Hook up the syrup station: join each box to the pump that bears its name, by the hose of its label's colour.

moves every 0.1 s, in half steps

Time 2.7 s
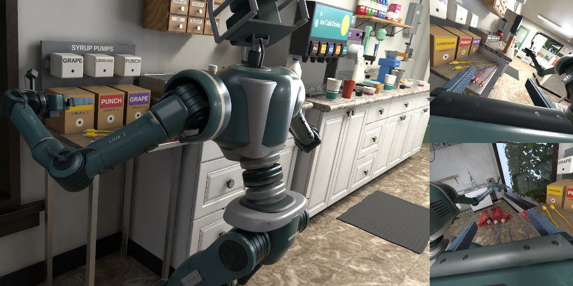C518 R510575637422507438438504578110e601609626 L401584558549507587586477454110e430601465

hold
B500500503
B500501509
B500502518
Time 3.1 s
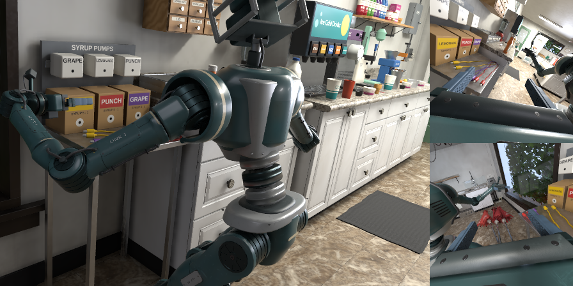C518 R508575636423507436436504577110e600609627 L400583556547507588587477456110e431601464

B500502528
B501503537
B501503545
B501504553
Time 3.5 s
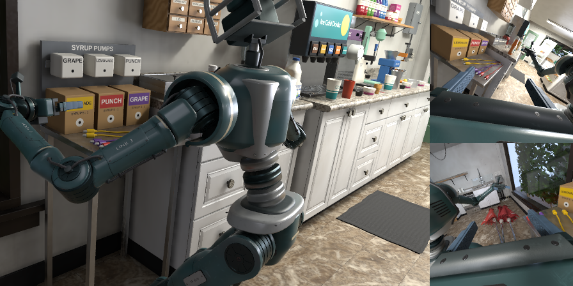C518 R494575631432507427428504569110e588609632 L397584538536507593591477467110e437601452

B500505560
B500505565
B501505570
B501506574
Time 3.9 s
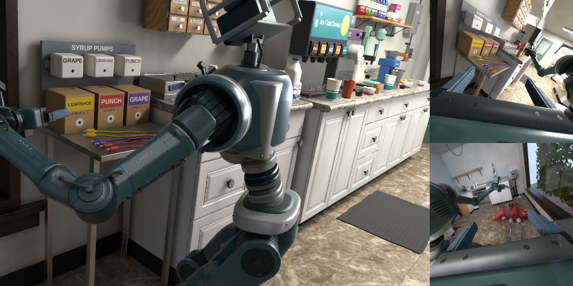C518 R472575619448507415415504552110e564609639 L396583507516507598596477486110e453601432

B501506577
B501506579
B501506580
B500507579
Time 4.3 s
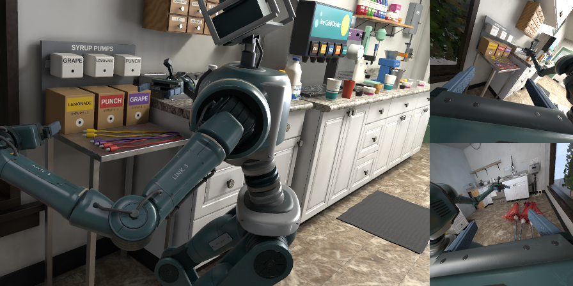C518 R450575598470507405405504530110e535609640 L403584472491507599597477510110e476601413

B500507578
B501506575
B501505572
B501505567
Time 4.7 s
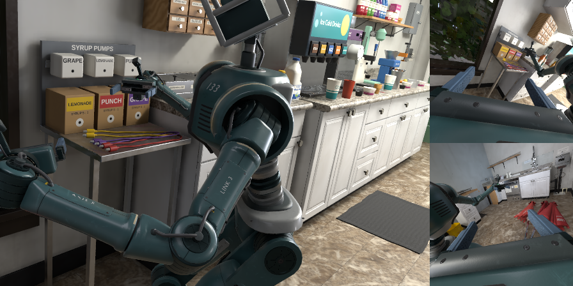C518 R434575575493508401400504507110e507609635 L418584441469507595592477532110e503601400

B500505561
B500504555
B501504548
B501503540
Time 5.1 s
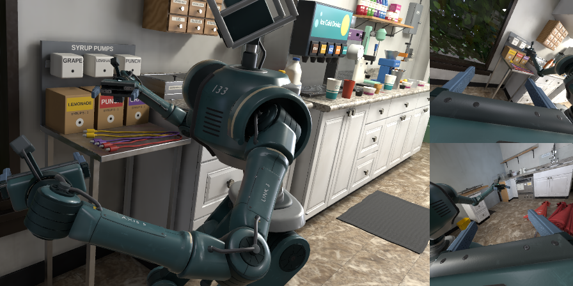C518 R427575556509508401400504491110e488609627 L432583422454507589586477546110e524601395

B500502531
B500502522
B500501513
hold
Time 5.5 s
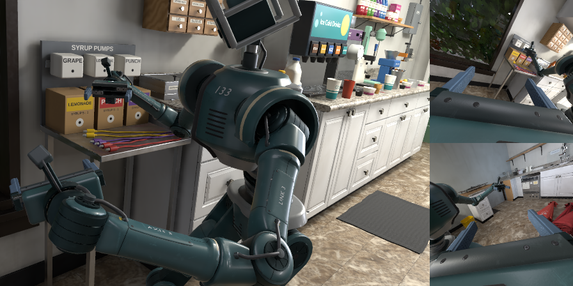C518 R425575549515508401401504485110e480609623 L438584415449507586583477551110e533601394

hold
hold
hold
R495502480504496500460
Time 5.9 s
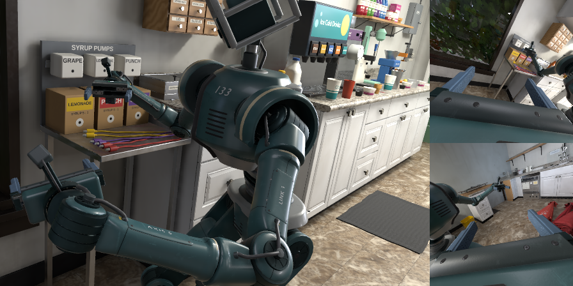C518 R425575549515508401401505485109e480609623 L438584416449507586583477551110e533601394

R487504459509492499460
R481510439518488499460
R476520428525488499460
R474530436532492500460
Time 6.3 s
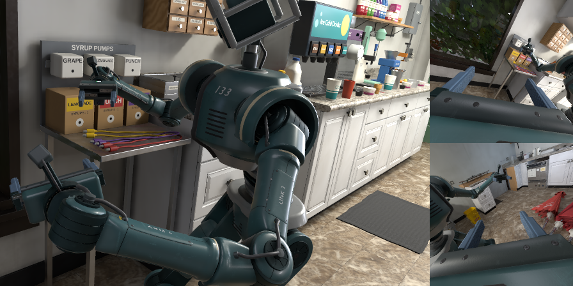C518 R421579536523523405403508478073e468600624 L438584416449507586583477551110e533601394

R471540454535498500460
R468546477536506502463
R463548496534510503500
R461548516533514504500
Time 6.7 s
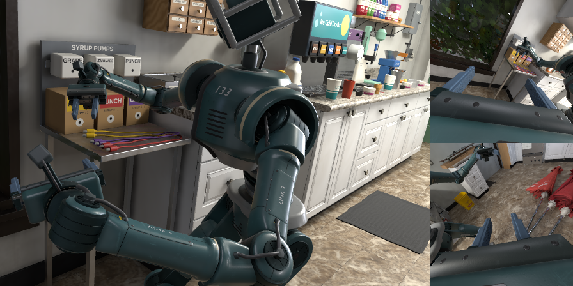C518 R413589532519547414402512484037e458589624 L438584416449507586583477551110e533601394

R459546533532518502500
R459544549529522502500
R459542561527522503500
R461538572525524504500
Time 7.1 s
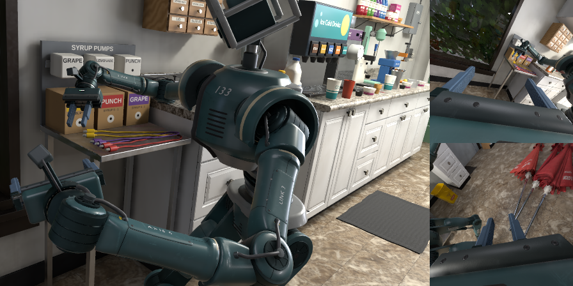C518 R404598543505565424401511503032e459580629 L438584416449507586583477551110e533601394

R463532580523526503500
R470530583521526504500e533498518
R473528588518526503500
R478528596517528502500
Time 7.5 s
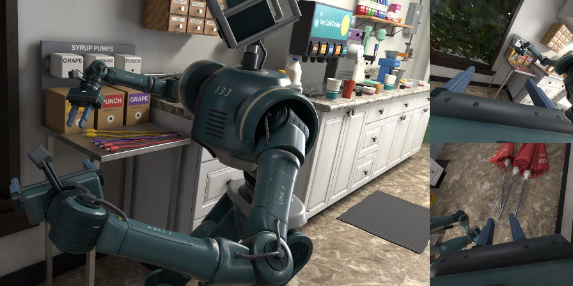C518 R397605562489575435403506524032e467579633 L438584416449507586583477551110e533601394

R484526600514528501500
R490524598513528502500
R498524599512528500500
R505524599511528498500
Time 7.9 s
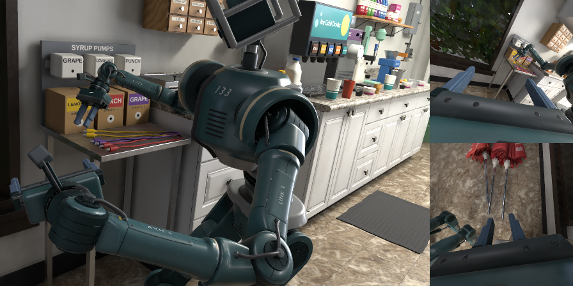C518 R395609584475580446411502545032e476589633 L438584416449507586583477551110e533601394

R509526599509528499500
R515528598507528500500
R521530595506528499500
R527532591503530498500
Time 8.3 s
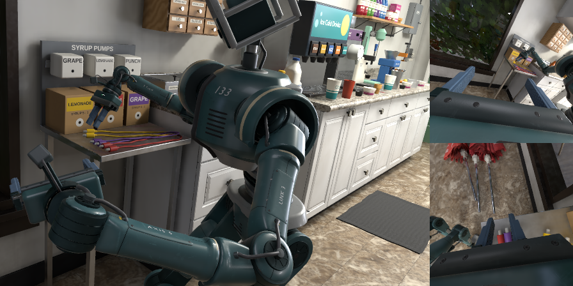C518 R398615605464583457422499563032e487597632 L438584416449507586583477551110e533601394

R534536589503528498500
R538536580503526498500
R537534567502524499500
R526524545499516498500
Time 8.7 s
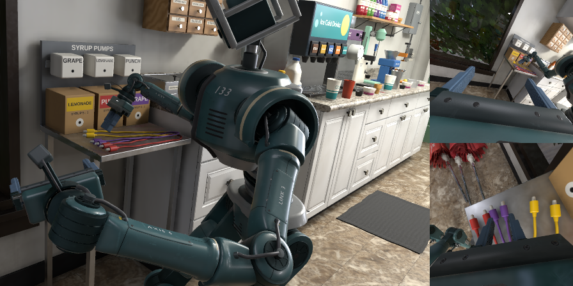C518 R406622622458584465436499577032e498603629 L438584416449507586583477551110e533601394

R513514522499508498500
R505506509
hold
R502502499
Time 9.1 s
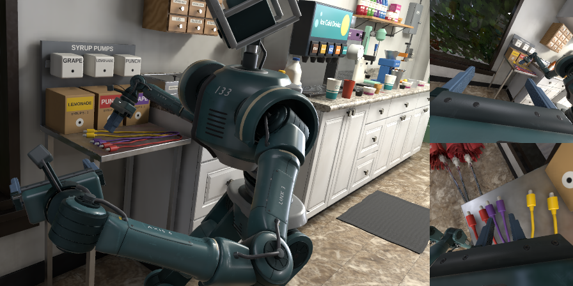C518 R407623624457584466437500578032e500604629 L438584416449507586583477551110e533601394

hold
R500500500
hold
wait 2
R484502493
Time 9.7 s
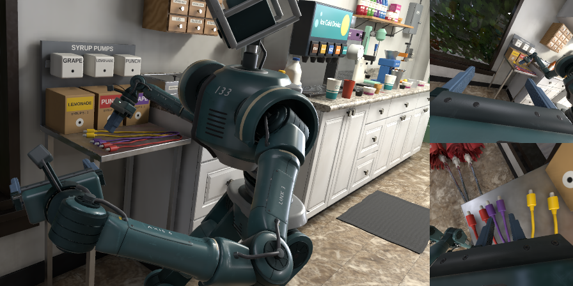C518 R407624624457584466437500578032e500604629 L438584416449507586583477551110e533601394

R468506484
R460524479501496502500
R460540479
R474544487
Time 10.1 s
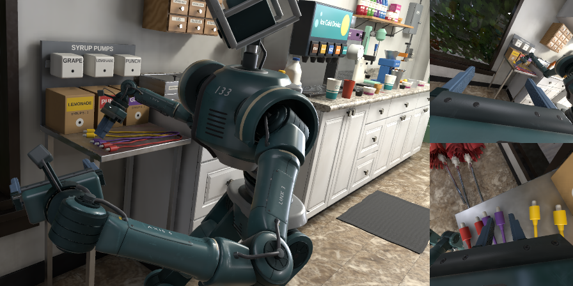C518 R398630620458584465436499577032e495603629 L438584416449507586583477551110e533601394

R491538496500498500500
R499526498
R500514500
hold
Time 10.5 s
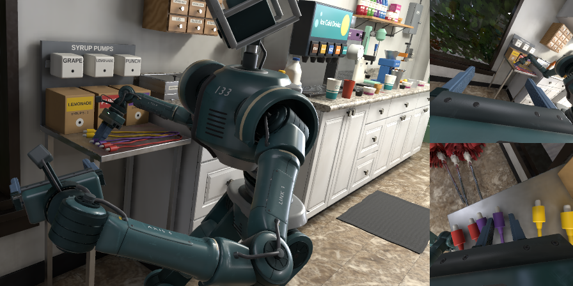C518 R398635619458584465435499576032e494604628 L438584416449507586583477551110e533601394

R500502500
hold
hold
hold
R500500500500500500468
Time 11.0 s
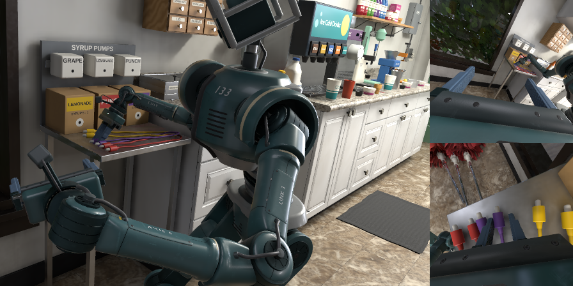C518 R398635619458584465435499576032e494604628 L438584416449507586583477551110e533601394

hold
hold
hold
R505488504500502500500
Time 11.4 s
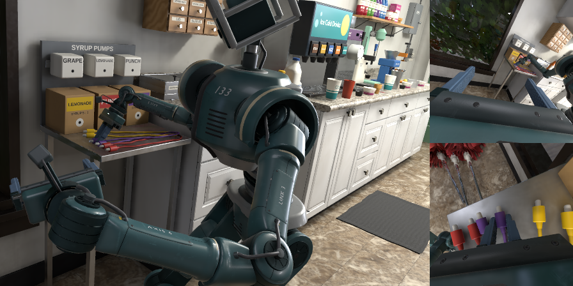C518 R398635619458584465435499576021e494604628 L438584416449507586583477551110e533601394

R509470511500504500500
R517458525500512500500
R528456539500524500500
R536462553500532500500
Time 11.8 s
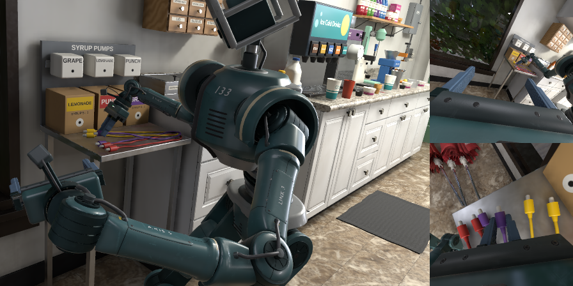C518 R402627625454583469443499582021e498604629 L438584416449507586583477551110e533601394

R538472561500536500500
R537480564500536500500
R538486566500536500500
R540492565500536500500
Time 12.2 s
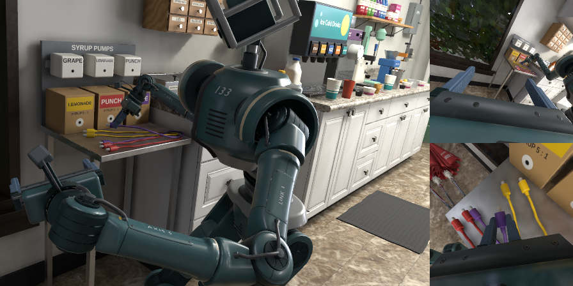C518 R410622639447583483468499595021e506605628 L438584416449507586583477551110e533601394

R538494566500534500500
R538496568502534499500
R538498568501536497500e518506492
R538498566500536500500
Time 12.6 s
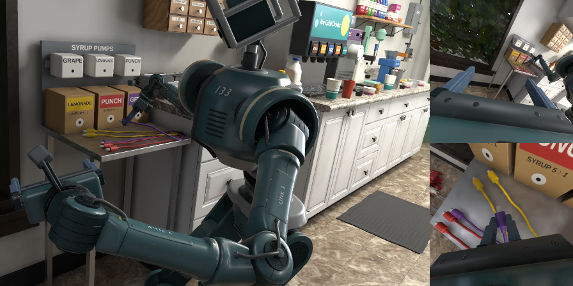C518 R418621654445583497494499600021e512606626 L438583416449507586583477551110e533601394

R538498568500536500500
R536500569502536499500
R535502568502536499500
R533504569500536500500
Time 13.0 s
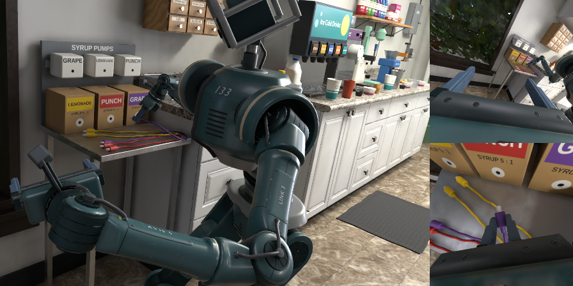C518 R426621669446583513522499598021e515606625 L438584416449507586583477551110e533601394

R532504571500536500500
R528506572500534500500
R522508573502534499500
R512512572502534499500
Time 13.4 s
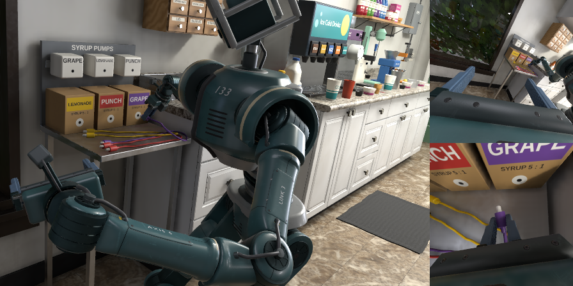C518 R432622685451583526547500588020e514605626 L438584416449507586583477551110e533601394

R497516567502532499500
R488518551500524500500
R485512530500512500500e472498507
R489506513
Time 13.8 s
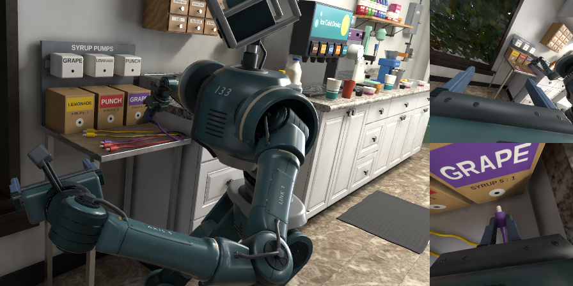C518 R431625696457583534562500578021e507603629 L438584416449507586583477551110e533601394

R495504503
R498500501
hold
hold
hold
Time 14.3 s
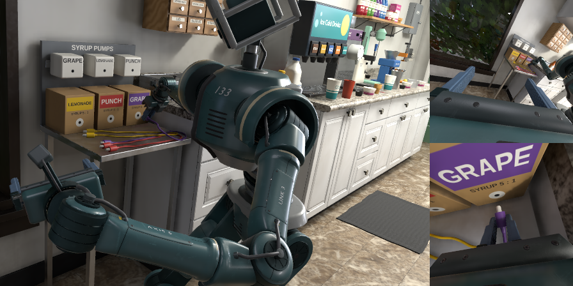C518 R430626697457583534562500578021e507603629 L438584416449507586583477551110e533601394

R490502511499500498500
R480504521497498495500
R477502520
R481500516499500498500
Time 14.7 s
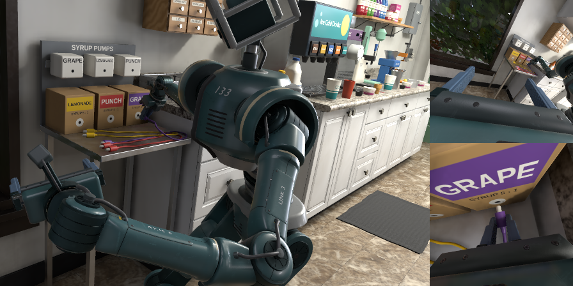C518 R426626700458585533561500579020e502599631 L438584416449507586583477551110e533601394

R485500514
R485500511
hold
R493498504
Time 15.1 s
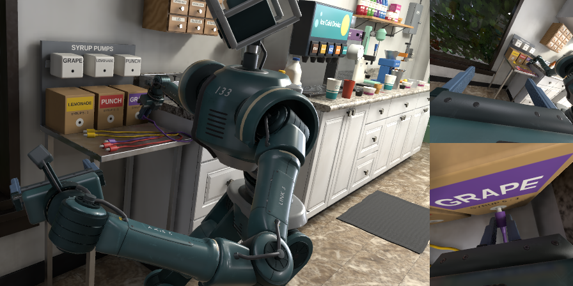C518 R424626702459586532562500579020e499597633 L438584415449507586583477551110e533601394

hold
hold
R485498511
R478496518505500504500
R471496522
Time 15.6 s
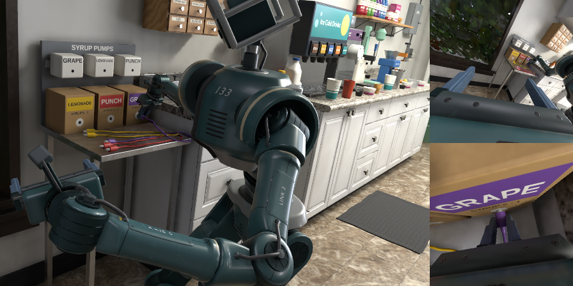C518 R423626703460586532562500579020e497597633 L438584415449507586583477551110e533601394

R469494525506500506500
R469494525507500508500
hold
hold
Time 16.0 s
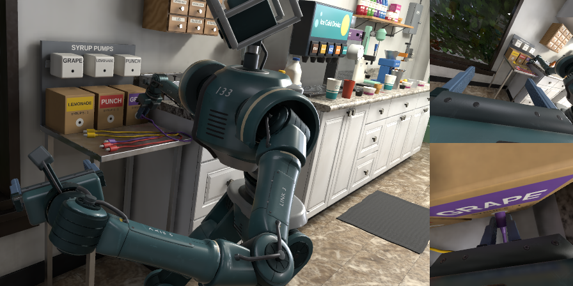C518 R422626704460586531561500579020e495595634 L439584415449507586583477551110e533601394

hold
R485498511506500506500
R495498503504500502500
R500500500
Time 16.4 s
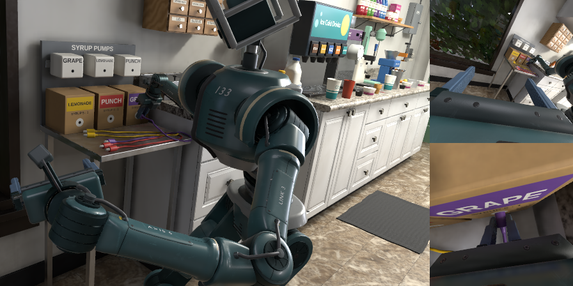C518 R422626704460586531561500579020e496595634 L438583416449507586583477551110e533601394

R501500497
hold
R501498497
hold
hold
R502498496500500500512
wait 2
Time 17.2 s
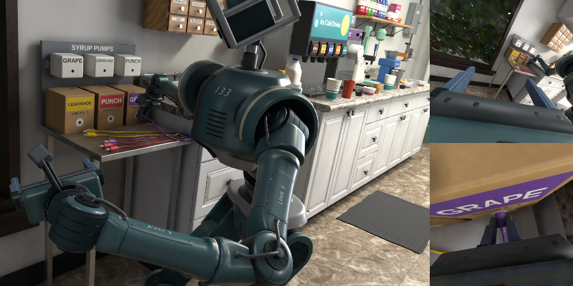C518 R422626704460586533562499578020e497596633 L438583416449507586583477551110e533601394

hold
R503498498
hold
hold
hold
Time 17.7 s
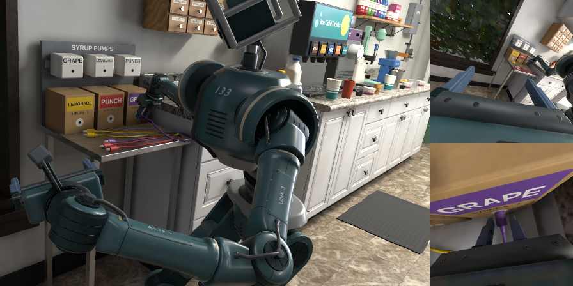C518 R423626703460586532562499579032e497596633 L438584416449507586583477551110e533601394

R505490493500498500500
R512474481
R517462462500490500500
R517458442500478500500e535516489
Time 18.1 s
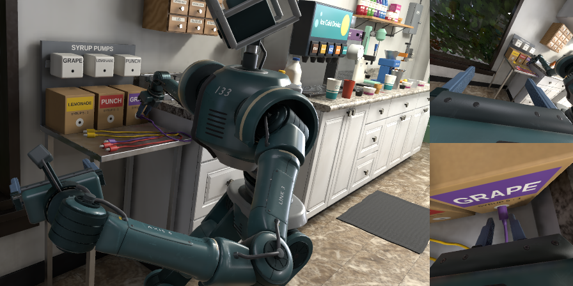C518 R425621699458585531559499581032e501597633 L438584416449507586583477551110e533601394

R514464429498470501500
R509476425498464501500
R506484427498462501500
R503488426498462501500
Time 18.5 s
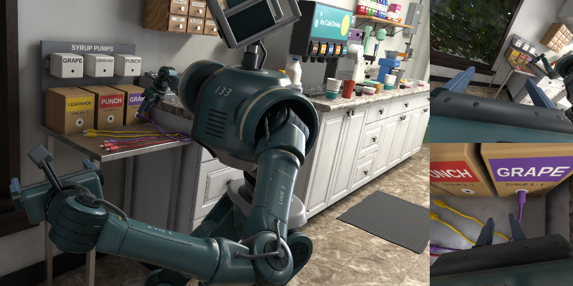C518 R428615683452585520537499593032e508600630 L438584416449507586583477551110e533601394

R501490427500462500500
R501492427500462500500
R500494426498462501500
R500496426498462501500
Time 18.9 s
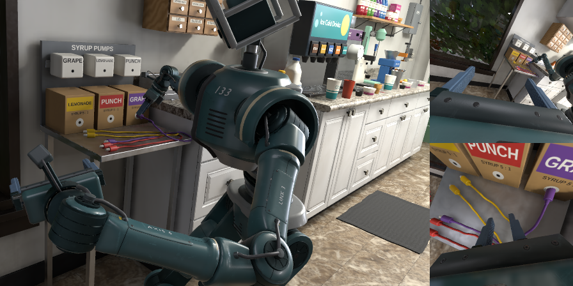C518 R428613667448585506509499600032e513603628 L438584416449507586583477551110e533601394

R499498427498462501500e506512490
R499498427498462501500
R499500427498462501500
R499500427500462500500
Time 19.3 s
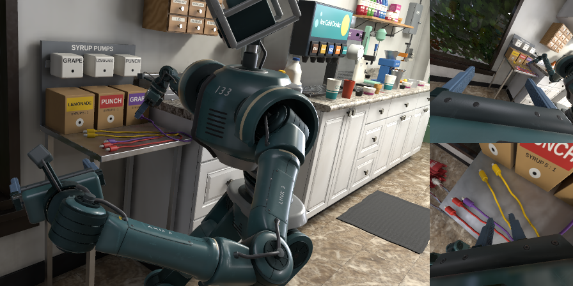C518 R428613650448585490480499598032e515605626 L438584416449507586583477551110e533601394

R499502427500462500500
R497502428497462499500
R497504428497462499500
R497506428498464501500
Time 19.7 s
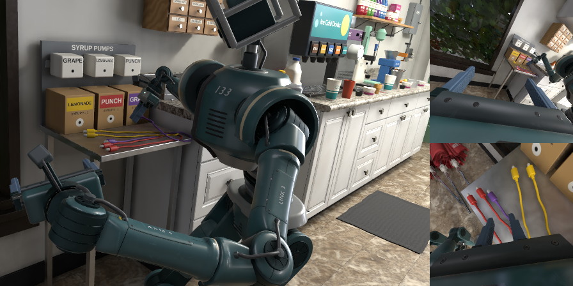C518 R428614634454585475453500588032e515605625 L438584416449507586583477551110e533601394

R495510429499464503500
R492516431500462500500
R488522433500464500500
R488528440498466501500
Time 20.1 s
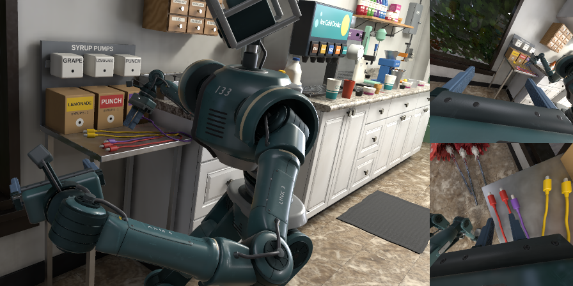C518 R426617618462585464430499572032e513606625 L438584416449507586583477551110e533601394

R487530454498474501500
R489526474500486500500
R493516488
R497506495
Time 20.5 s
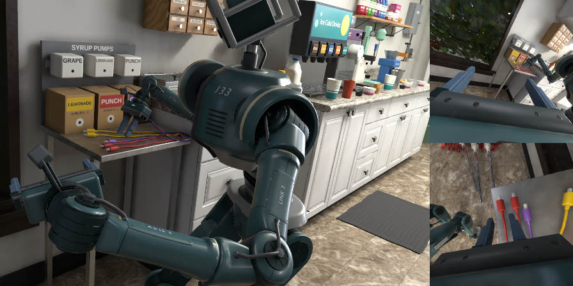C518 R424623611467585459421499562032e511607625 L438584416449507586583477551110e533601394

R499502498500500500500
hold
hold
hold
R487512486
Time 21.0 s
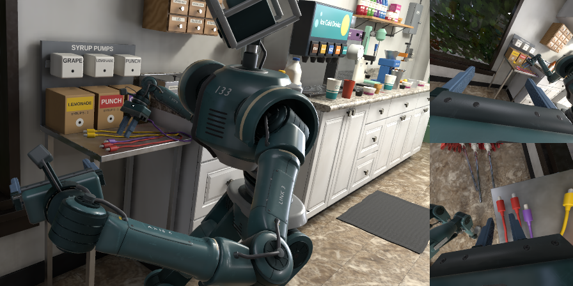C518 R424623611467585459422499562032e511607625 L438584416449507586583477551110e533601394

R477526472
R475544469
R478552474500502500500
R485542483
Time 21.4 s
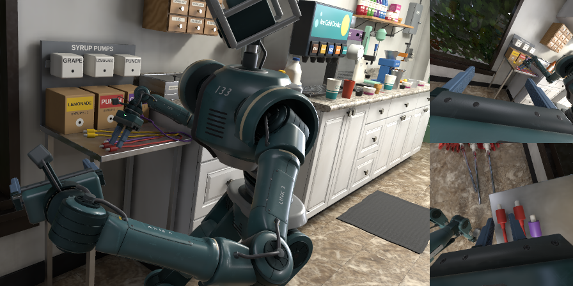C518 R419633605467585459422500562032e509609624 L438584416449507586583477551110e533601394

R492526491
hold
R500504500
hold
R500500500
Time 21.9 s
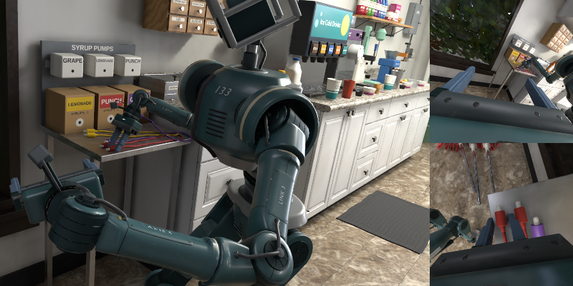C518 R418635604466585459422499563032e509610623 L438584416449507586583477551110e533601394

Re500506496
hold
hold
R500500500500500500468
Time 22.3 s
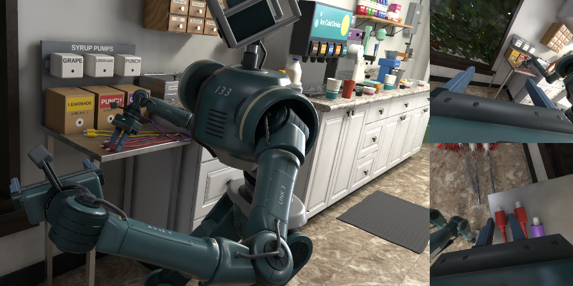C518 R418635604466585459422499563032e509611622 L438584416449507586583477551110e533601394

hold
hold
hold
R501496502
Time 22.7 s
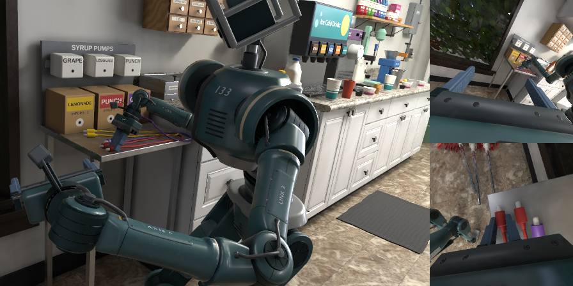C518 R418635604466585459422499563020e509611622 L438584416449507586583477551110e533601394

R504480507500504500500
R504464514500508500500
R503458526500520500500
R503462537500530500500
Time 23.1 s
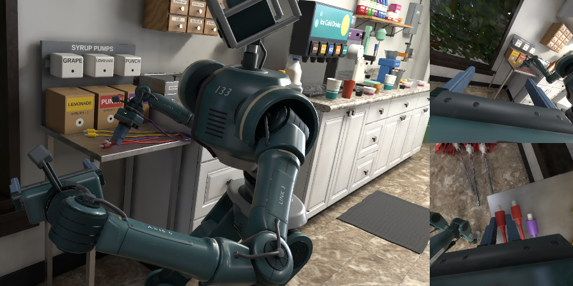C518 R419628607463585462427499569020e509610623 L438584416449507586583477551110e533601394

R501470546500536500500
R499478549500536500500
R499486549500536500500
R498490552500536500500
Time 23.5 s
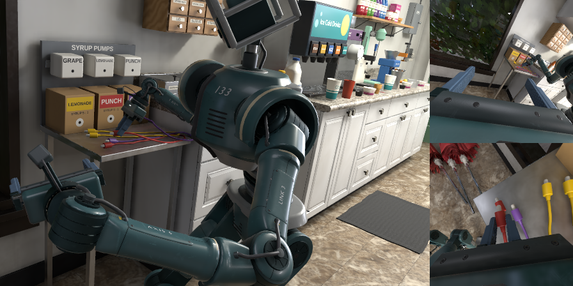C518 R419623618454584473449499586020e512610623 L438584416449507586583477551110e533601394

R496492553500536500500
R496494553502536499500
R495494551502536499500
R495496551500538500500
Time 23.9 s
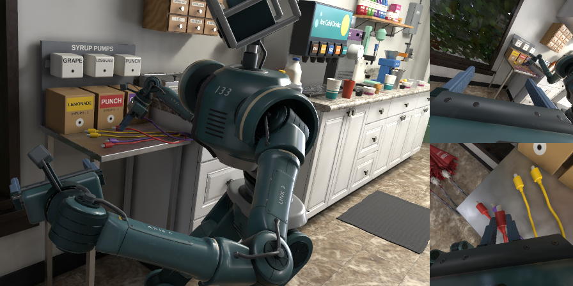C518 R418622629448585487474499597020e512610623 L438584416449507586583477551110e533601394

R495498551500538500500
R496498553502536499500
R494498552503536501500e488504500
R494500552500536500500e486506499
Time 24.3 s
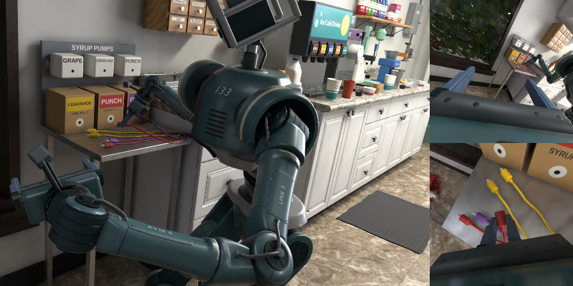C518 R416621641446584502502499600020e511610623 L438584416449507586583477551110e533601394

R494502552500536500500
R491504552502536499500
R490506550502536499500
R487504549500536500500
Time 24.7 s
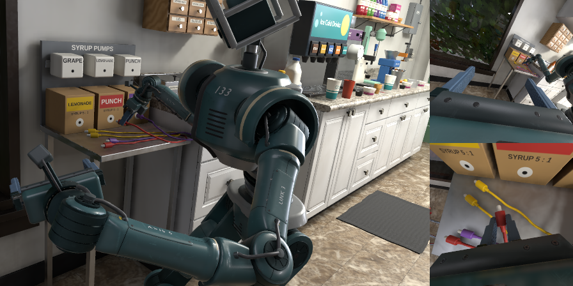C518 R414622652449584516530499595020e507610624 L438584416449507586583477551110e533601394

R484506549500536500500
R482510548502536499500
R479512543503534501500
R476512537501530502500
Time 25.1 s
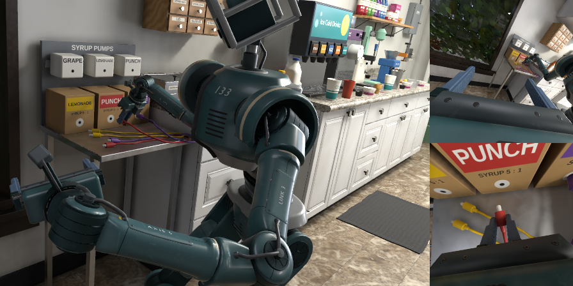C518 R410624663455584530554499584020e500609625 L438584416449507586583477551110e533601394

R479512528500518500500
R486508515500508500500
R492504507
hold
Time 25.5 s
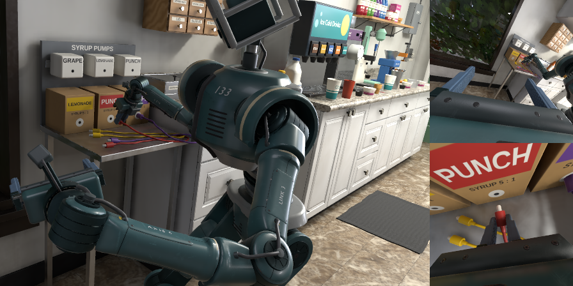C518 R407626667458584534562500578020e496608626 L438584416449507586583477551110e533601394

hold
hold
hold
R489502509
R479502519
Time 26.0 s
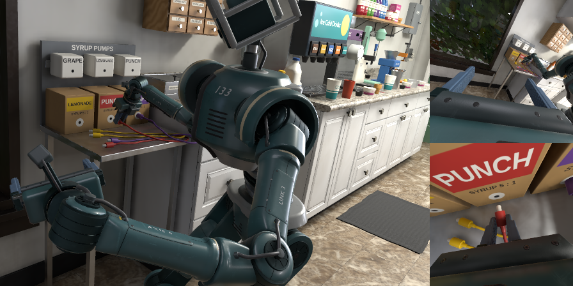C518 R405626669458584534562500579020e495607626 L438584416449507586583477551110e533601394

R476500519
R480500514
R484500512
R486498513
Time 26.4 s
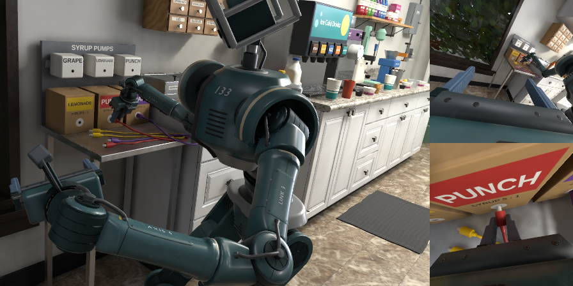C518 R401626672458584533562500578020e491605628 L438584416449507586583477551110e533601394

R492500507
R495500503503500501500
hold
hold
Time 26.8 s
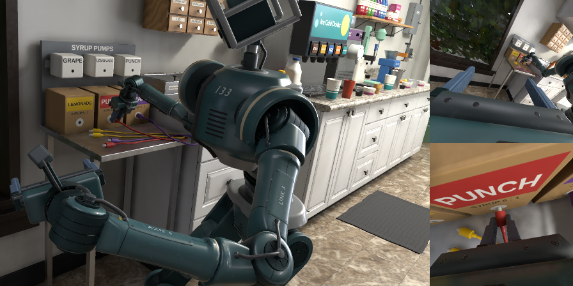C518 R401626672458584534562499578020e490604628 L438584416449507586583477551110e533601394

R487498510502500503500
R478496518
R473496521503500505500
R469496525
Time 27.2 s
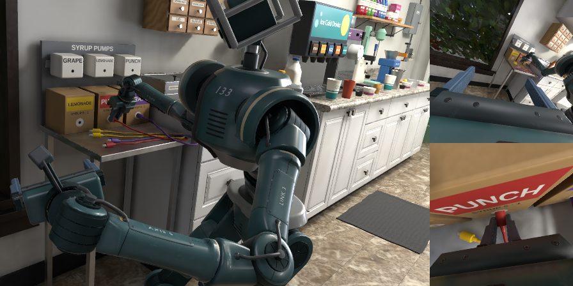C518 R399626674459585533562500578020e488603629 L439584415449507586583477551110e533601394

R473496521506500506500
hold
hold
R476496519
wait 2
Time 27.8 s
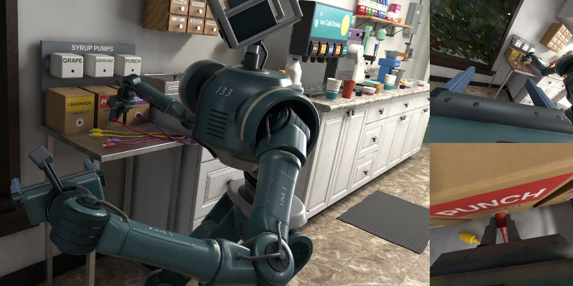C518 R398626674460585533562499578020e487602629 L439584415449507586583477551110e533601394

R487498510504500507500
R495500503502500503500
R500500500
R502500496
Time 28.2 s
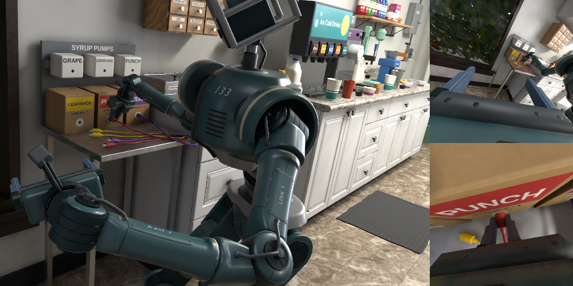C518 R398626674459585534562499578020e488602629 L438583416449507586583477551110e533601394

hold
hold
R502500496499498498512
hold
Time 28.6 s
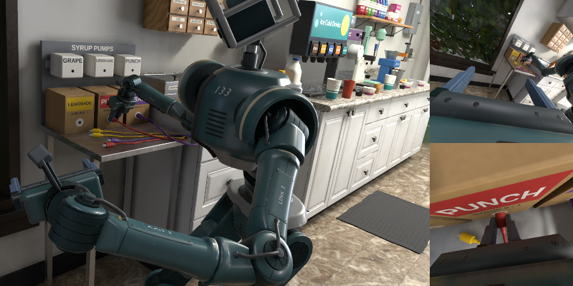C518 R398626674458584534562499578021e488603629 L438584416449507586583477551110e533601394

hold
hold
R502498499
R510482489
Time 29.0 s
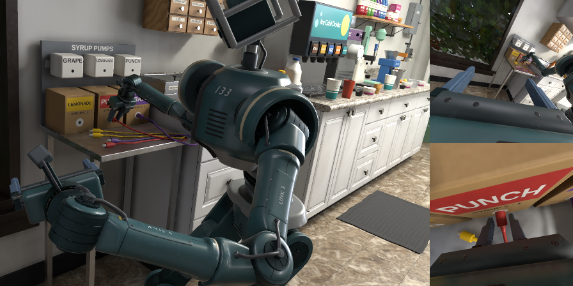C518 R399626674459585534562499579032e488603629 L438584416449507586583477551110e533601394

R519466477498494501500
R526464462498482501500
R528470453500470500500
R525476455500464500500
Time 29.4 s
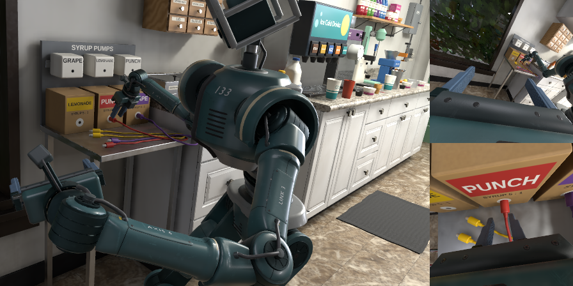C518 R404618666454584528551499586032e494604628 L438584416449507586583477551110e533601394

R520484458498462501500
R516490460498460501500e518512492
R514492461500462500500
R516494460500462500500
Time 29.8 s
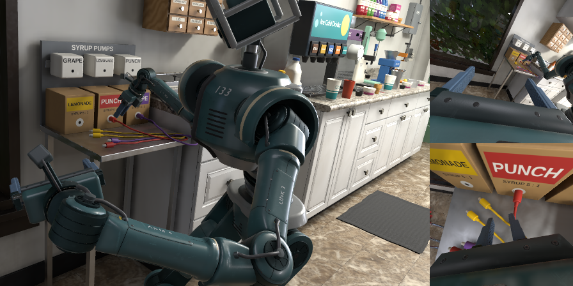C518 R408616657448584514524499597032e499606627 L438584416449507586583477551110e533601394

R516496460498462501500
R516498460498462501500
R513498460500462500500
R513496460500462500500
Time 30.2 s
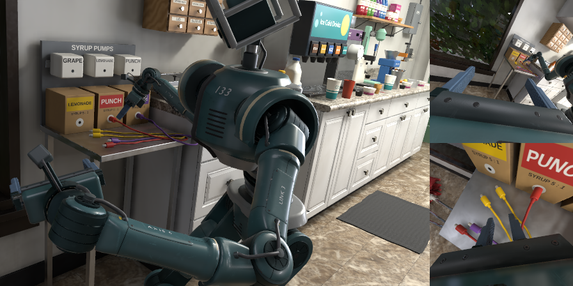C518 R412615648446584498495499600032e503607626 L438584416449507586583477551110e533601394

R515498459498462501500
R515500459498462501500
R513502460500462500500
R512502458500462500500
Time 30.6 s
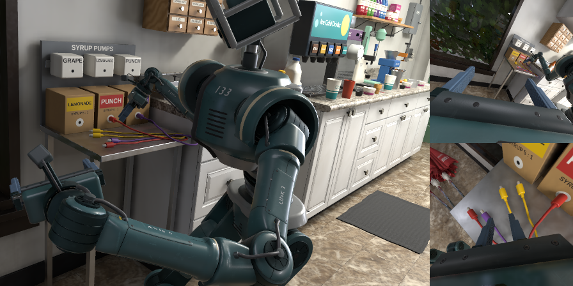C518 R415615639449584482466499594032e505607626 L438584416449507586583477551110e533601394

R512502458498462501500
R512504458497462499500
R511508459500464500500
R506510459500464500500
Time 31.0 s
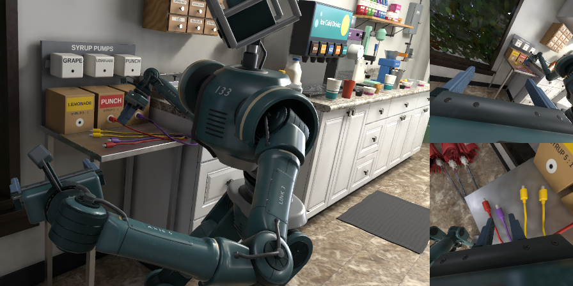C518 R418616630456584468441499581032e505606627 L438584416449507586583477551110e533601394

R505514460500462500500e498490508
R502518464500464500500e501480513
R500522468498468501500e499484510
R496522477498478501500
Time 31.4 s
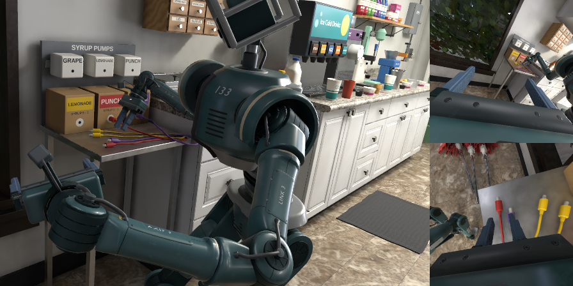C518 R418620621466584457421499562032e505604629 L438583416449507586583477551110e533601394

R494520485500490500500
R495512491500496500500
hold
hold
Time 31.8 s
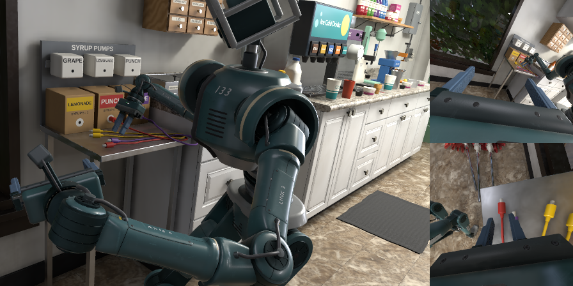C518 R417623619468584455418499557032e504604628 L438584416449507586583477551110e533601394

hold
hold
R495508491500506500500
R487518482500512500500
R484530477500518500500
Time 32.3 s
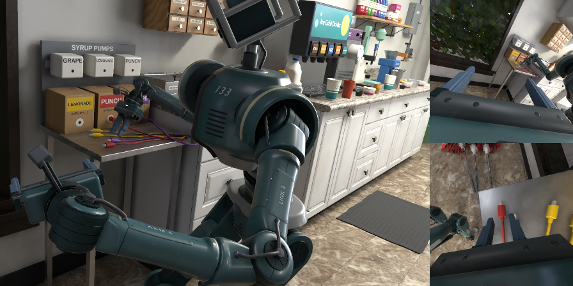C518 R416626617465584458422499562032e504605628 L438584416449507586583477551110e533601394

R481542476500522500500
R484542481500516500500
R488534488500508500500
R493524492
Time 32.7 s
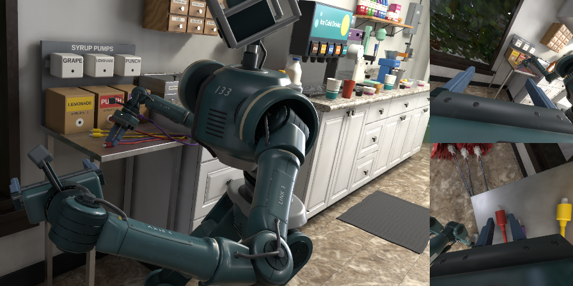C518 R413634613461584461429500570032e506609625 L438584416449507586583477551110e533601394

R497514495
hold
hold
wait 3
R500500500502500499468
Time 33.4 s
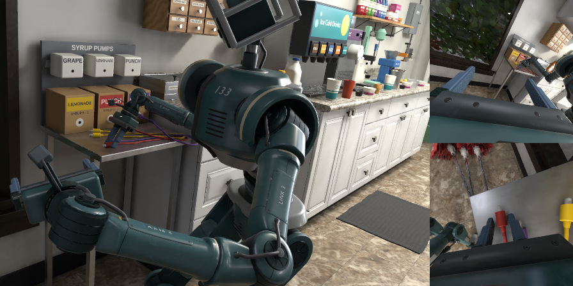C518 R412635613461584461429499570032e506609624 L438584416449507586583477551110e533601394

hold
hold
hold
hold
hold
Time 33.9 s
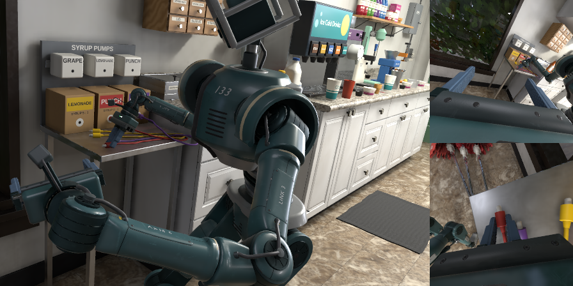C518 R412635613462584462429499570020e506609625 L438584416449507586583477551110e533601394

R500490504498502501500
R504470511498504501500
R510450524500512500500
R513438541502522499500
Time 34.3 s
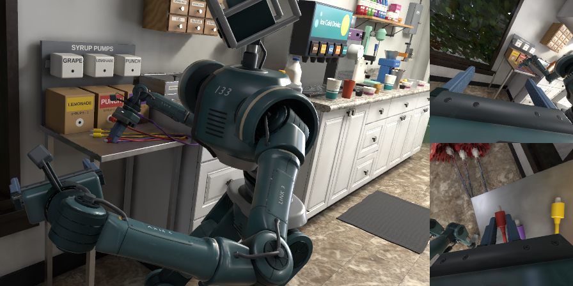C518 R413629615459584463432499573020e506608625 L438584416449507586583477551110e533601394

R513436555500530500500
R514440564500534500500
R514446568500534500500
R514450571500534500500
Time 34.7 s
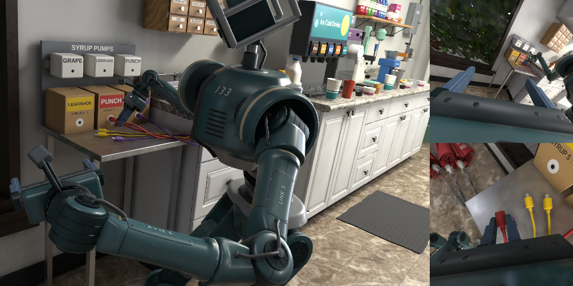C518 R416615629452583474452499588020e508605627 L438584416449507586583477551110e533601394

R515452573502534499500
R514454575502534499500
R514456575500536500500
R514456575500536500500
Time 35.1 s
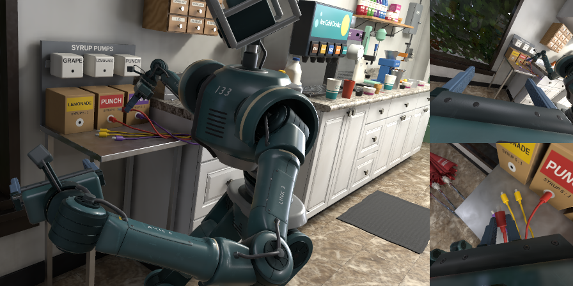C518 R419605645446583487477500597020e508601630 L438584416449507586583477551110e533601394

R512456576502534499500e485482514
R510458577502534499500
R510458577500534500500
R511458579502534499500
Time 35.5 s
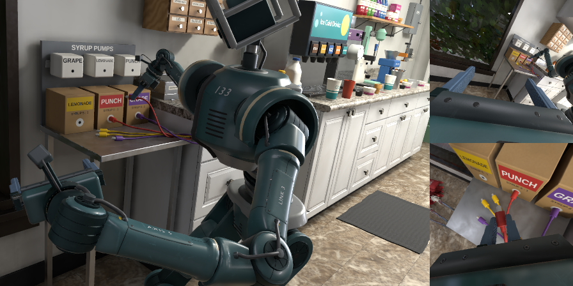C518 R422595662445583502503500600020e504596633 L438584416449507586583477551110e533601394

R510458577502534499500
R509460578502536499500
R507460579502536499500
R505460580501534502500
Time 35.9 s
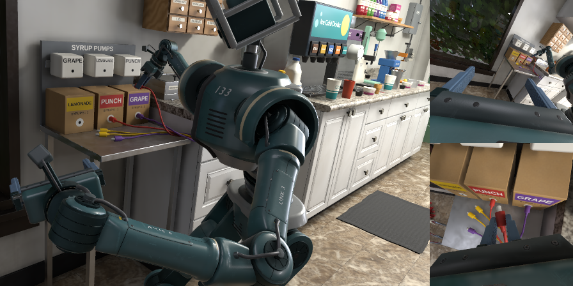C518 R424586680448584516529500596020e500588637 L438584416449507586583477551110e533601394

R503462580501534502500
R498464580502534499500
R488466579502534499500
R476472574502532499500e437456502
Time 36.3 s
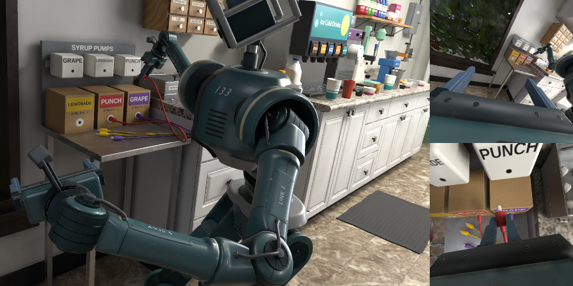C518 R423578697453584529553500585020e491578640 L438584416449507586583477551110e533601394

R475484556502524499500e439466499
R480492533
R487496517503504501500
hold
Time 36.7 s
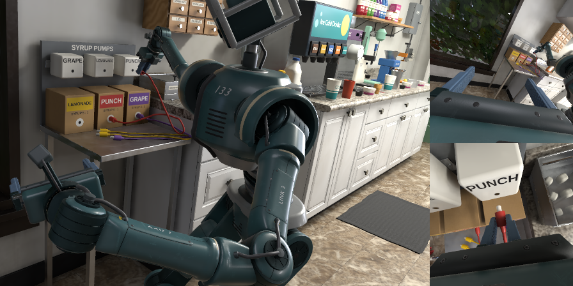C518 R418576706457583534562500579020e482572639 L438584416449507586583477551110e533601394

hold
hold
hold
hold
R489502509499500498500
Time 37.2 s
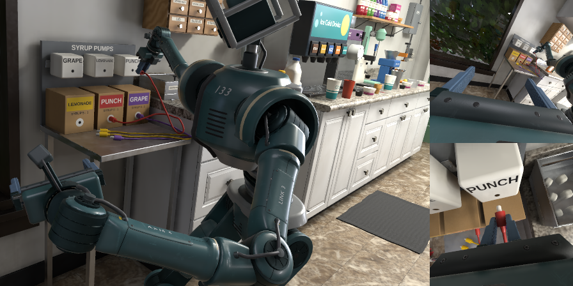C518 R418576706457583535562500578020e482572639 L438584416449507586583477551110e533601394

R479502519
R478500518
R483500515
R485500514
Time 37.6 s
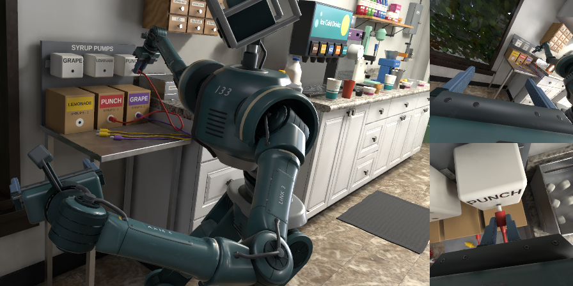C518 R413576710457584534562500578020e477567638 L438584416449507586583477551110e533601394

R486500513
R492498507
hold
hold
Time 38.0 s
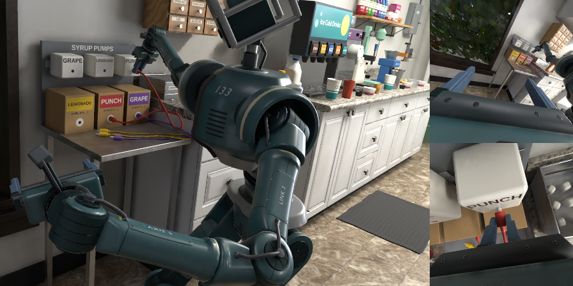C518 R413576711458584534562500578020e474565638 L438584416449507586583477551110e533601394

R487500510504502502500
R478500518
R474500522505500504500
R469500525
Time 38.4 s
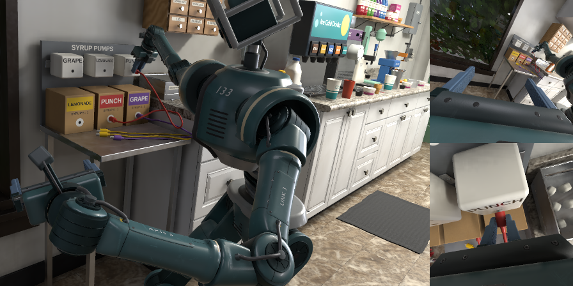C518 R411576712458585533562500578020e471562637 L439584415449507586583477551110e533601394

R467500526
R474500520507500508500
hold
hold
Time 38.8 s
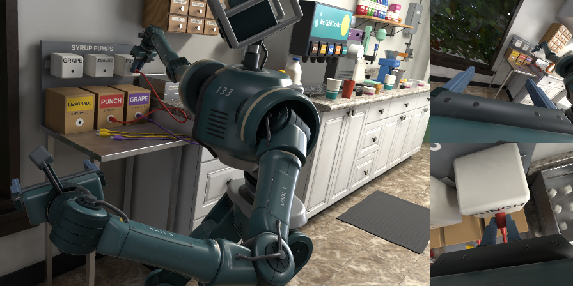C518 R410576713458584533562500578020e469559636 L439584415449507586583477551110e533601394

hold
hold
hold
R485502511505500504500
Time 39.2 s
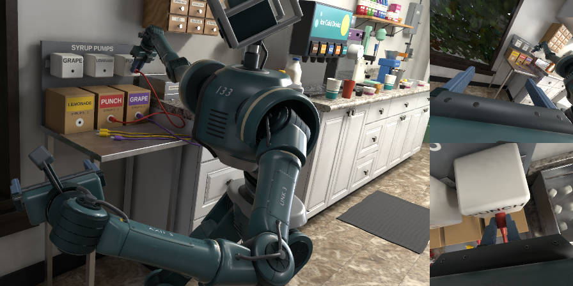C518 R410576713458584534562500578020e469559636 L439584415449507586583477551110e533601394

R495502503503500501500
R500502500
R501502497
R501502497
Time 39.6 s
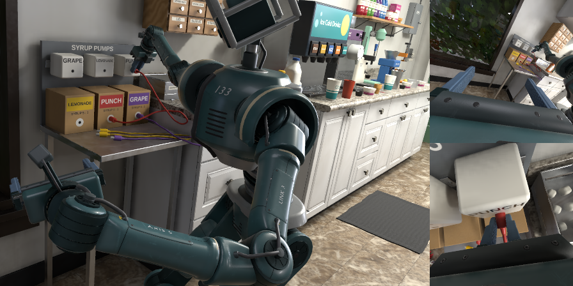C518 R410576713457584535562499578020e471562637 L438583416449507586583477551110e533601394

hold
R501502497499500498500
hold
hold
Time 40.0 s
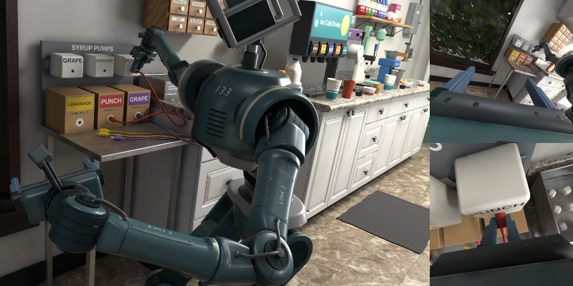C518 R410576713457583535563499578020e471562637 L438584416449507586583477551110e533601394

hold
hold
hold
hold
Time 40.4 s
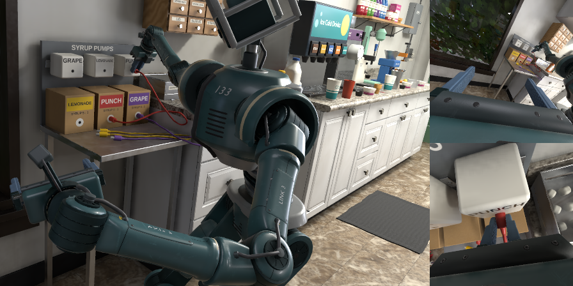C518 R410576713457583535563499578020e471562637 L438584416449507586583477551110e533601394

hold
hold
hold
hold
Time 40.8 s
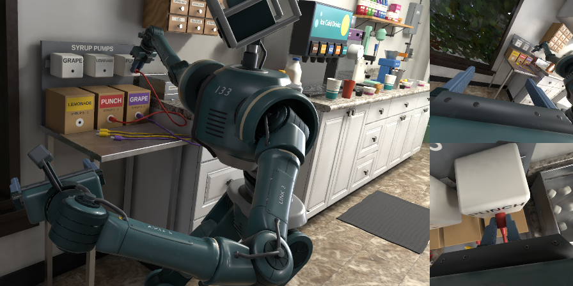C518 R410576713458583535563499578020e471562637 L438583416449507586583477551110e533601394

hold
hold
hold
hold
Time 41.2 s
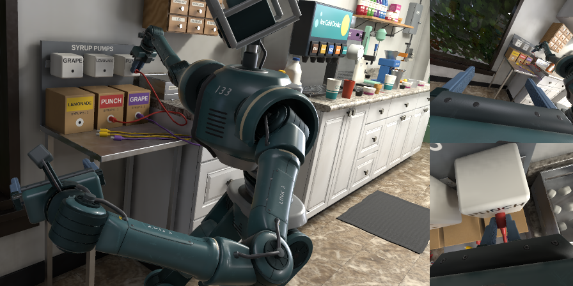C518 R410576713458583535563499578020e471562637 L438583416449507586583477551110e533601394

hold
R502502496497500499512
hold
hold
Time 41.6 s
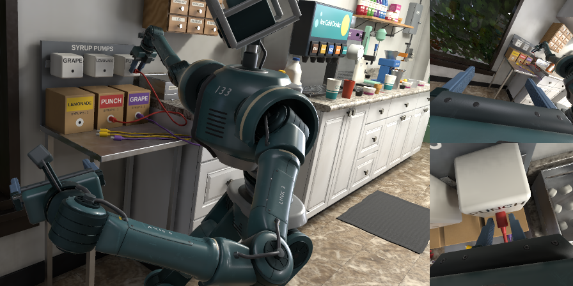C518 R410576713458584534563500578032e471562637 L438584416449507586583477551110e533601394

hold
hold
R507488489500498500500
R515472475
R518484452500488500500
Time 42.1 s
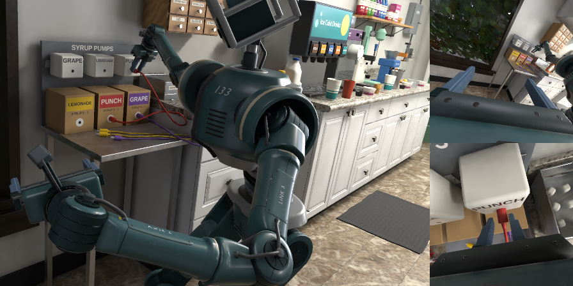C518 R412573710458584534562500578032e473564638 L438584416449507586583477551110e533601394

R511510428500476500500e551564507
R503534422500468500500
R495548424497464499500
R492556431497462499500
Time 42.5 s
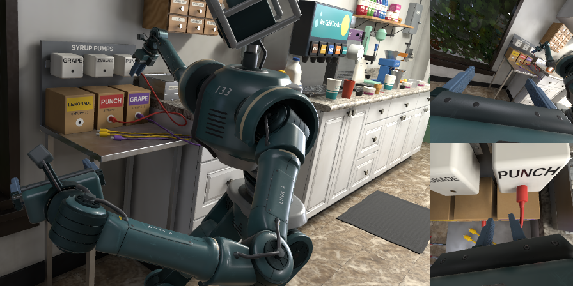C518 R413579694451584525544498590032e484578639 L438584416449507586583477551110e533601394

R490556436497462499500
R490556439497462499500
R488558440498462501500
R489560442498462501500
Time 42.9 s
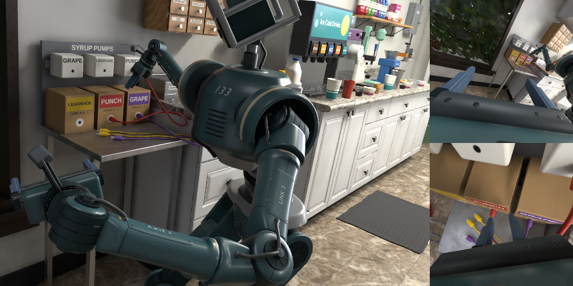C518 R411591680447584510517499599032e490587637 L438584416449507586583477551110e533601394

R487558443498462501500
R486558444498462501500
R484560445498462501500
R483562447499464498500
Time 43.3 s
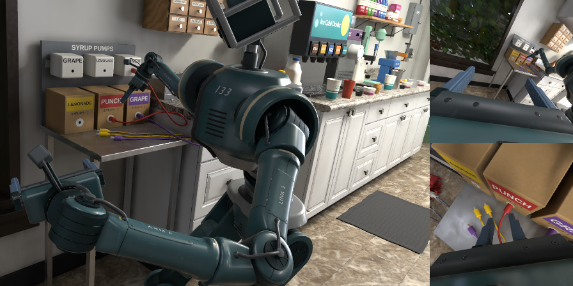C518 R408604668446584494488499599032e494594634 L438584416449507586583477551110e533601394

R481562451499464498500
R477562458500464500500
R477562465498468501500
R481548476498478501500
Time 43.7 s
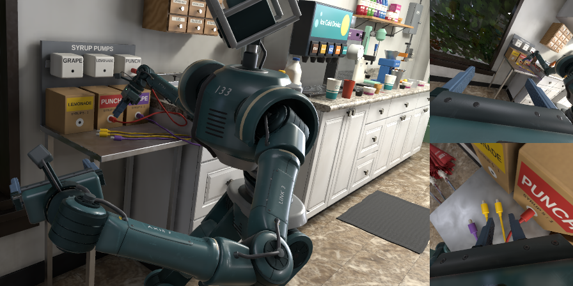C518 R403618658450584480462499592032e492596633 L438584416449507586583477551110e533601394

R486528487500490500500
R493514495
hold
R500502500500500500500
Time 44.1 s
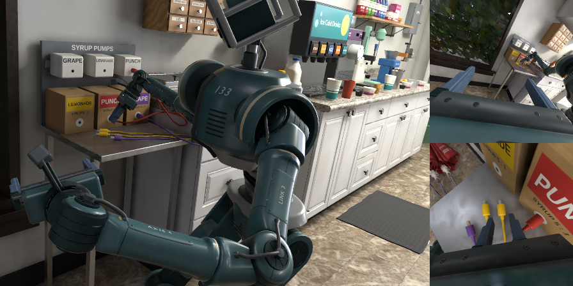C518 R401622657451585478458499591032e491597633 L438584416449507586583477551110e533601394

hold
hold
R487516494500504500500
R477534488500510500500
R474546487500510500500
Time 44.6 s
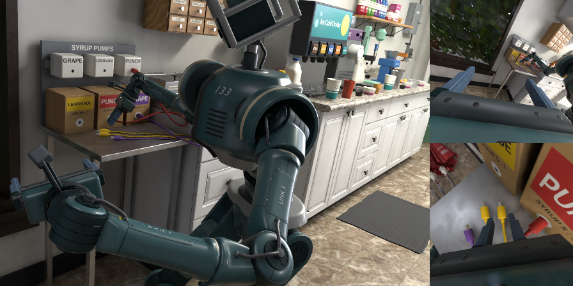C518 R399626655451585479461499592032e491598632 L438584416449507586583477551110e533601394

R478548490500508500500
R485538495
R494522497
R496508498
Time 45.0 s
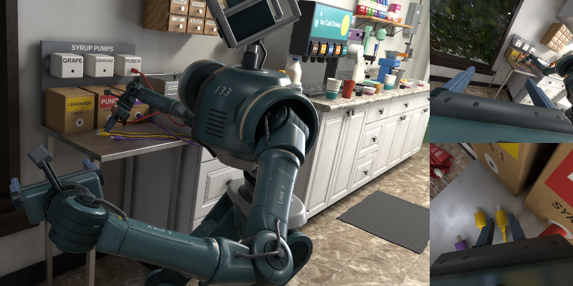C518 R395634654450585481464500593032e490600630 L438584416449507586583477551110e533601394

hold
R500500500
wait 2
R500500500500500500468
hold
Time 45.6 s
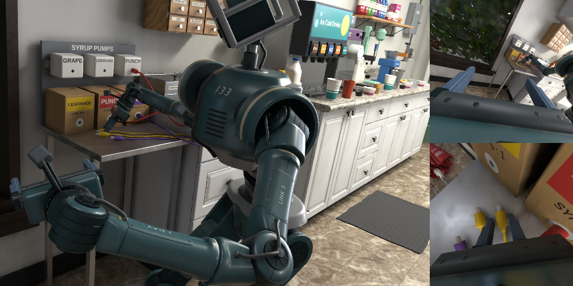C518 R395635654450584481464500593027e489600630 L438584416449507586583477551110e533601394

hold
hold
hold
hold
R501488502500502500500
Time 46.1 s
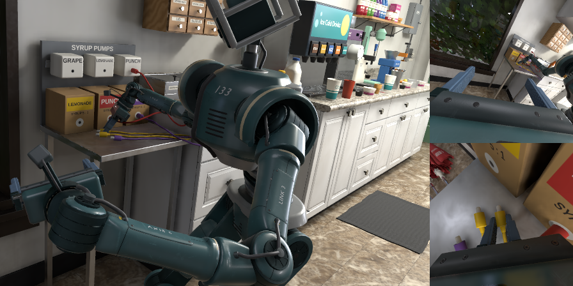C518 R395635654450584481464500593020e489600630 L438584416449507586583477551110e533601394

R505466504500506500500
R510444508501514502500
R513432511500526500500
R513426514500534500500
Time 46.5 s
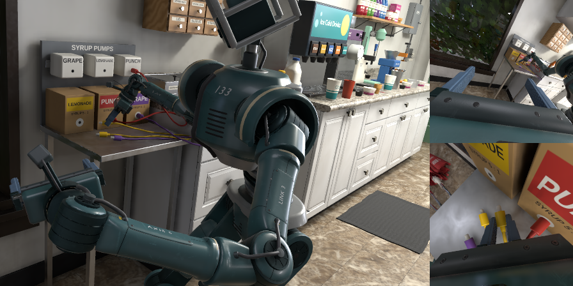C518 R397624655448584487475499597020e492598632 L438584416449507586583477551110e533601394

R512426516500538500500e503492505
R511426519500538500500e496490505
R509426520500538500500
R510426522500538500500
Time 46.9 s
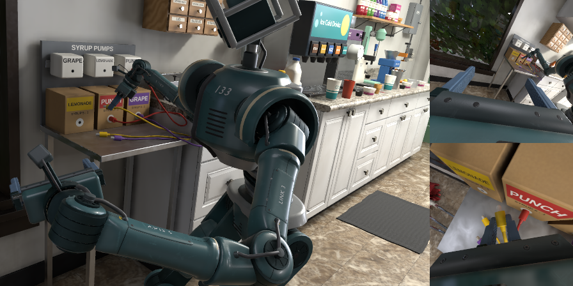C518 R400607659446584503504499600020e492596633 L438583416449507586583477551110e533601394

R510428522500538500500
R507428524499536498500
R505428525501536497500
R503430529502538499500
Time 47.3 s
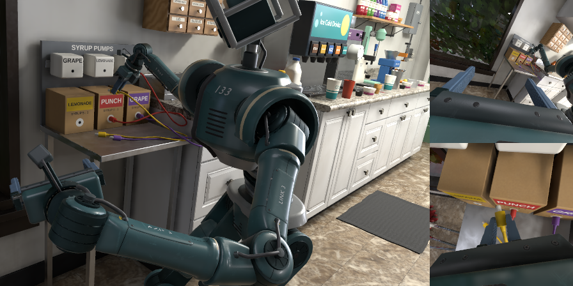C518 R402591664449584517532500595020e488589635 L438584416449507586583477551110e533601394

R498432532500538500500
R489438537500536500500
R476450542502536499500
R471466538502528499500
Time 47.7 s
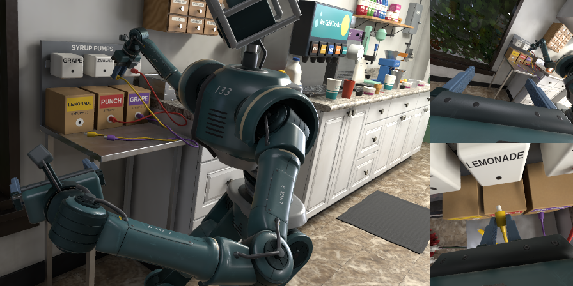C518 R399578672456584531557500582020e479579637 L438584416449507586583477551110e533601394

R476484526500514500500
R484496516
R492500507500502500500
hold
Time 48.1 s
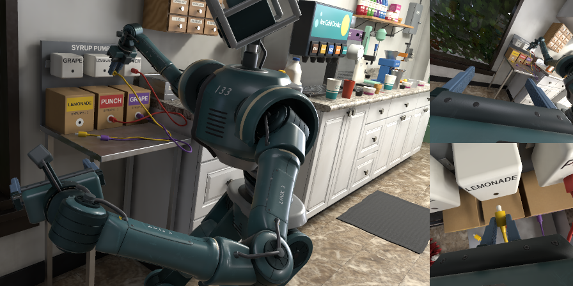C518 R395576676458584534562500578020e475574637 L438584416449507586583477551110e533601394

hold
hold
hold
R487500510
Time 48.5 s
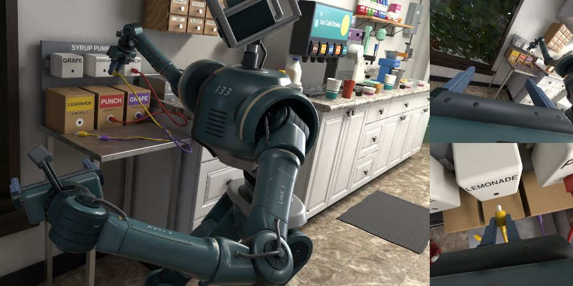C518 R395576676458584534563500578020e475574637 L438584416449507586583477551110e533601394

R476502519
R476502519501500502500
R481500516
R485498514
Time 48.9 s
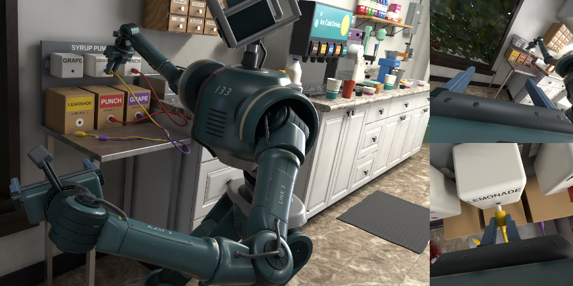C518 R390576680458584534562500578020e472570637 L438584416449507586583477551110e533601394

R488498512
R492500507
hold
R495498503
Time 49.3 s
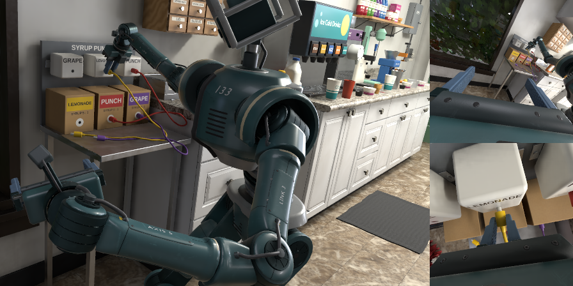C518 R389576681458584533562500578020e471569636 L438584415449507586583477551110e533601394

hold
R493498504
R487498510504500502500
R480498517505500504500
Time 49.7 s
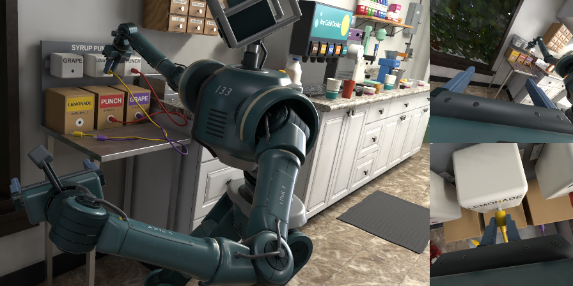C518 R388576682458584534562500578020e471568636 L438584415449507586583477551110e533601394

R474498520
R469498525507500508500
R470498524
hold
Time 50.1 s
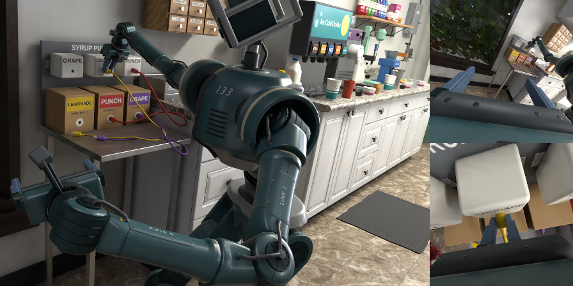C518 R386576683458584534562499578021e468565636 L439584415449507586583477551110e533601394

hold
hold
R489502509502502503500
R495502503500502500500
R500502500
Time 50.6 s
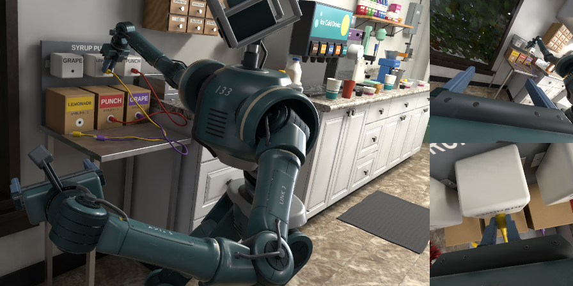C518 R386575683459585534563500578020e468565636 L438583416449507586583477551110e533601394

R502502499501500502500
hold
R501502497
hold
hold
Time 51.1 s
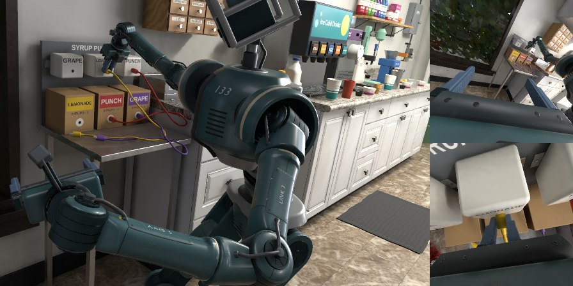C518 R386575683458584534563499578020e469566636 L438584416449507586583477551110e533601394

R503502498499500498512
hold
hold
hold
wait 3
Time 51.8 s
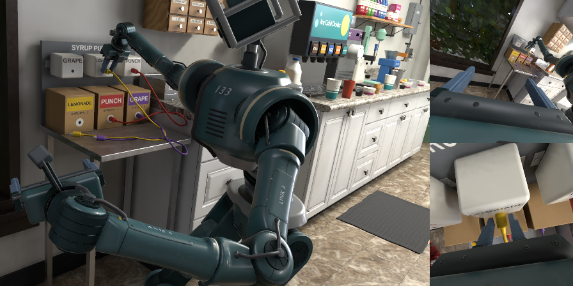C518 R387576683458584534563499578032e469566636 L438584416449507586583477551110e533601394

hold
R503492494
R513476483
R519480461500494500500
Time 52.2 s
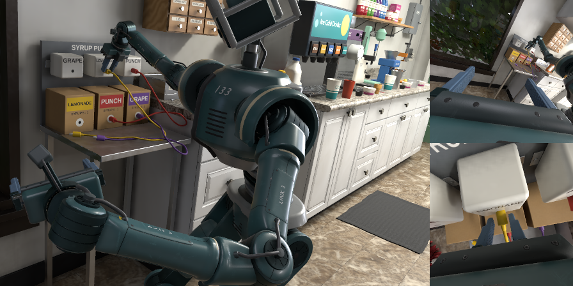C518 R388573681459584534563499578032e469566636 L438584416449507586583477551110e533601394

R519502433500484500500
R514530420500476500500
R506550423498472501500
R500564426497468499500e540546502
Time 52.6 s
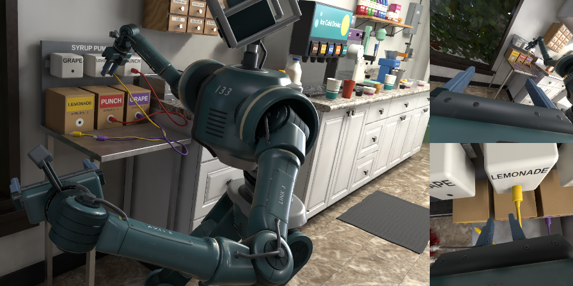C518 R391578666453584527550499587032e476577637 L438584416449507586583477551110e533601394

R498566429499466498500
R497568432500468500500
R494570434498468501500
R491572438497468499500
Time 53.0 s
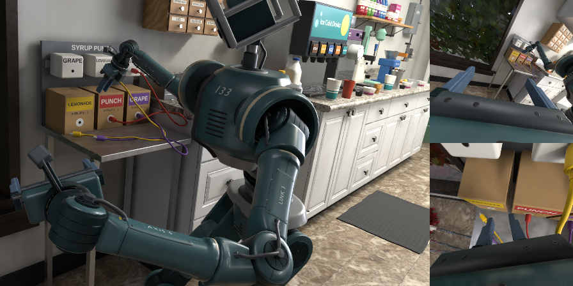C518 R390593651448584515527499596032e484586636 L438584416449507586583477551110e533601394

R490572439497468499500
R489572442500468500500
R485574446500468500500
R480574454500468500500
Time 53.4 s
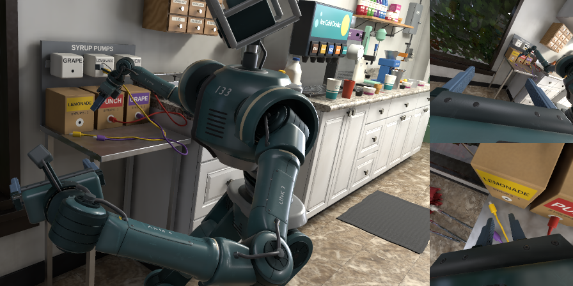C518 R388609638447585502503499600032e487591635 L438583416449507586583477551110e533601394

R475572466498472501500
R478558478498480501500
R484534489500490500500
R491514496
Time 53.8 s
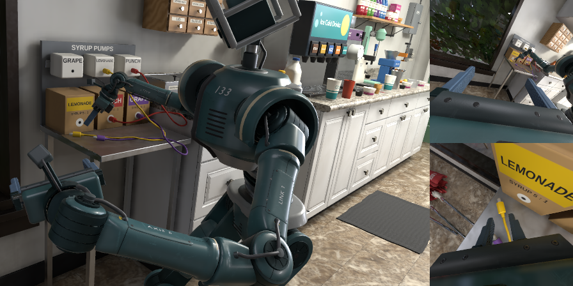C518 R383622633447585494487499599032e486592634 L438584416449507586583477551110e533601394

R497504499
R500502500
hold
hold
hold
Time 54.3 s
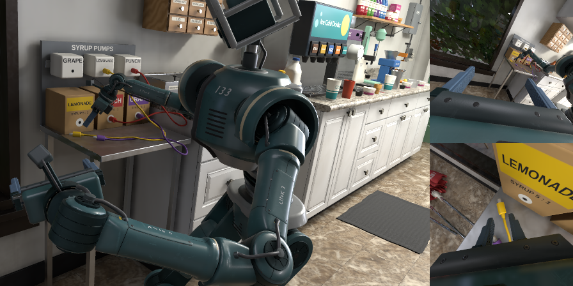C518 R383623632447584494487499599032e486592634 L438584416449507586583477551110e533601394

R484516500500496500500
R469532499500494500500e476484502
R466544497500494500500
R473550497500494500500
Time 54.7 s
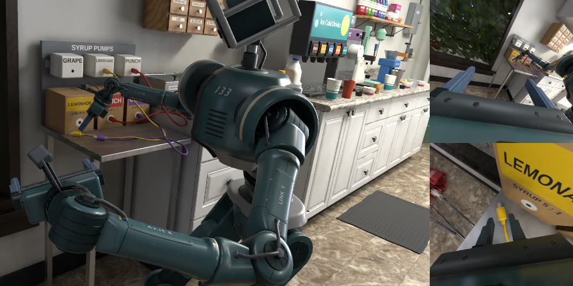C518 R377629632447585492484499599032e482590634 L438584416449507586583477551110e533601394

R483538498
R492522498
R496510498
hold
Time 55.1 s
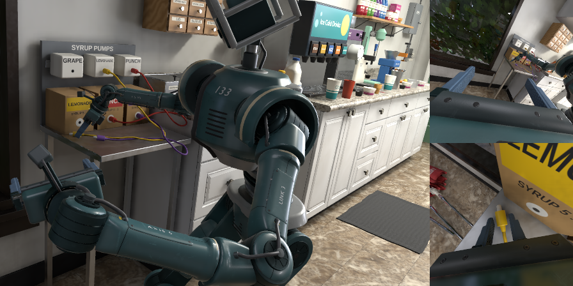C518 R375635632447585491482499598032e479590634 L438584416449507586583477551110e533601394

hold
R500500500
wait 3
R500500500500500500468
hold
hold
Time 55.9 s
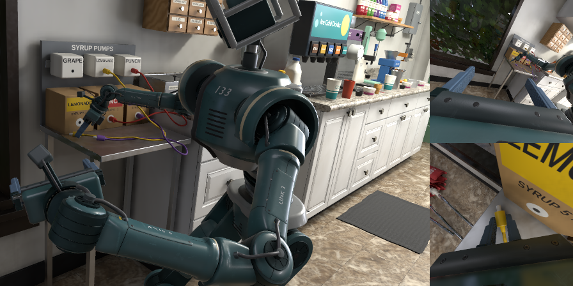C518 R375635632447585491482499598021e479590634 L438584416449507586583477551110e533601394

hold
hold
hold
R503492501500502500500
R507478500500508500500
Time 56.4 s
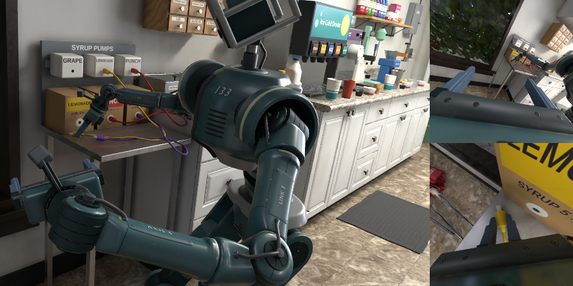C518 R375634632447585491483499599020e479590634 L438584416449507586583477551110e533601394

R511472503500516500500
R512474505500526500500
R514480504500532500500
R514484504500536500500
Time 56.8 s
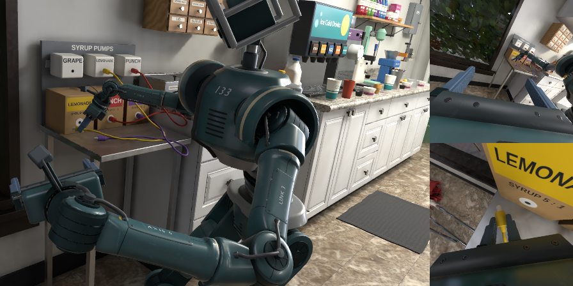C518 R378629632446584501501500600020e482590634 L438584416449507586583477551110e533601394

R514488504500536500500
R514492504500536500500
R512492505500536500500
R514492504500534500500
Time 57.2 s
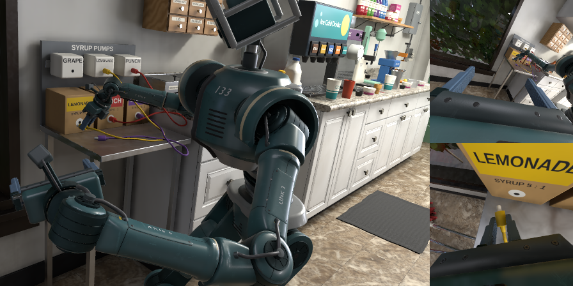C518 R381626633448584515528500596020e483591634 L438584416449507586583477551110e533601394

R514492504500534500500
R515494505499536498500
R511496507501534497500
R507498512502532499500
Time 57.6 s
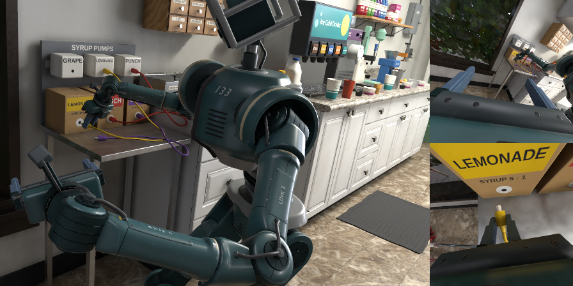C518 R384625635455585528552500585020e482591634 L438584416449507586583477551110e533601394

R502502515500524500500
R496504514500514500500
R493504509
hold
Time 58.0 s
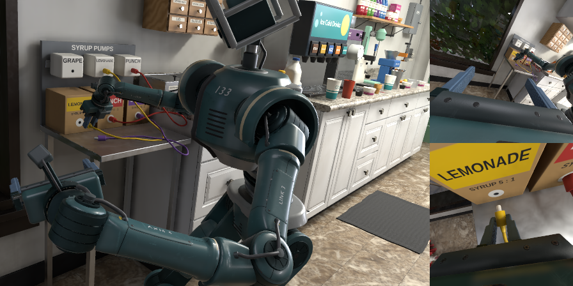C518 R383626637458584534562499578020e479589634 L438584416449507586583477551110e533601394

hold
hold
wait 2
R487502510
R476504519498502501500
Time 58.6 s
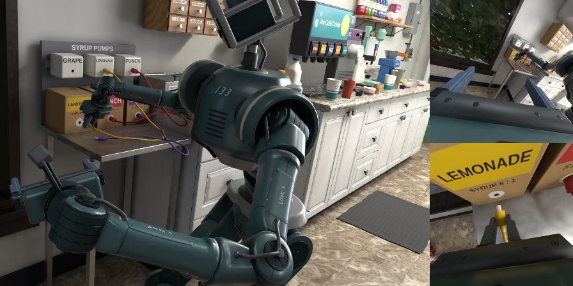C518 R382626638458584534562499578020e478589634 L438584416449507586583477551110e533601394

R476502519
R481500516
R484498512
R487498510
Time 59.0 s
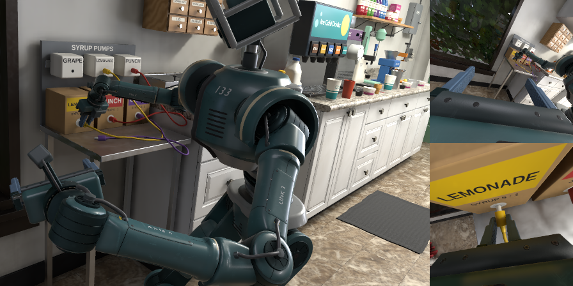C518 R377626642458585533563500578020e475586634 L438584416449507586583477551110e533601394

R492500507
R496498505
hold
hold
R487498510502500503500e494490501
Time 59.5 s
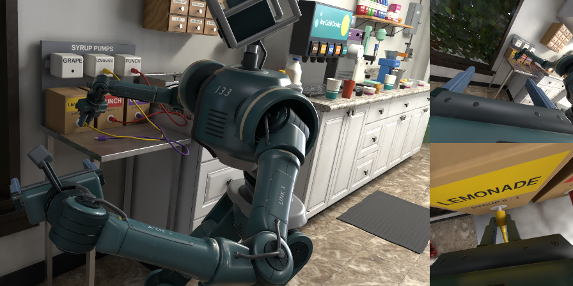C518 R377626642459585533563500578020e474586634 L438584416449507586583477551110e533601394

R480498517505500504500e489482502
R474498520506500506500
R469496525
R474496522504500507500
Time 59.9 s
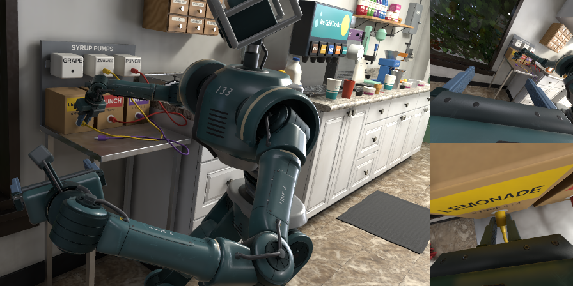C518 R375626644459585534563499578021e472582634 L439583415449507586583477551110e533601394

R474496522
hold
hold
R485498511503500505500
R495500503499500503500
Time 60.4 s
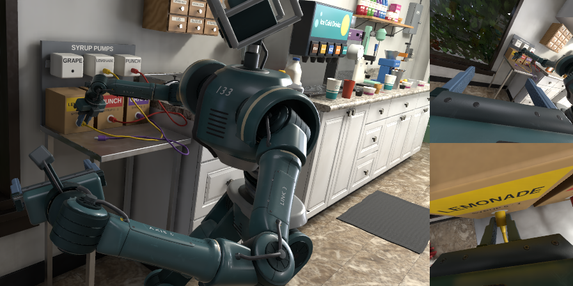C518 R375626644459585533562499578020e472583634 L439584415449507586583477551110e533601394

R500500500
R502500499
R502500499
hold
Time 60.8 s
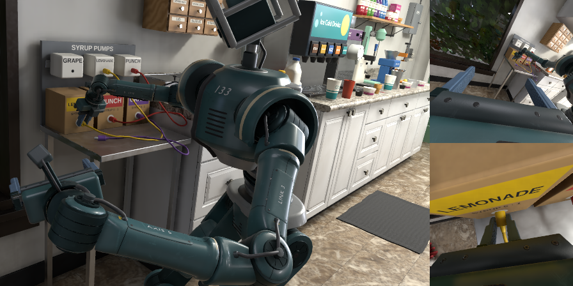C518 R375626644458585533562500578020e473584634 L438584416449507586583477551110e533601394

hold
R502500496500500500512
hold
R502500499
hold
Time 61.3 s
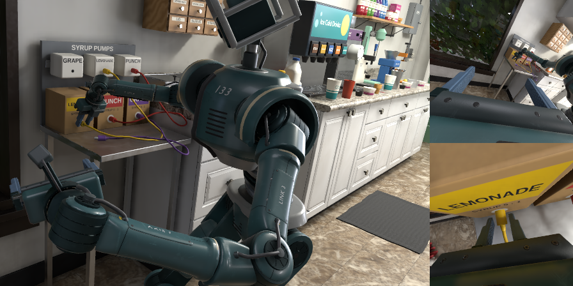C518 R375626643458585533562500578032e473584634 L438584416449507586583477551110e533601394

R507494496
R519478489500498500500
R534470483500490500500
R547472477500476500500
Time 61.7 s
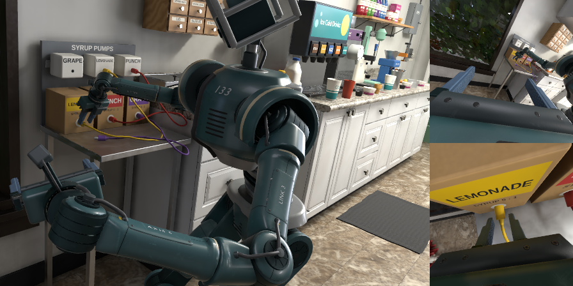C518 R379622641457584532560501580032e477587634 L438584416449507586583477551110e533601394

R551480480500468500500
R544488484500466500500
R538492485499464498500
R534494487500464500500
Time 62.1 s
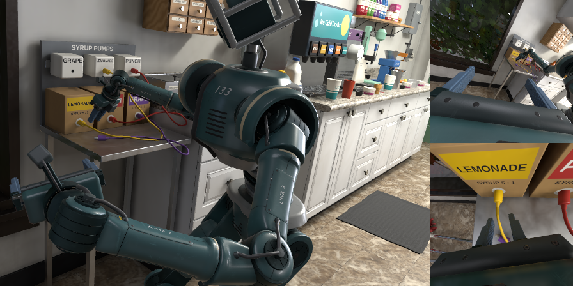C518 R389619637450585519537500593032e489594634 L438584416449507586583477551110e533601394

R535494489500464500500
R537496488500464500500
R536496486500464500500
R536498486500464500500
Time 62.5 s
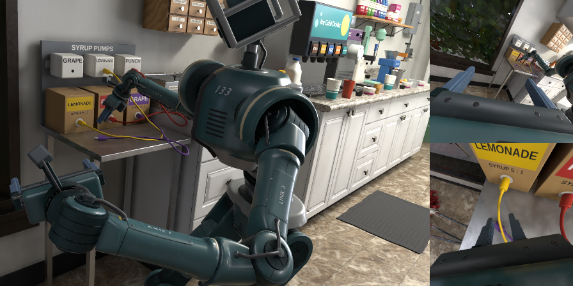C518 R397618634446584506510500599032e498597632 L438584416449507586583477551110e533601394

R536500486500464500500
R536500486500464500500
R535500484500464500500
R535502484500464500500
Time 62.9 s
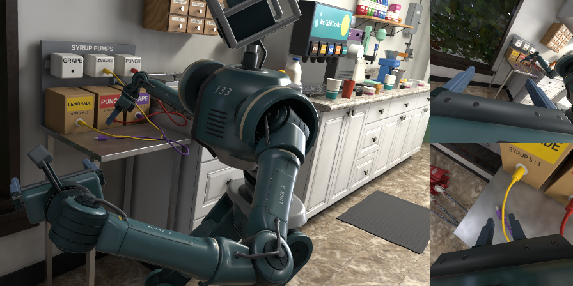C518 R405618631447584491483499598032e505599631 L438584416449507586583477551110e533601394

R532510484500464500500
R527518482500466500500
R516520484500476500500
R503520489499488498500
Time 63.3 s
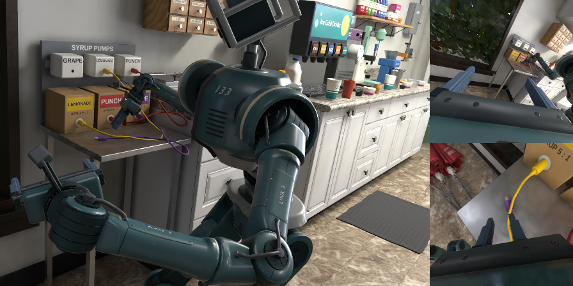C518 R411621628450584479460499592032e509600630 L438584416449507586583477551110e533601394

R497514495499494498500
R496506498500498500500
hold
hold
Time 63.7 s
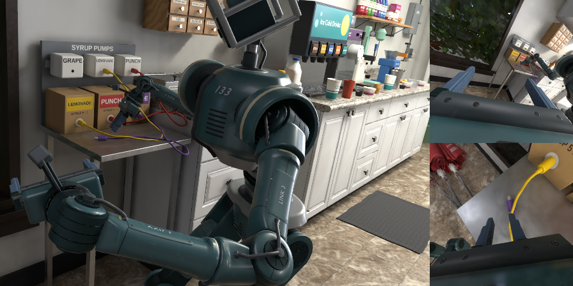C518 R411623627451584478457499591032e509601630 L438584416449507586583477551110e533601394

hold
hold
R503512485500498500500
R502526471
R492536479500496500500
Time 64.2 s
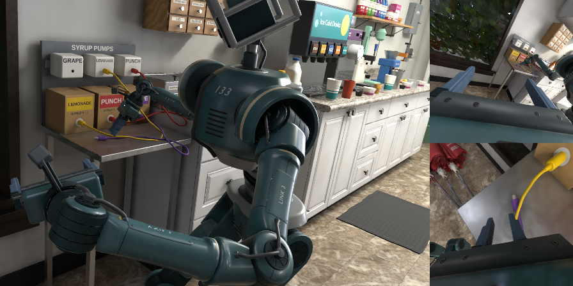C518 R411627623452584477456499590032e510602629 L438584416449507586583477551110e533601394

R484540496500496500500
R481526516
R481508532500498500500
R483502535
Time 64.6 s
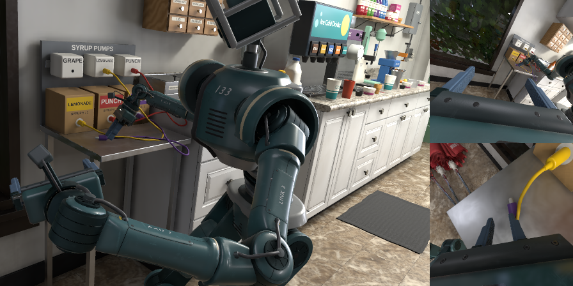C518 R407631627452584476455500589032e506602629 L438584416449507586583477551110e533601394

R483506531
R480514521
R476522510
R477526500
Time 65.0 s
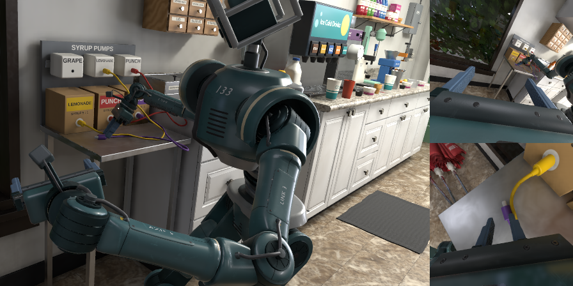C518 R403631631451584477455498589032e502601630 L439583415449507586583477551110e533601394

R479530492
R484530489
hold
hold
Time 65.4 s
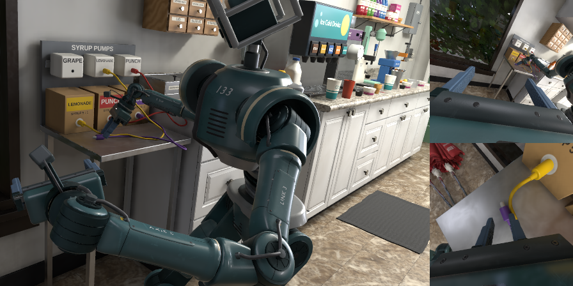C518 R401631631450584478456497590033e501601631 L439583415449507586583477551110e533601394

hold
hold
R498514497499498498500
R503502501
R502498503499496498500
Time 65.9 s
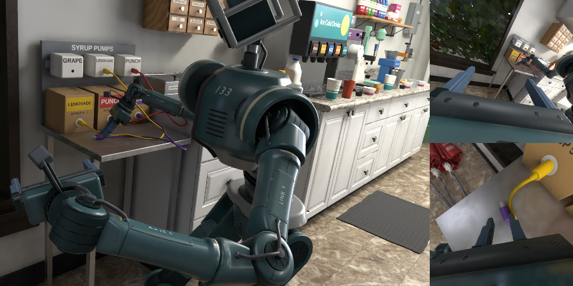C518 R401631631450584478455497589032e501601631 L438584415449507586583477551110e533601394

R501498506497492499500
R500500512497486499500
R497502515497480499500
R496506514499482498500
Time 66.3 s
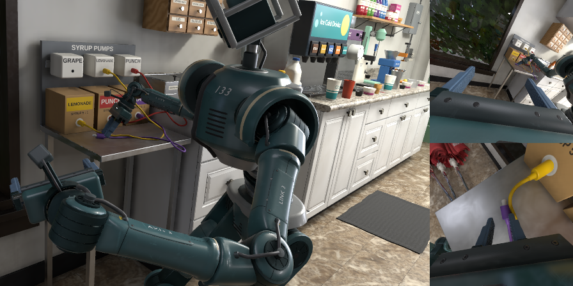C518 R401631634453584472447499585032e499599632 L438583416449507586583477551110e533601394

R499510510500484500500
R501512506500488500500
R504512502499492498500
R503512501
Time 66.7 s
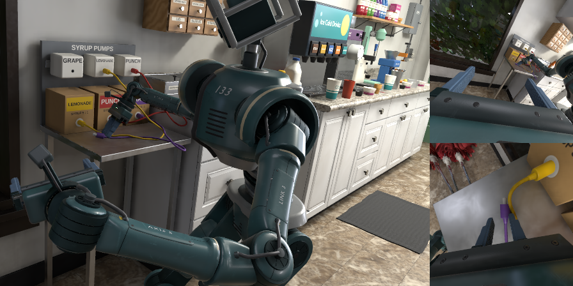C518 R401632636456584468440499580033e497598632 L438583416449507586583477551110e533601394

hold
hold
hold
hold
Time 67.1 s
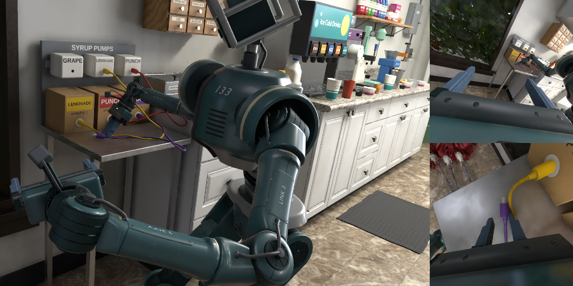C518 R401633636456584468440498580033e497598632 L438584416449507586583477551110e533601394

hold
R501500497
R501494497
R499492498
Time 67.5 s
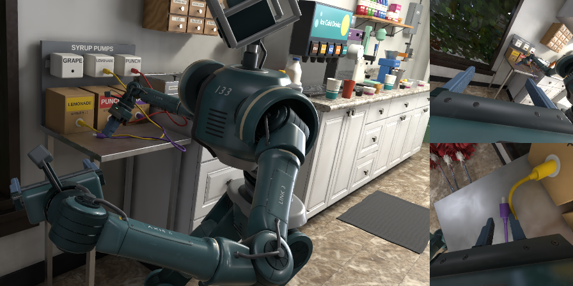C518 R402632636457584468440499580032e497598632 L438584416449507586583477551110e533601394

R497492502500502500500
R494496506500510500500
R492500510501516502500
R493502509501514502500
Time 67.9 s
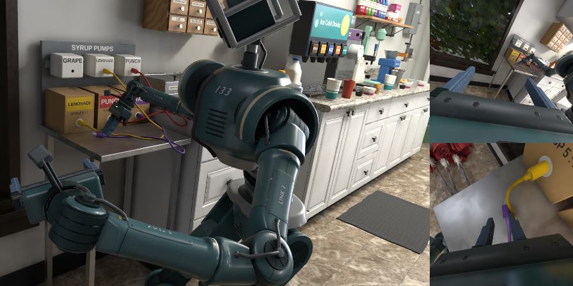C518 R401631637455584471445499584032e497598632 L438583416449507586583477551110e533601394

R496506505500508500500
R497506502
R498506501
hold
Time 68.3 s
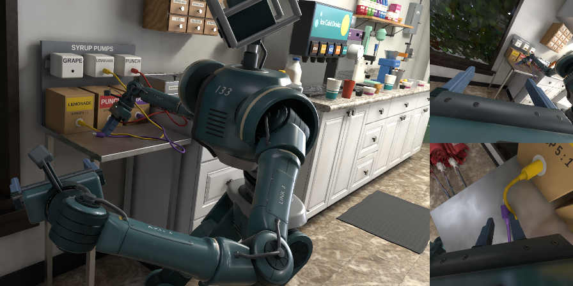C518 R400632638454584473448499586032e497598632 L438583416449507586583477551110e533601394

hold
hold
R501490502500502500500
R502474503500506500500
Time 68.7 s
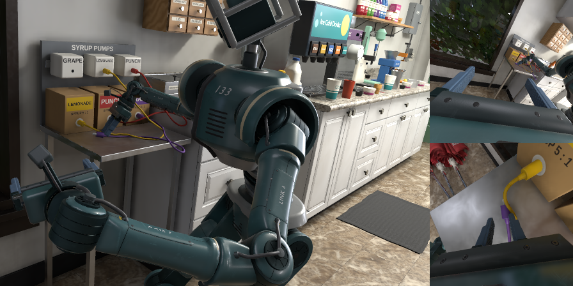C518 R400631638453584473449499586032e498598632 L438584416449507586583477551110e533601394

R507466508500512500500
R510466513500518500500
R508476514500516500500
R505488509500510500500
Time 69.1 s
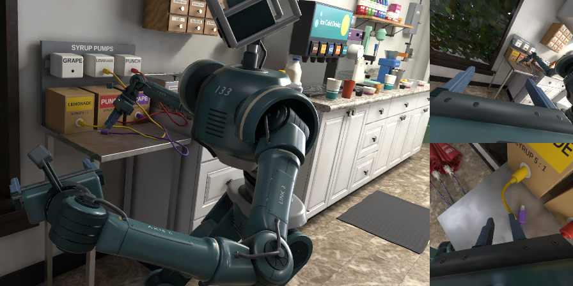C518 R402624640451584479459499591032e500597633 L438584416449507586583477551110e533601394

R503496505
hold
hold
hold
hold
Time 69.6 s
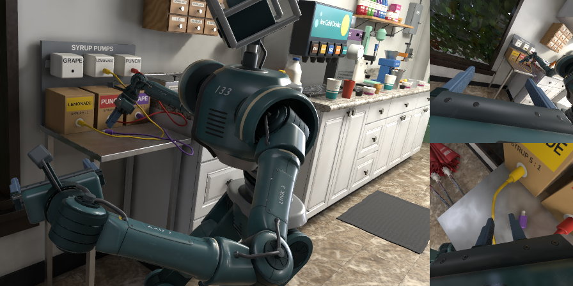C518 R402623641450584479460499592032e500597633 L438584416449507586583477551110e533601394

R500500512500508500500
R498502524500516500500
R498508536500524500500
R496512541500530500500
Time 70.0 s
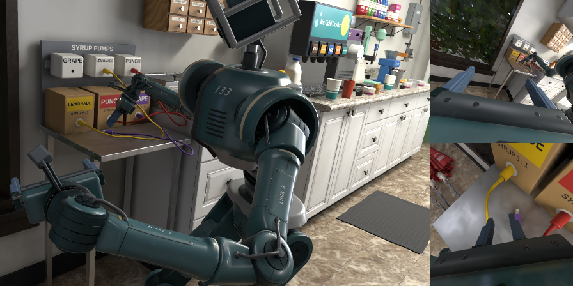C518 R402624646448584485471499596032e500597633 L438584416449507586583477551110e533601394

R496524541500532500500
R497536534500528500500
R499540522500520500500
R499538510500512500500
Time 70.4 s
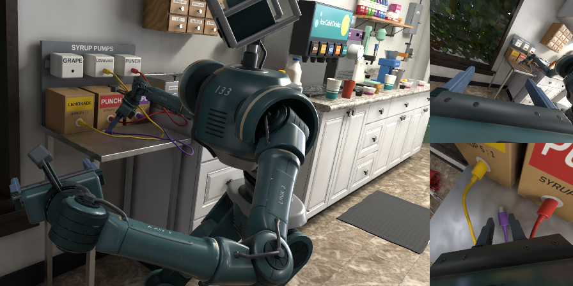C518 R401631653446584495491500600032e501599632 L438584416449507586583477551110e533601394

R499528503
R500516500
hold
hold
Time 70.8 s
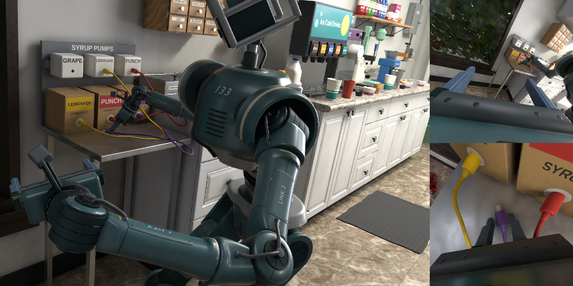C518 R401635653446584496493500600032e501600631 L438584416449507586583477551110e533601394

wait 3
R500502500500500500468
hold
R500500500
hold
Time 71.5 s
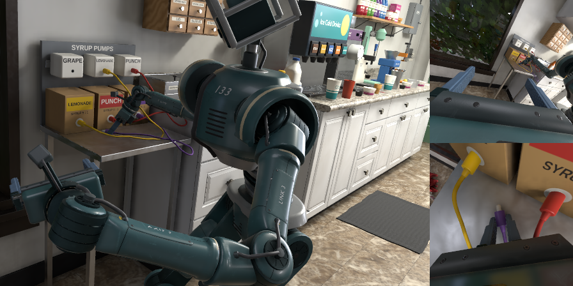C518 R401635653446584496493500600020e501600631 L438584416449507586583477551110e533601394

hold
hold
R502488499500502500500
R504466500500504500500
R501440497500510500500
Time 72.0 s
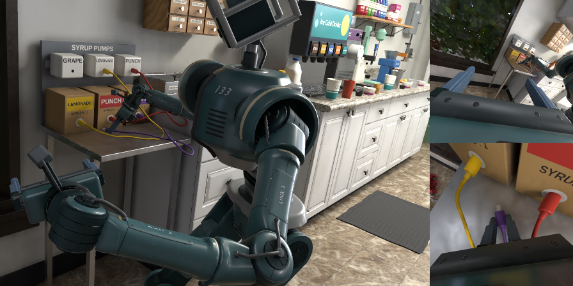C518 R401632653446584497494500600020e502600631 L438584416449507586583477551110e533601394

R492418491500522500500
R484408484500530500500
R474408480499532498500
R466410478501532497500
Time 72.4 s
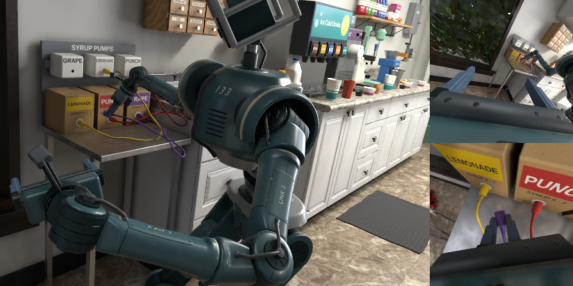C518 R398613650447584507514500599020e497594634 L438584416449507586583477551110e533601394

R463412476501532497500
R460414475500532500500
R456416477500532500500
R451418480499532498500
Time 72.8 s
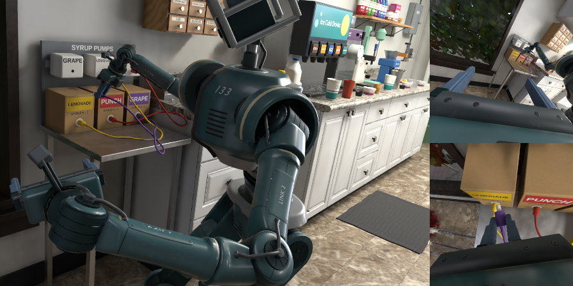C518 R390594644451585520538500593020e483583637 L438584416449507586583477551110e533601394

R447420485499532498500
R441430495500530500500
R437444511500528500500
R444462519500522500500
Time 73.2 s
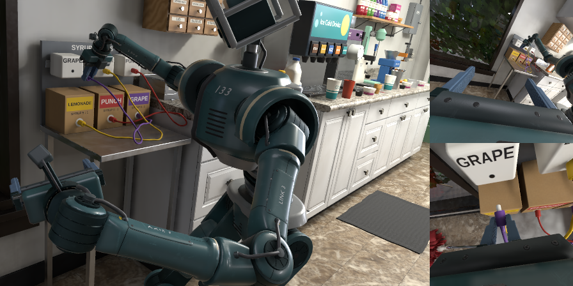C518 R377578643458585530558500581020e467565635 L438584416449507586583477551110e533601394

R463482517501512502500
R482496513
R493500509500500500500
hold
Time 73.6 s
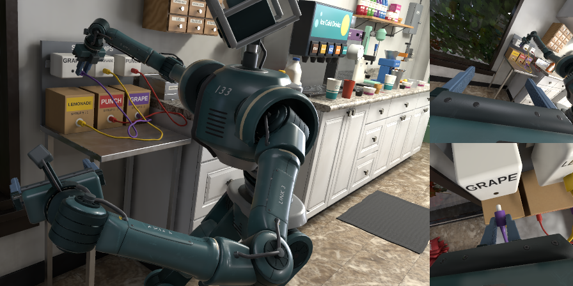C518 R371576646459585533562500578020e463559633 L438584416449507586583477551110e533601394

hold
hold
R500502500
hold
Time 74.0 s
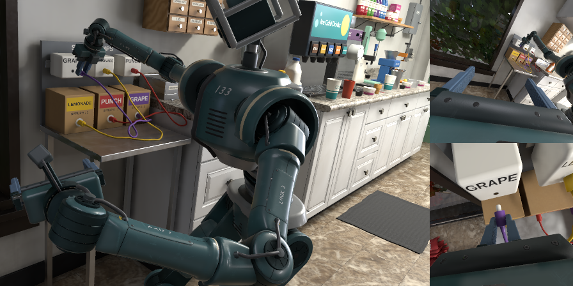C518 R371576646459585533562500578020e463559633 L438584416449507586583477551110e533601394

hold
hold
hold
R489500509
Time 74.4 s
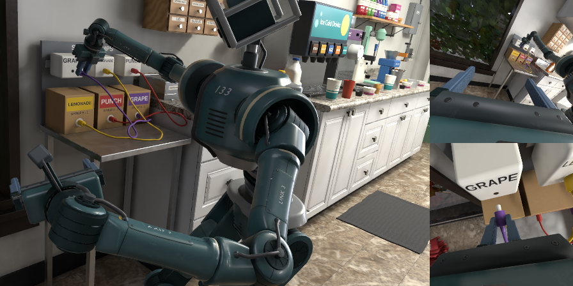C518 R371576646459585533562500578020e463559633 L438584416449507586583477551110e533601394

R478502518500502500500
R477502520
R481498516
R485498514
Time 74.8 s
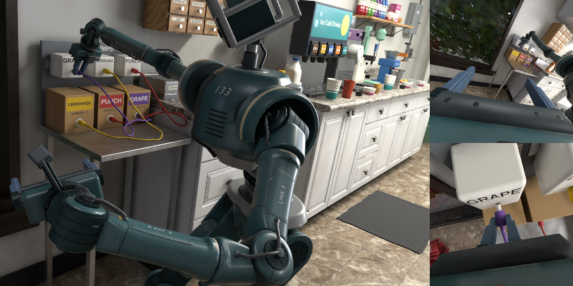C518 R366576650459585533563500578020e460556632 L438584416449507586583477551110e533601394

R485500511
R491500508
hold
hold
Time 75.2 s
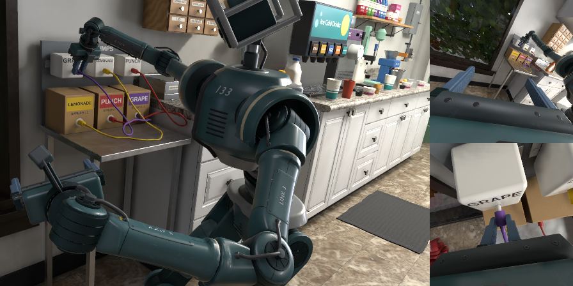C518 R366576650461586532563500578020e459554631 L439583415449507586583477551110e533601394

R498502501501500502500
R507502496
R508502493
R502502496
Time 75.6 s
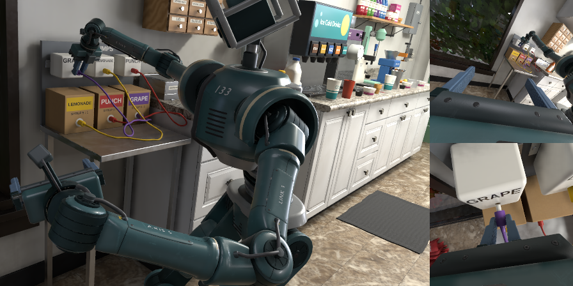C518 R367577650460585533563500578020e460556632 L438583416449507586583477551110e533601394

R497502502
R492502507
R491500508
R492498507
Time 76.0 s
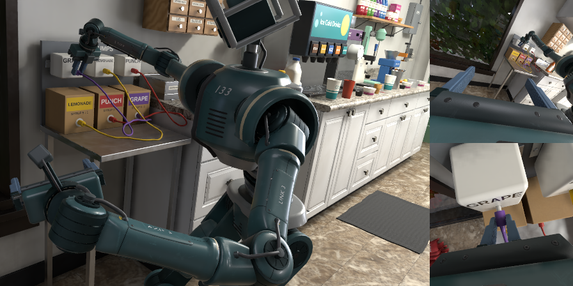C518 R365577651460586533563500578020e459554631 L438584416449507586583477551110e533601394

hold
hold
R488500512502500503500
R481498518503500505500
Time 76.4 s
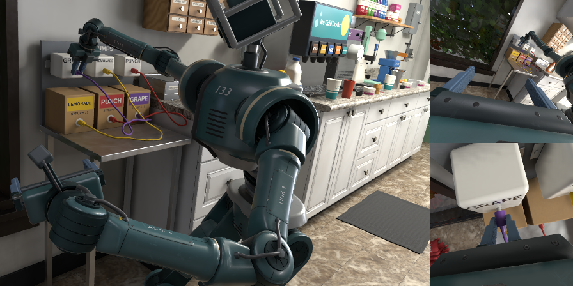C518 R364577652460586532562500578020e458554630 L438584415449507586583477551110e533601394

R475498521505502504500
R470498524506502506500
R471498526
R477498520
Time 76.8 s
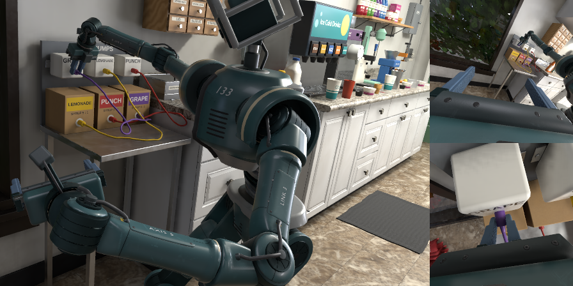C518 R363577653461586532563499578020e456551629 L439583415449507586583477551110e534601394

hold
hold
R486498513504502507500
R496500505500502504500
R500500500
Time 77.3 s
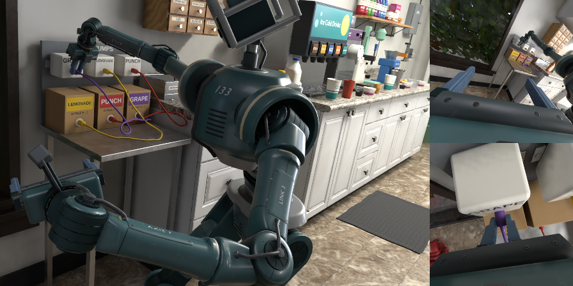C518 R363577653461586532563500578020e457552629 L438583416449507586583477551110e533601394

R503500498
hold
R503500498500500500500
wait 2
R503500498499500498540
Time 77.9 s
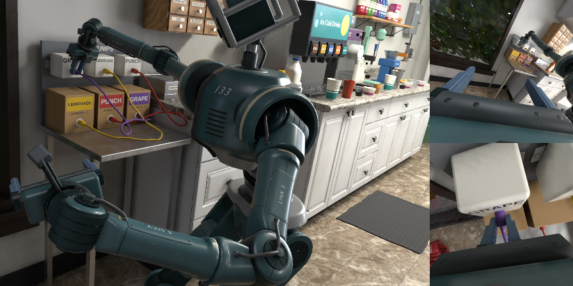C518 R363577653459585532563500578020e458553630 L438584416449507586583477551110e533601394

hold
hold
hold
hold
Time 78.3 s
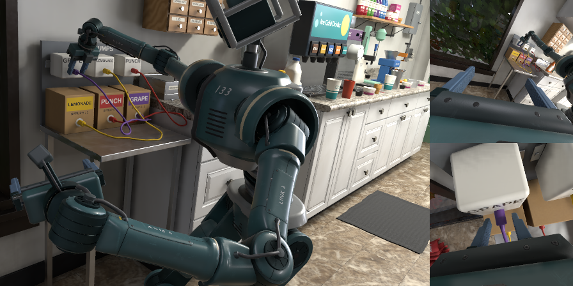C518 R364577652460586532563500578050e458553630 L438584416449507586583477551110e533601394

hold
hold
hold
R502492496
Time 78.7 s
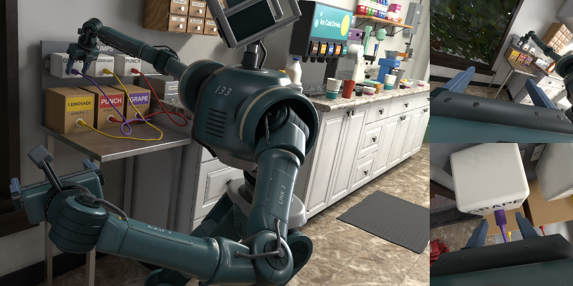C518 R364577652460586532563500578060e458552630 L438584416449507586583477551110e533601394

R509480492
R522466482
R536456470
R545452462
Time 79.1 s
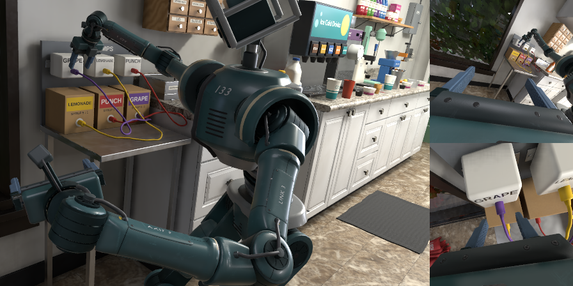C518 R370569647460586532563500578060e460554631 L438584416449507586583477551110e533601394

R550456459
R546466464
R537478472
R522490482
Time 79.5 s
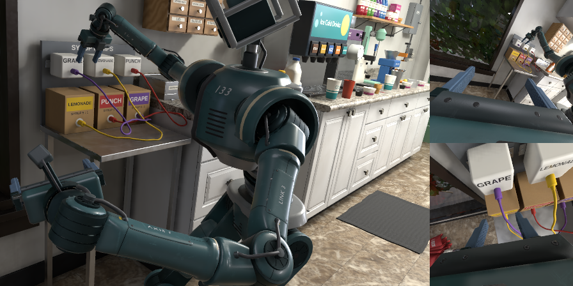C518 R379562640460586533563500578060e463557633 L438584416449507586583477551110e533601394

R509498492
hold
R500500500
hold
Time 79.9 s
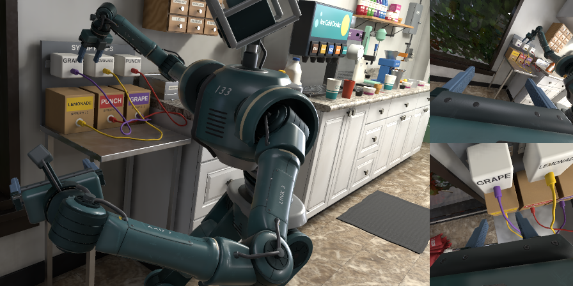C518 R380562640460586532563500578060e463558633 L438584416449507586583477551110e533601394

hold
hold
hold
hold
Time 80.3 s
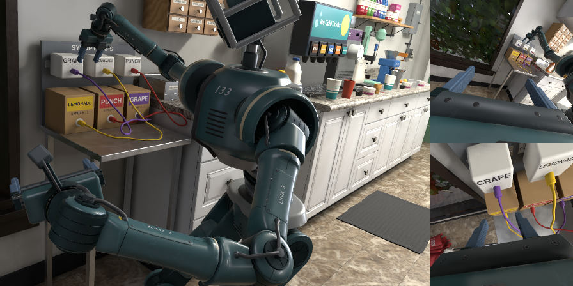C518 R380562640460586532563500578060e463558633 L438584416449507586583477551110e533601394

done
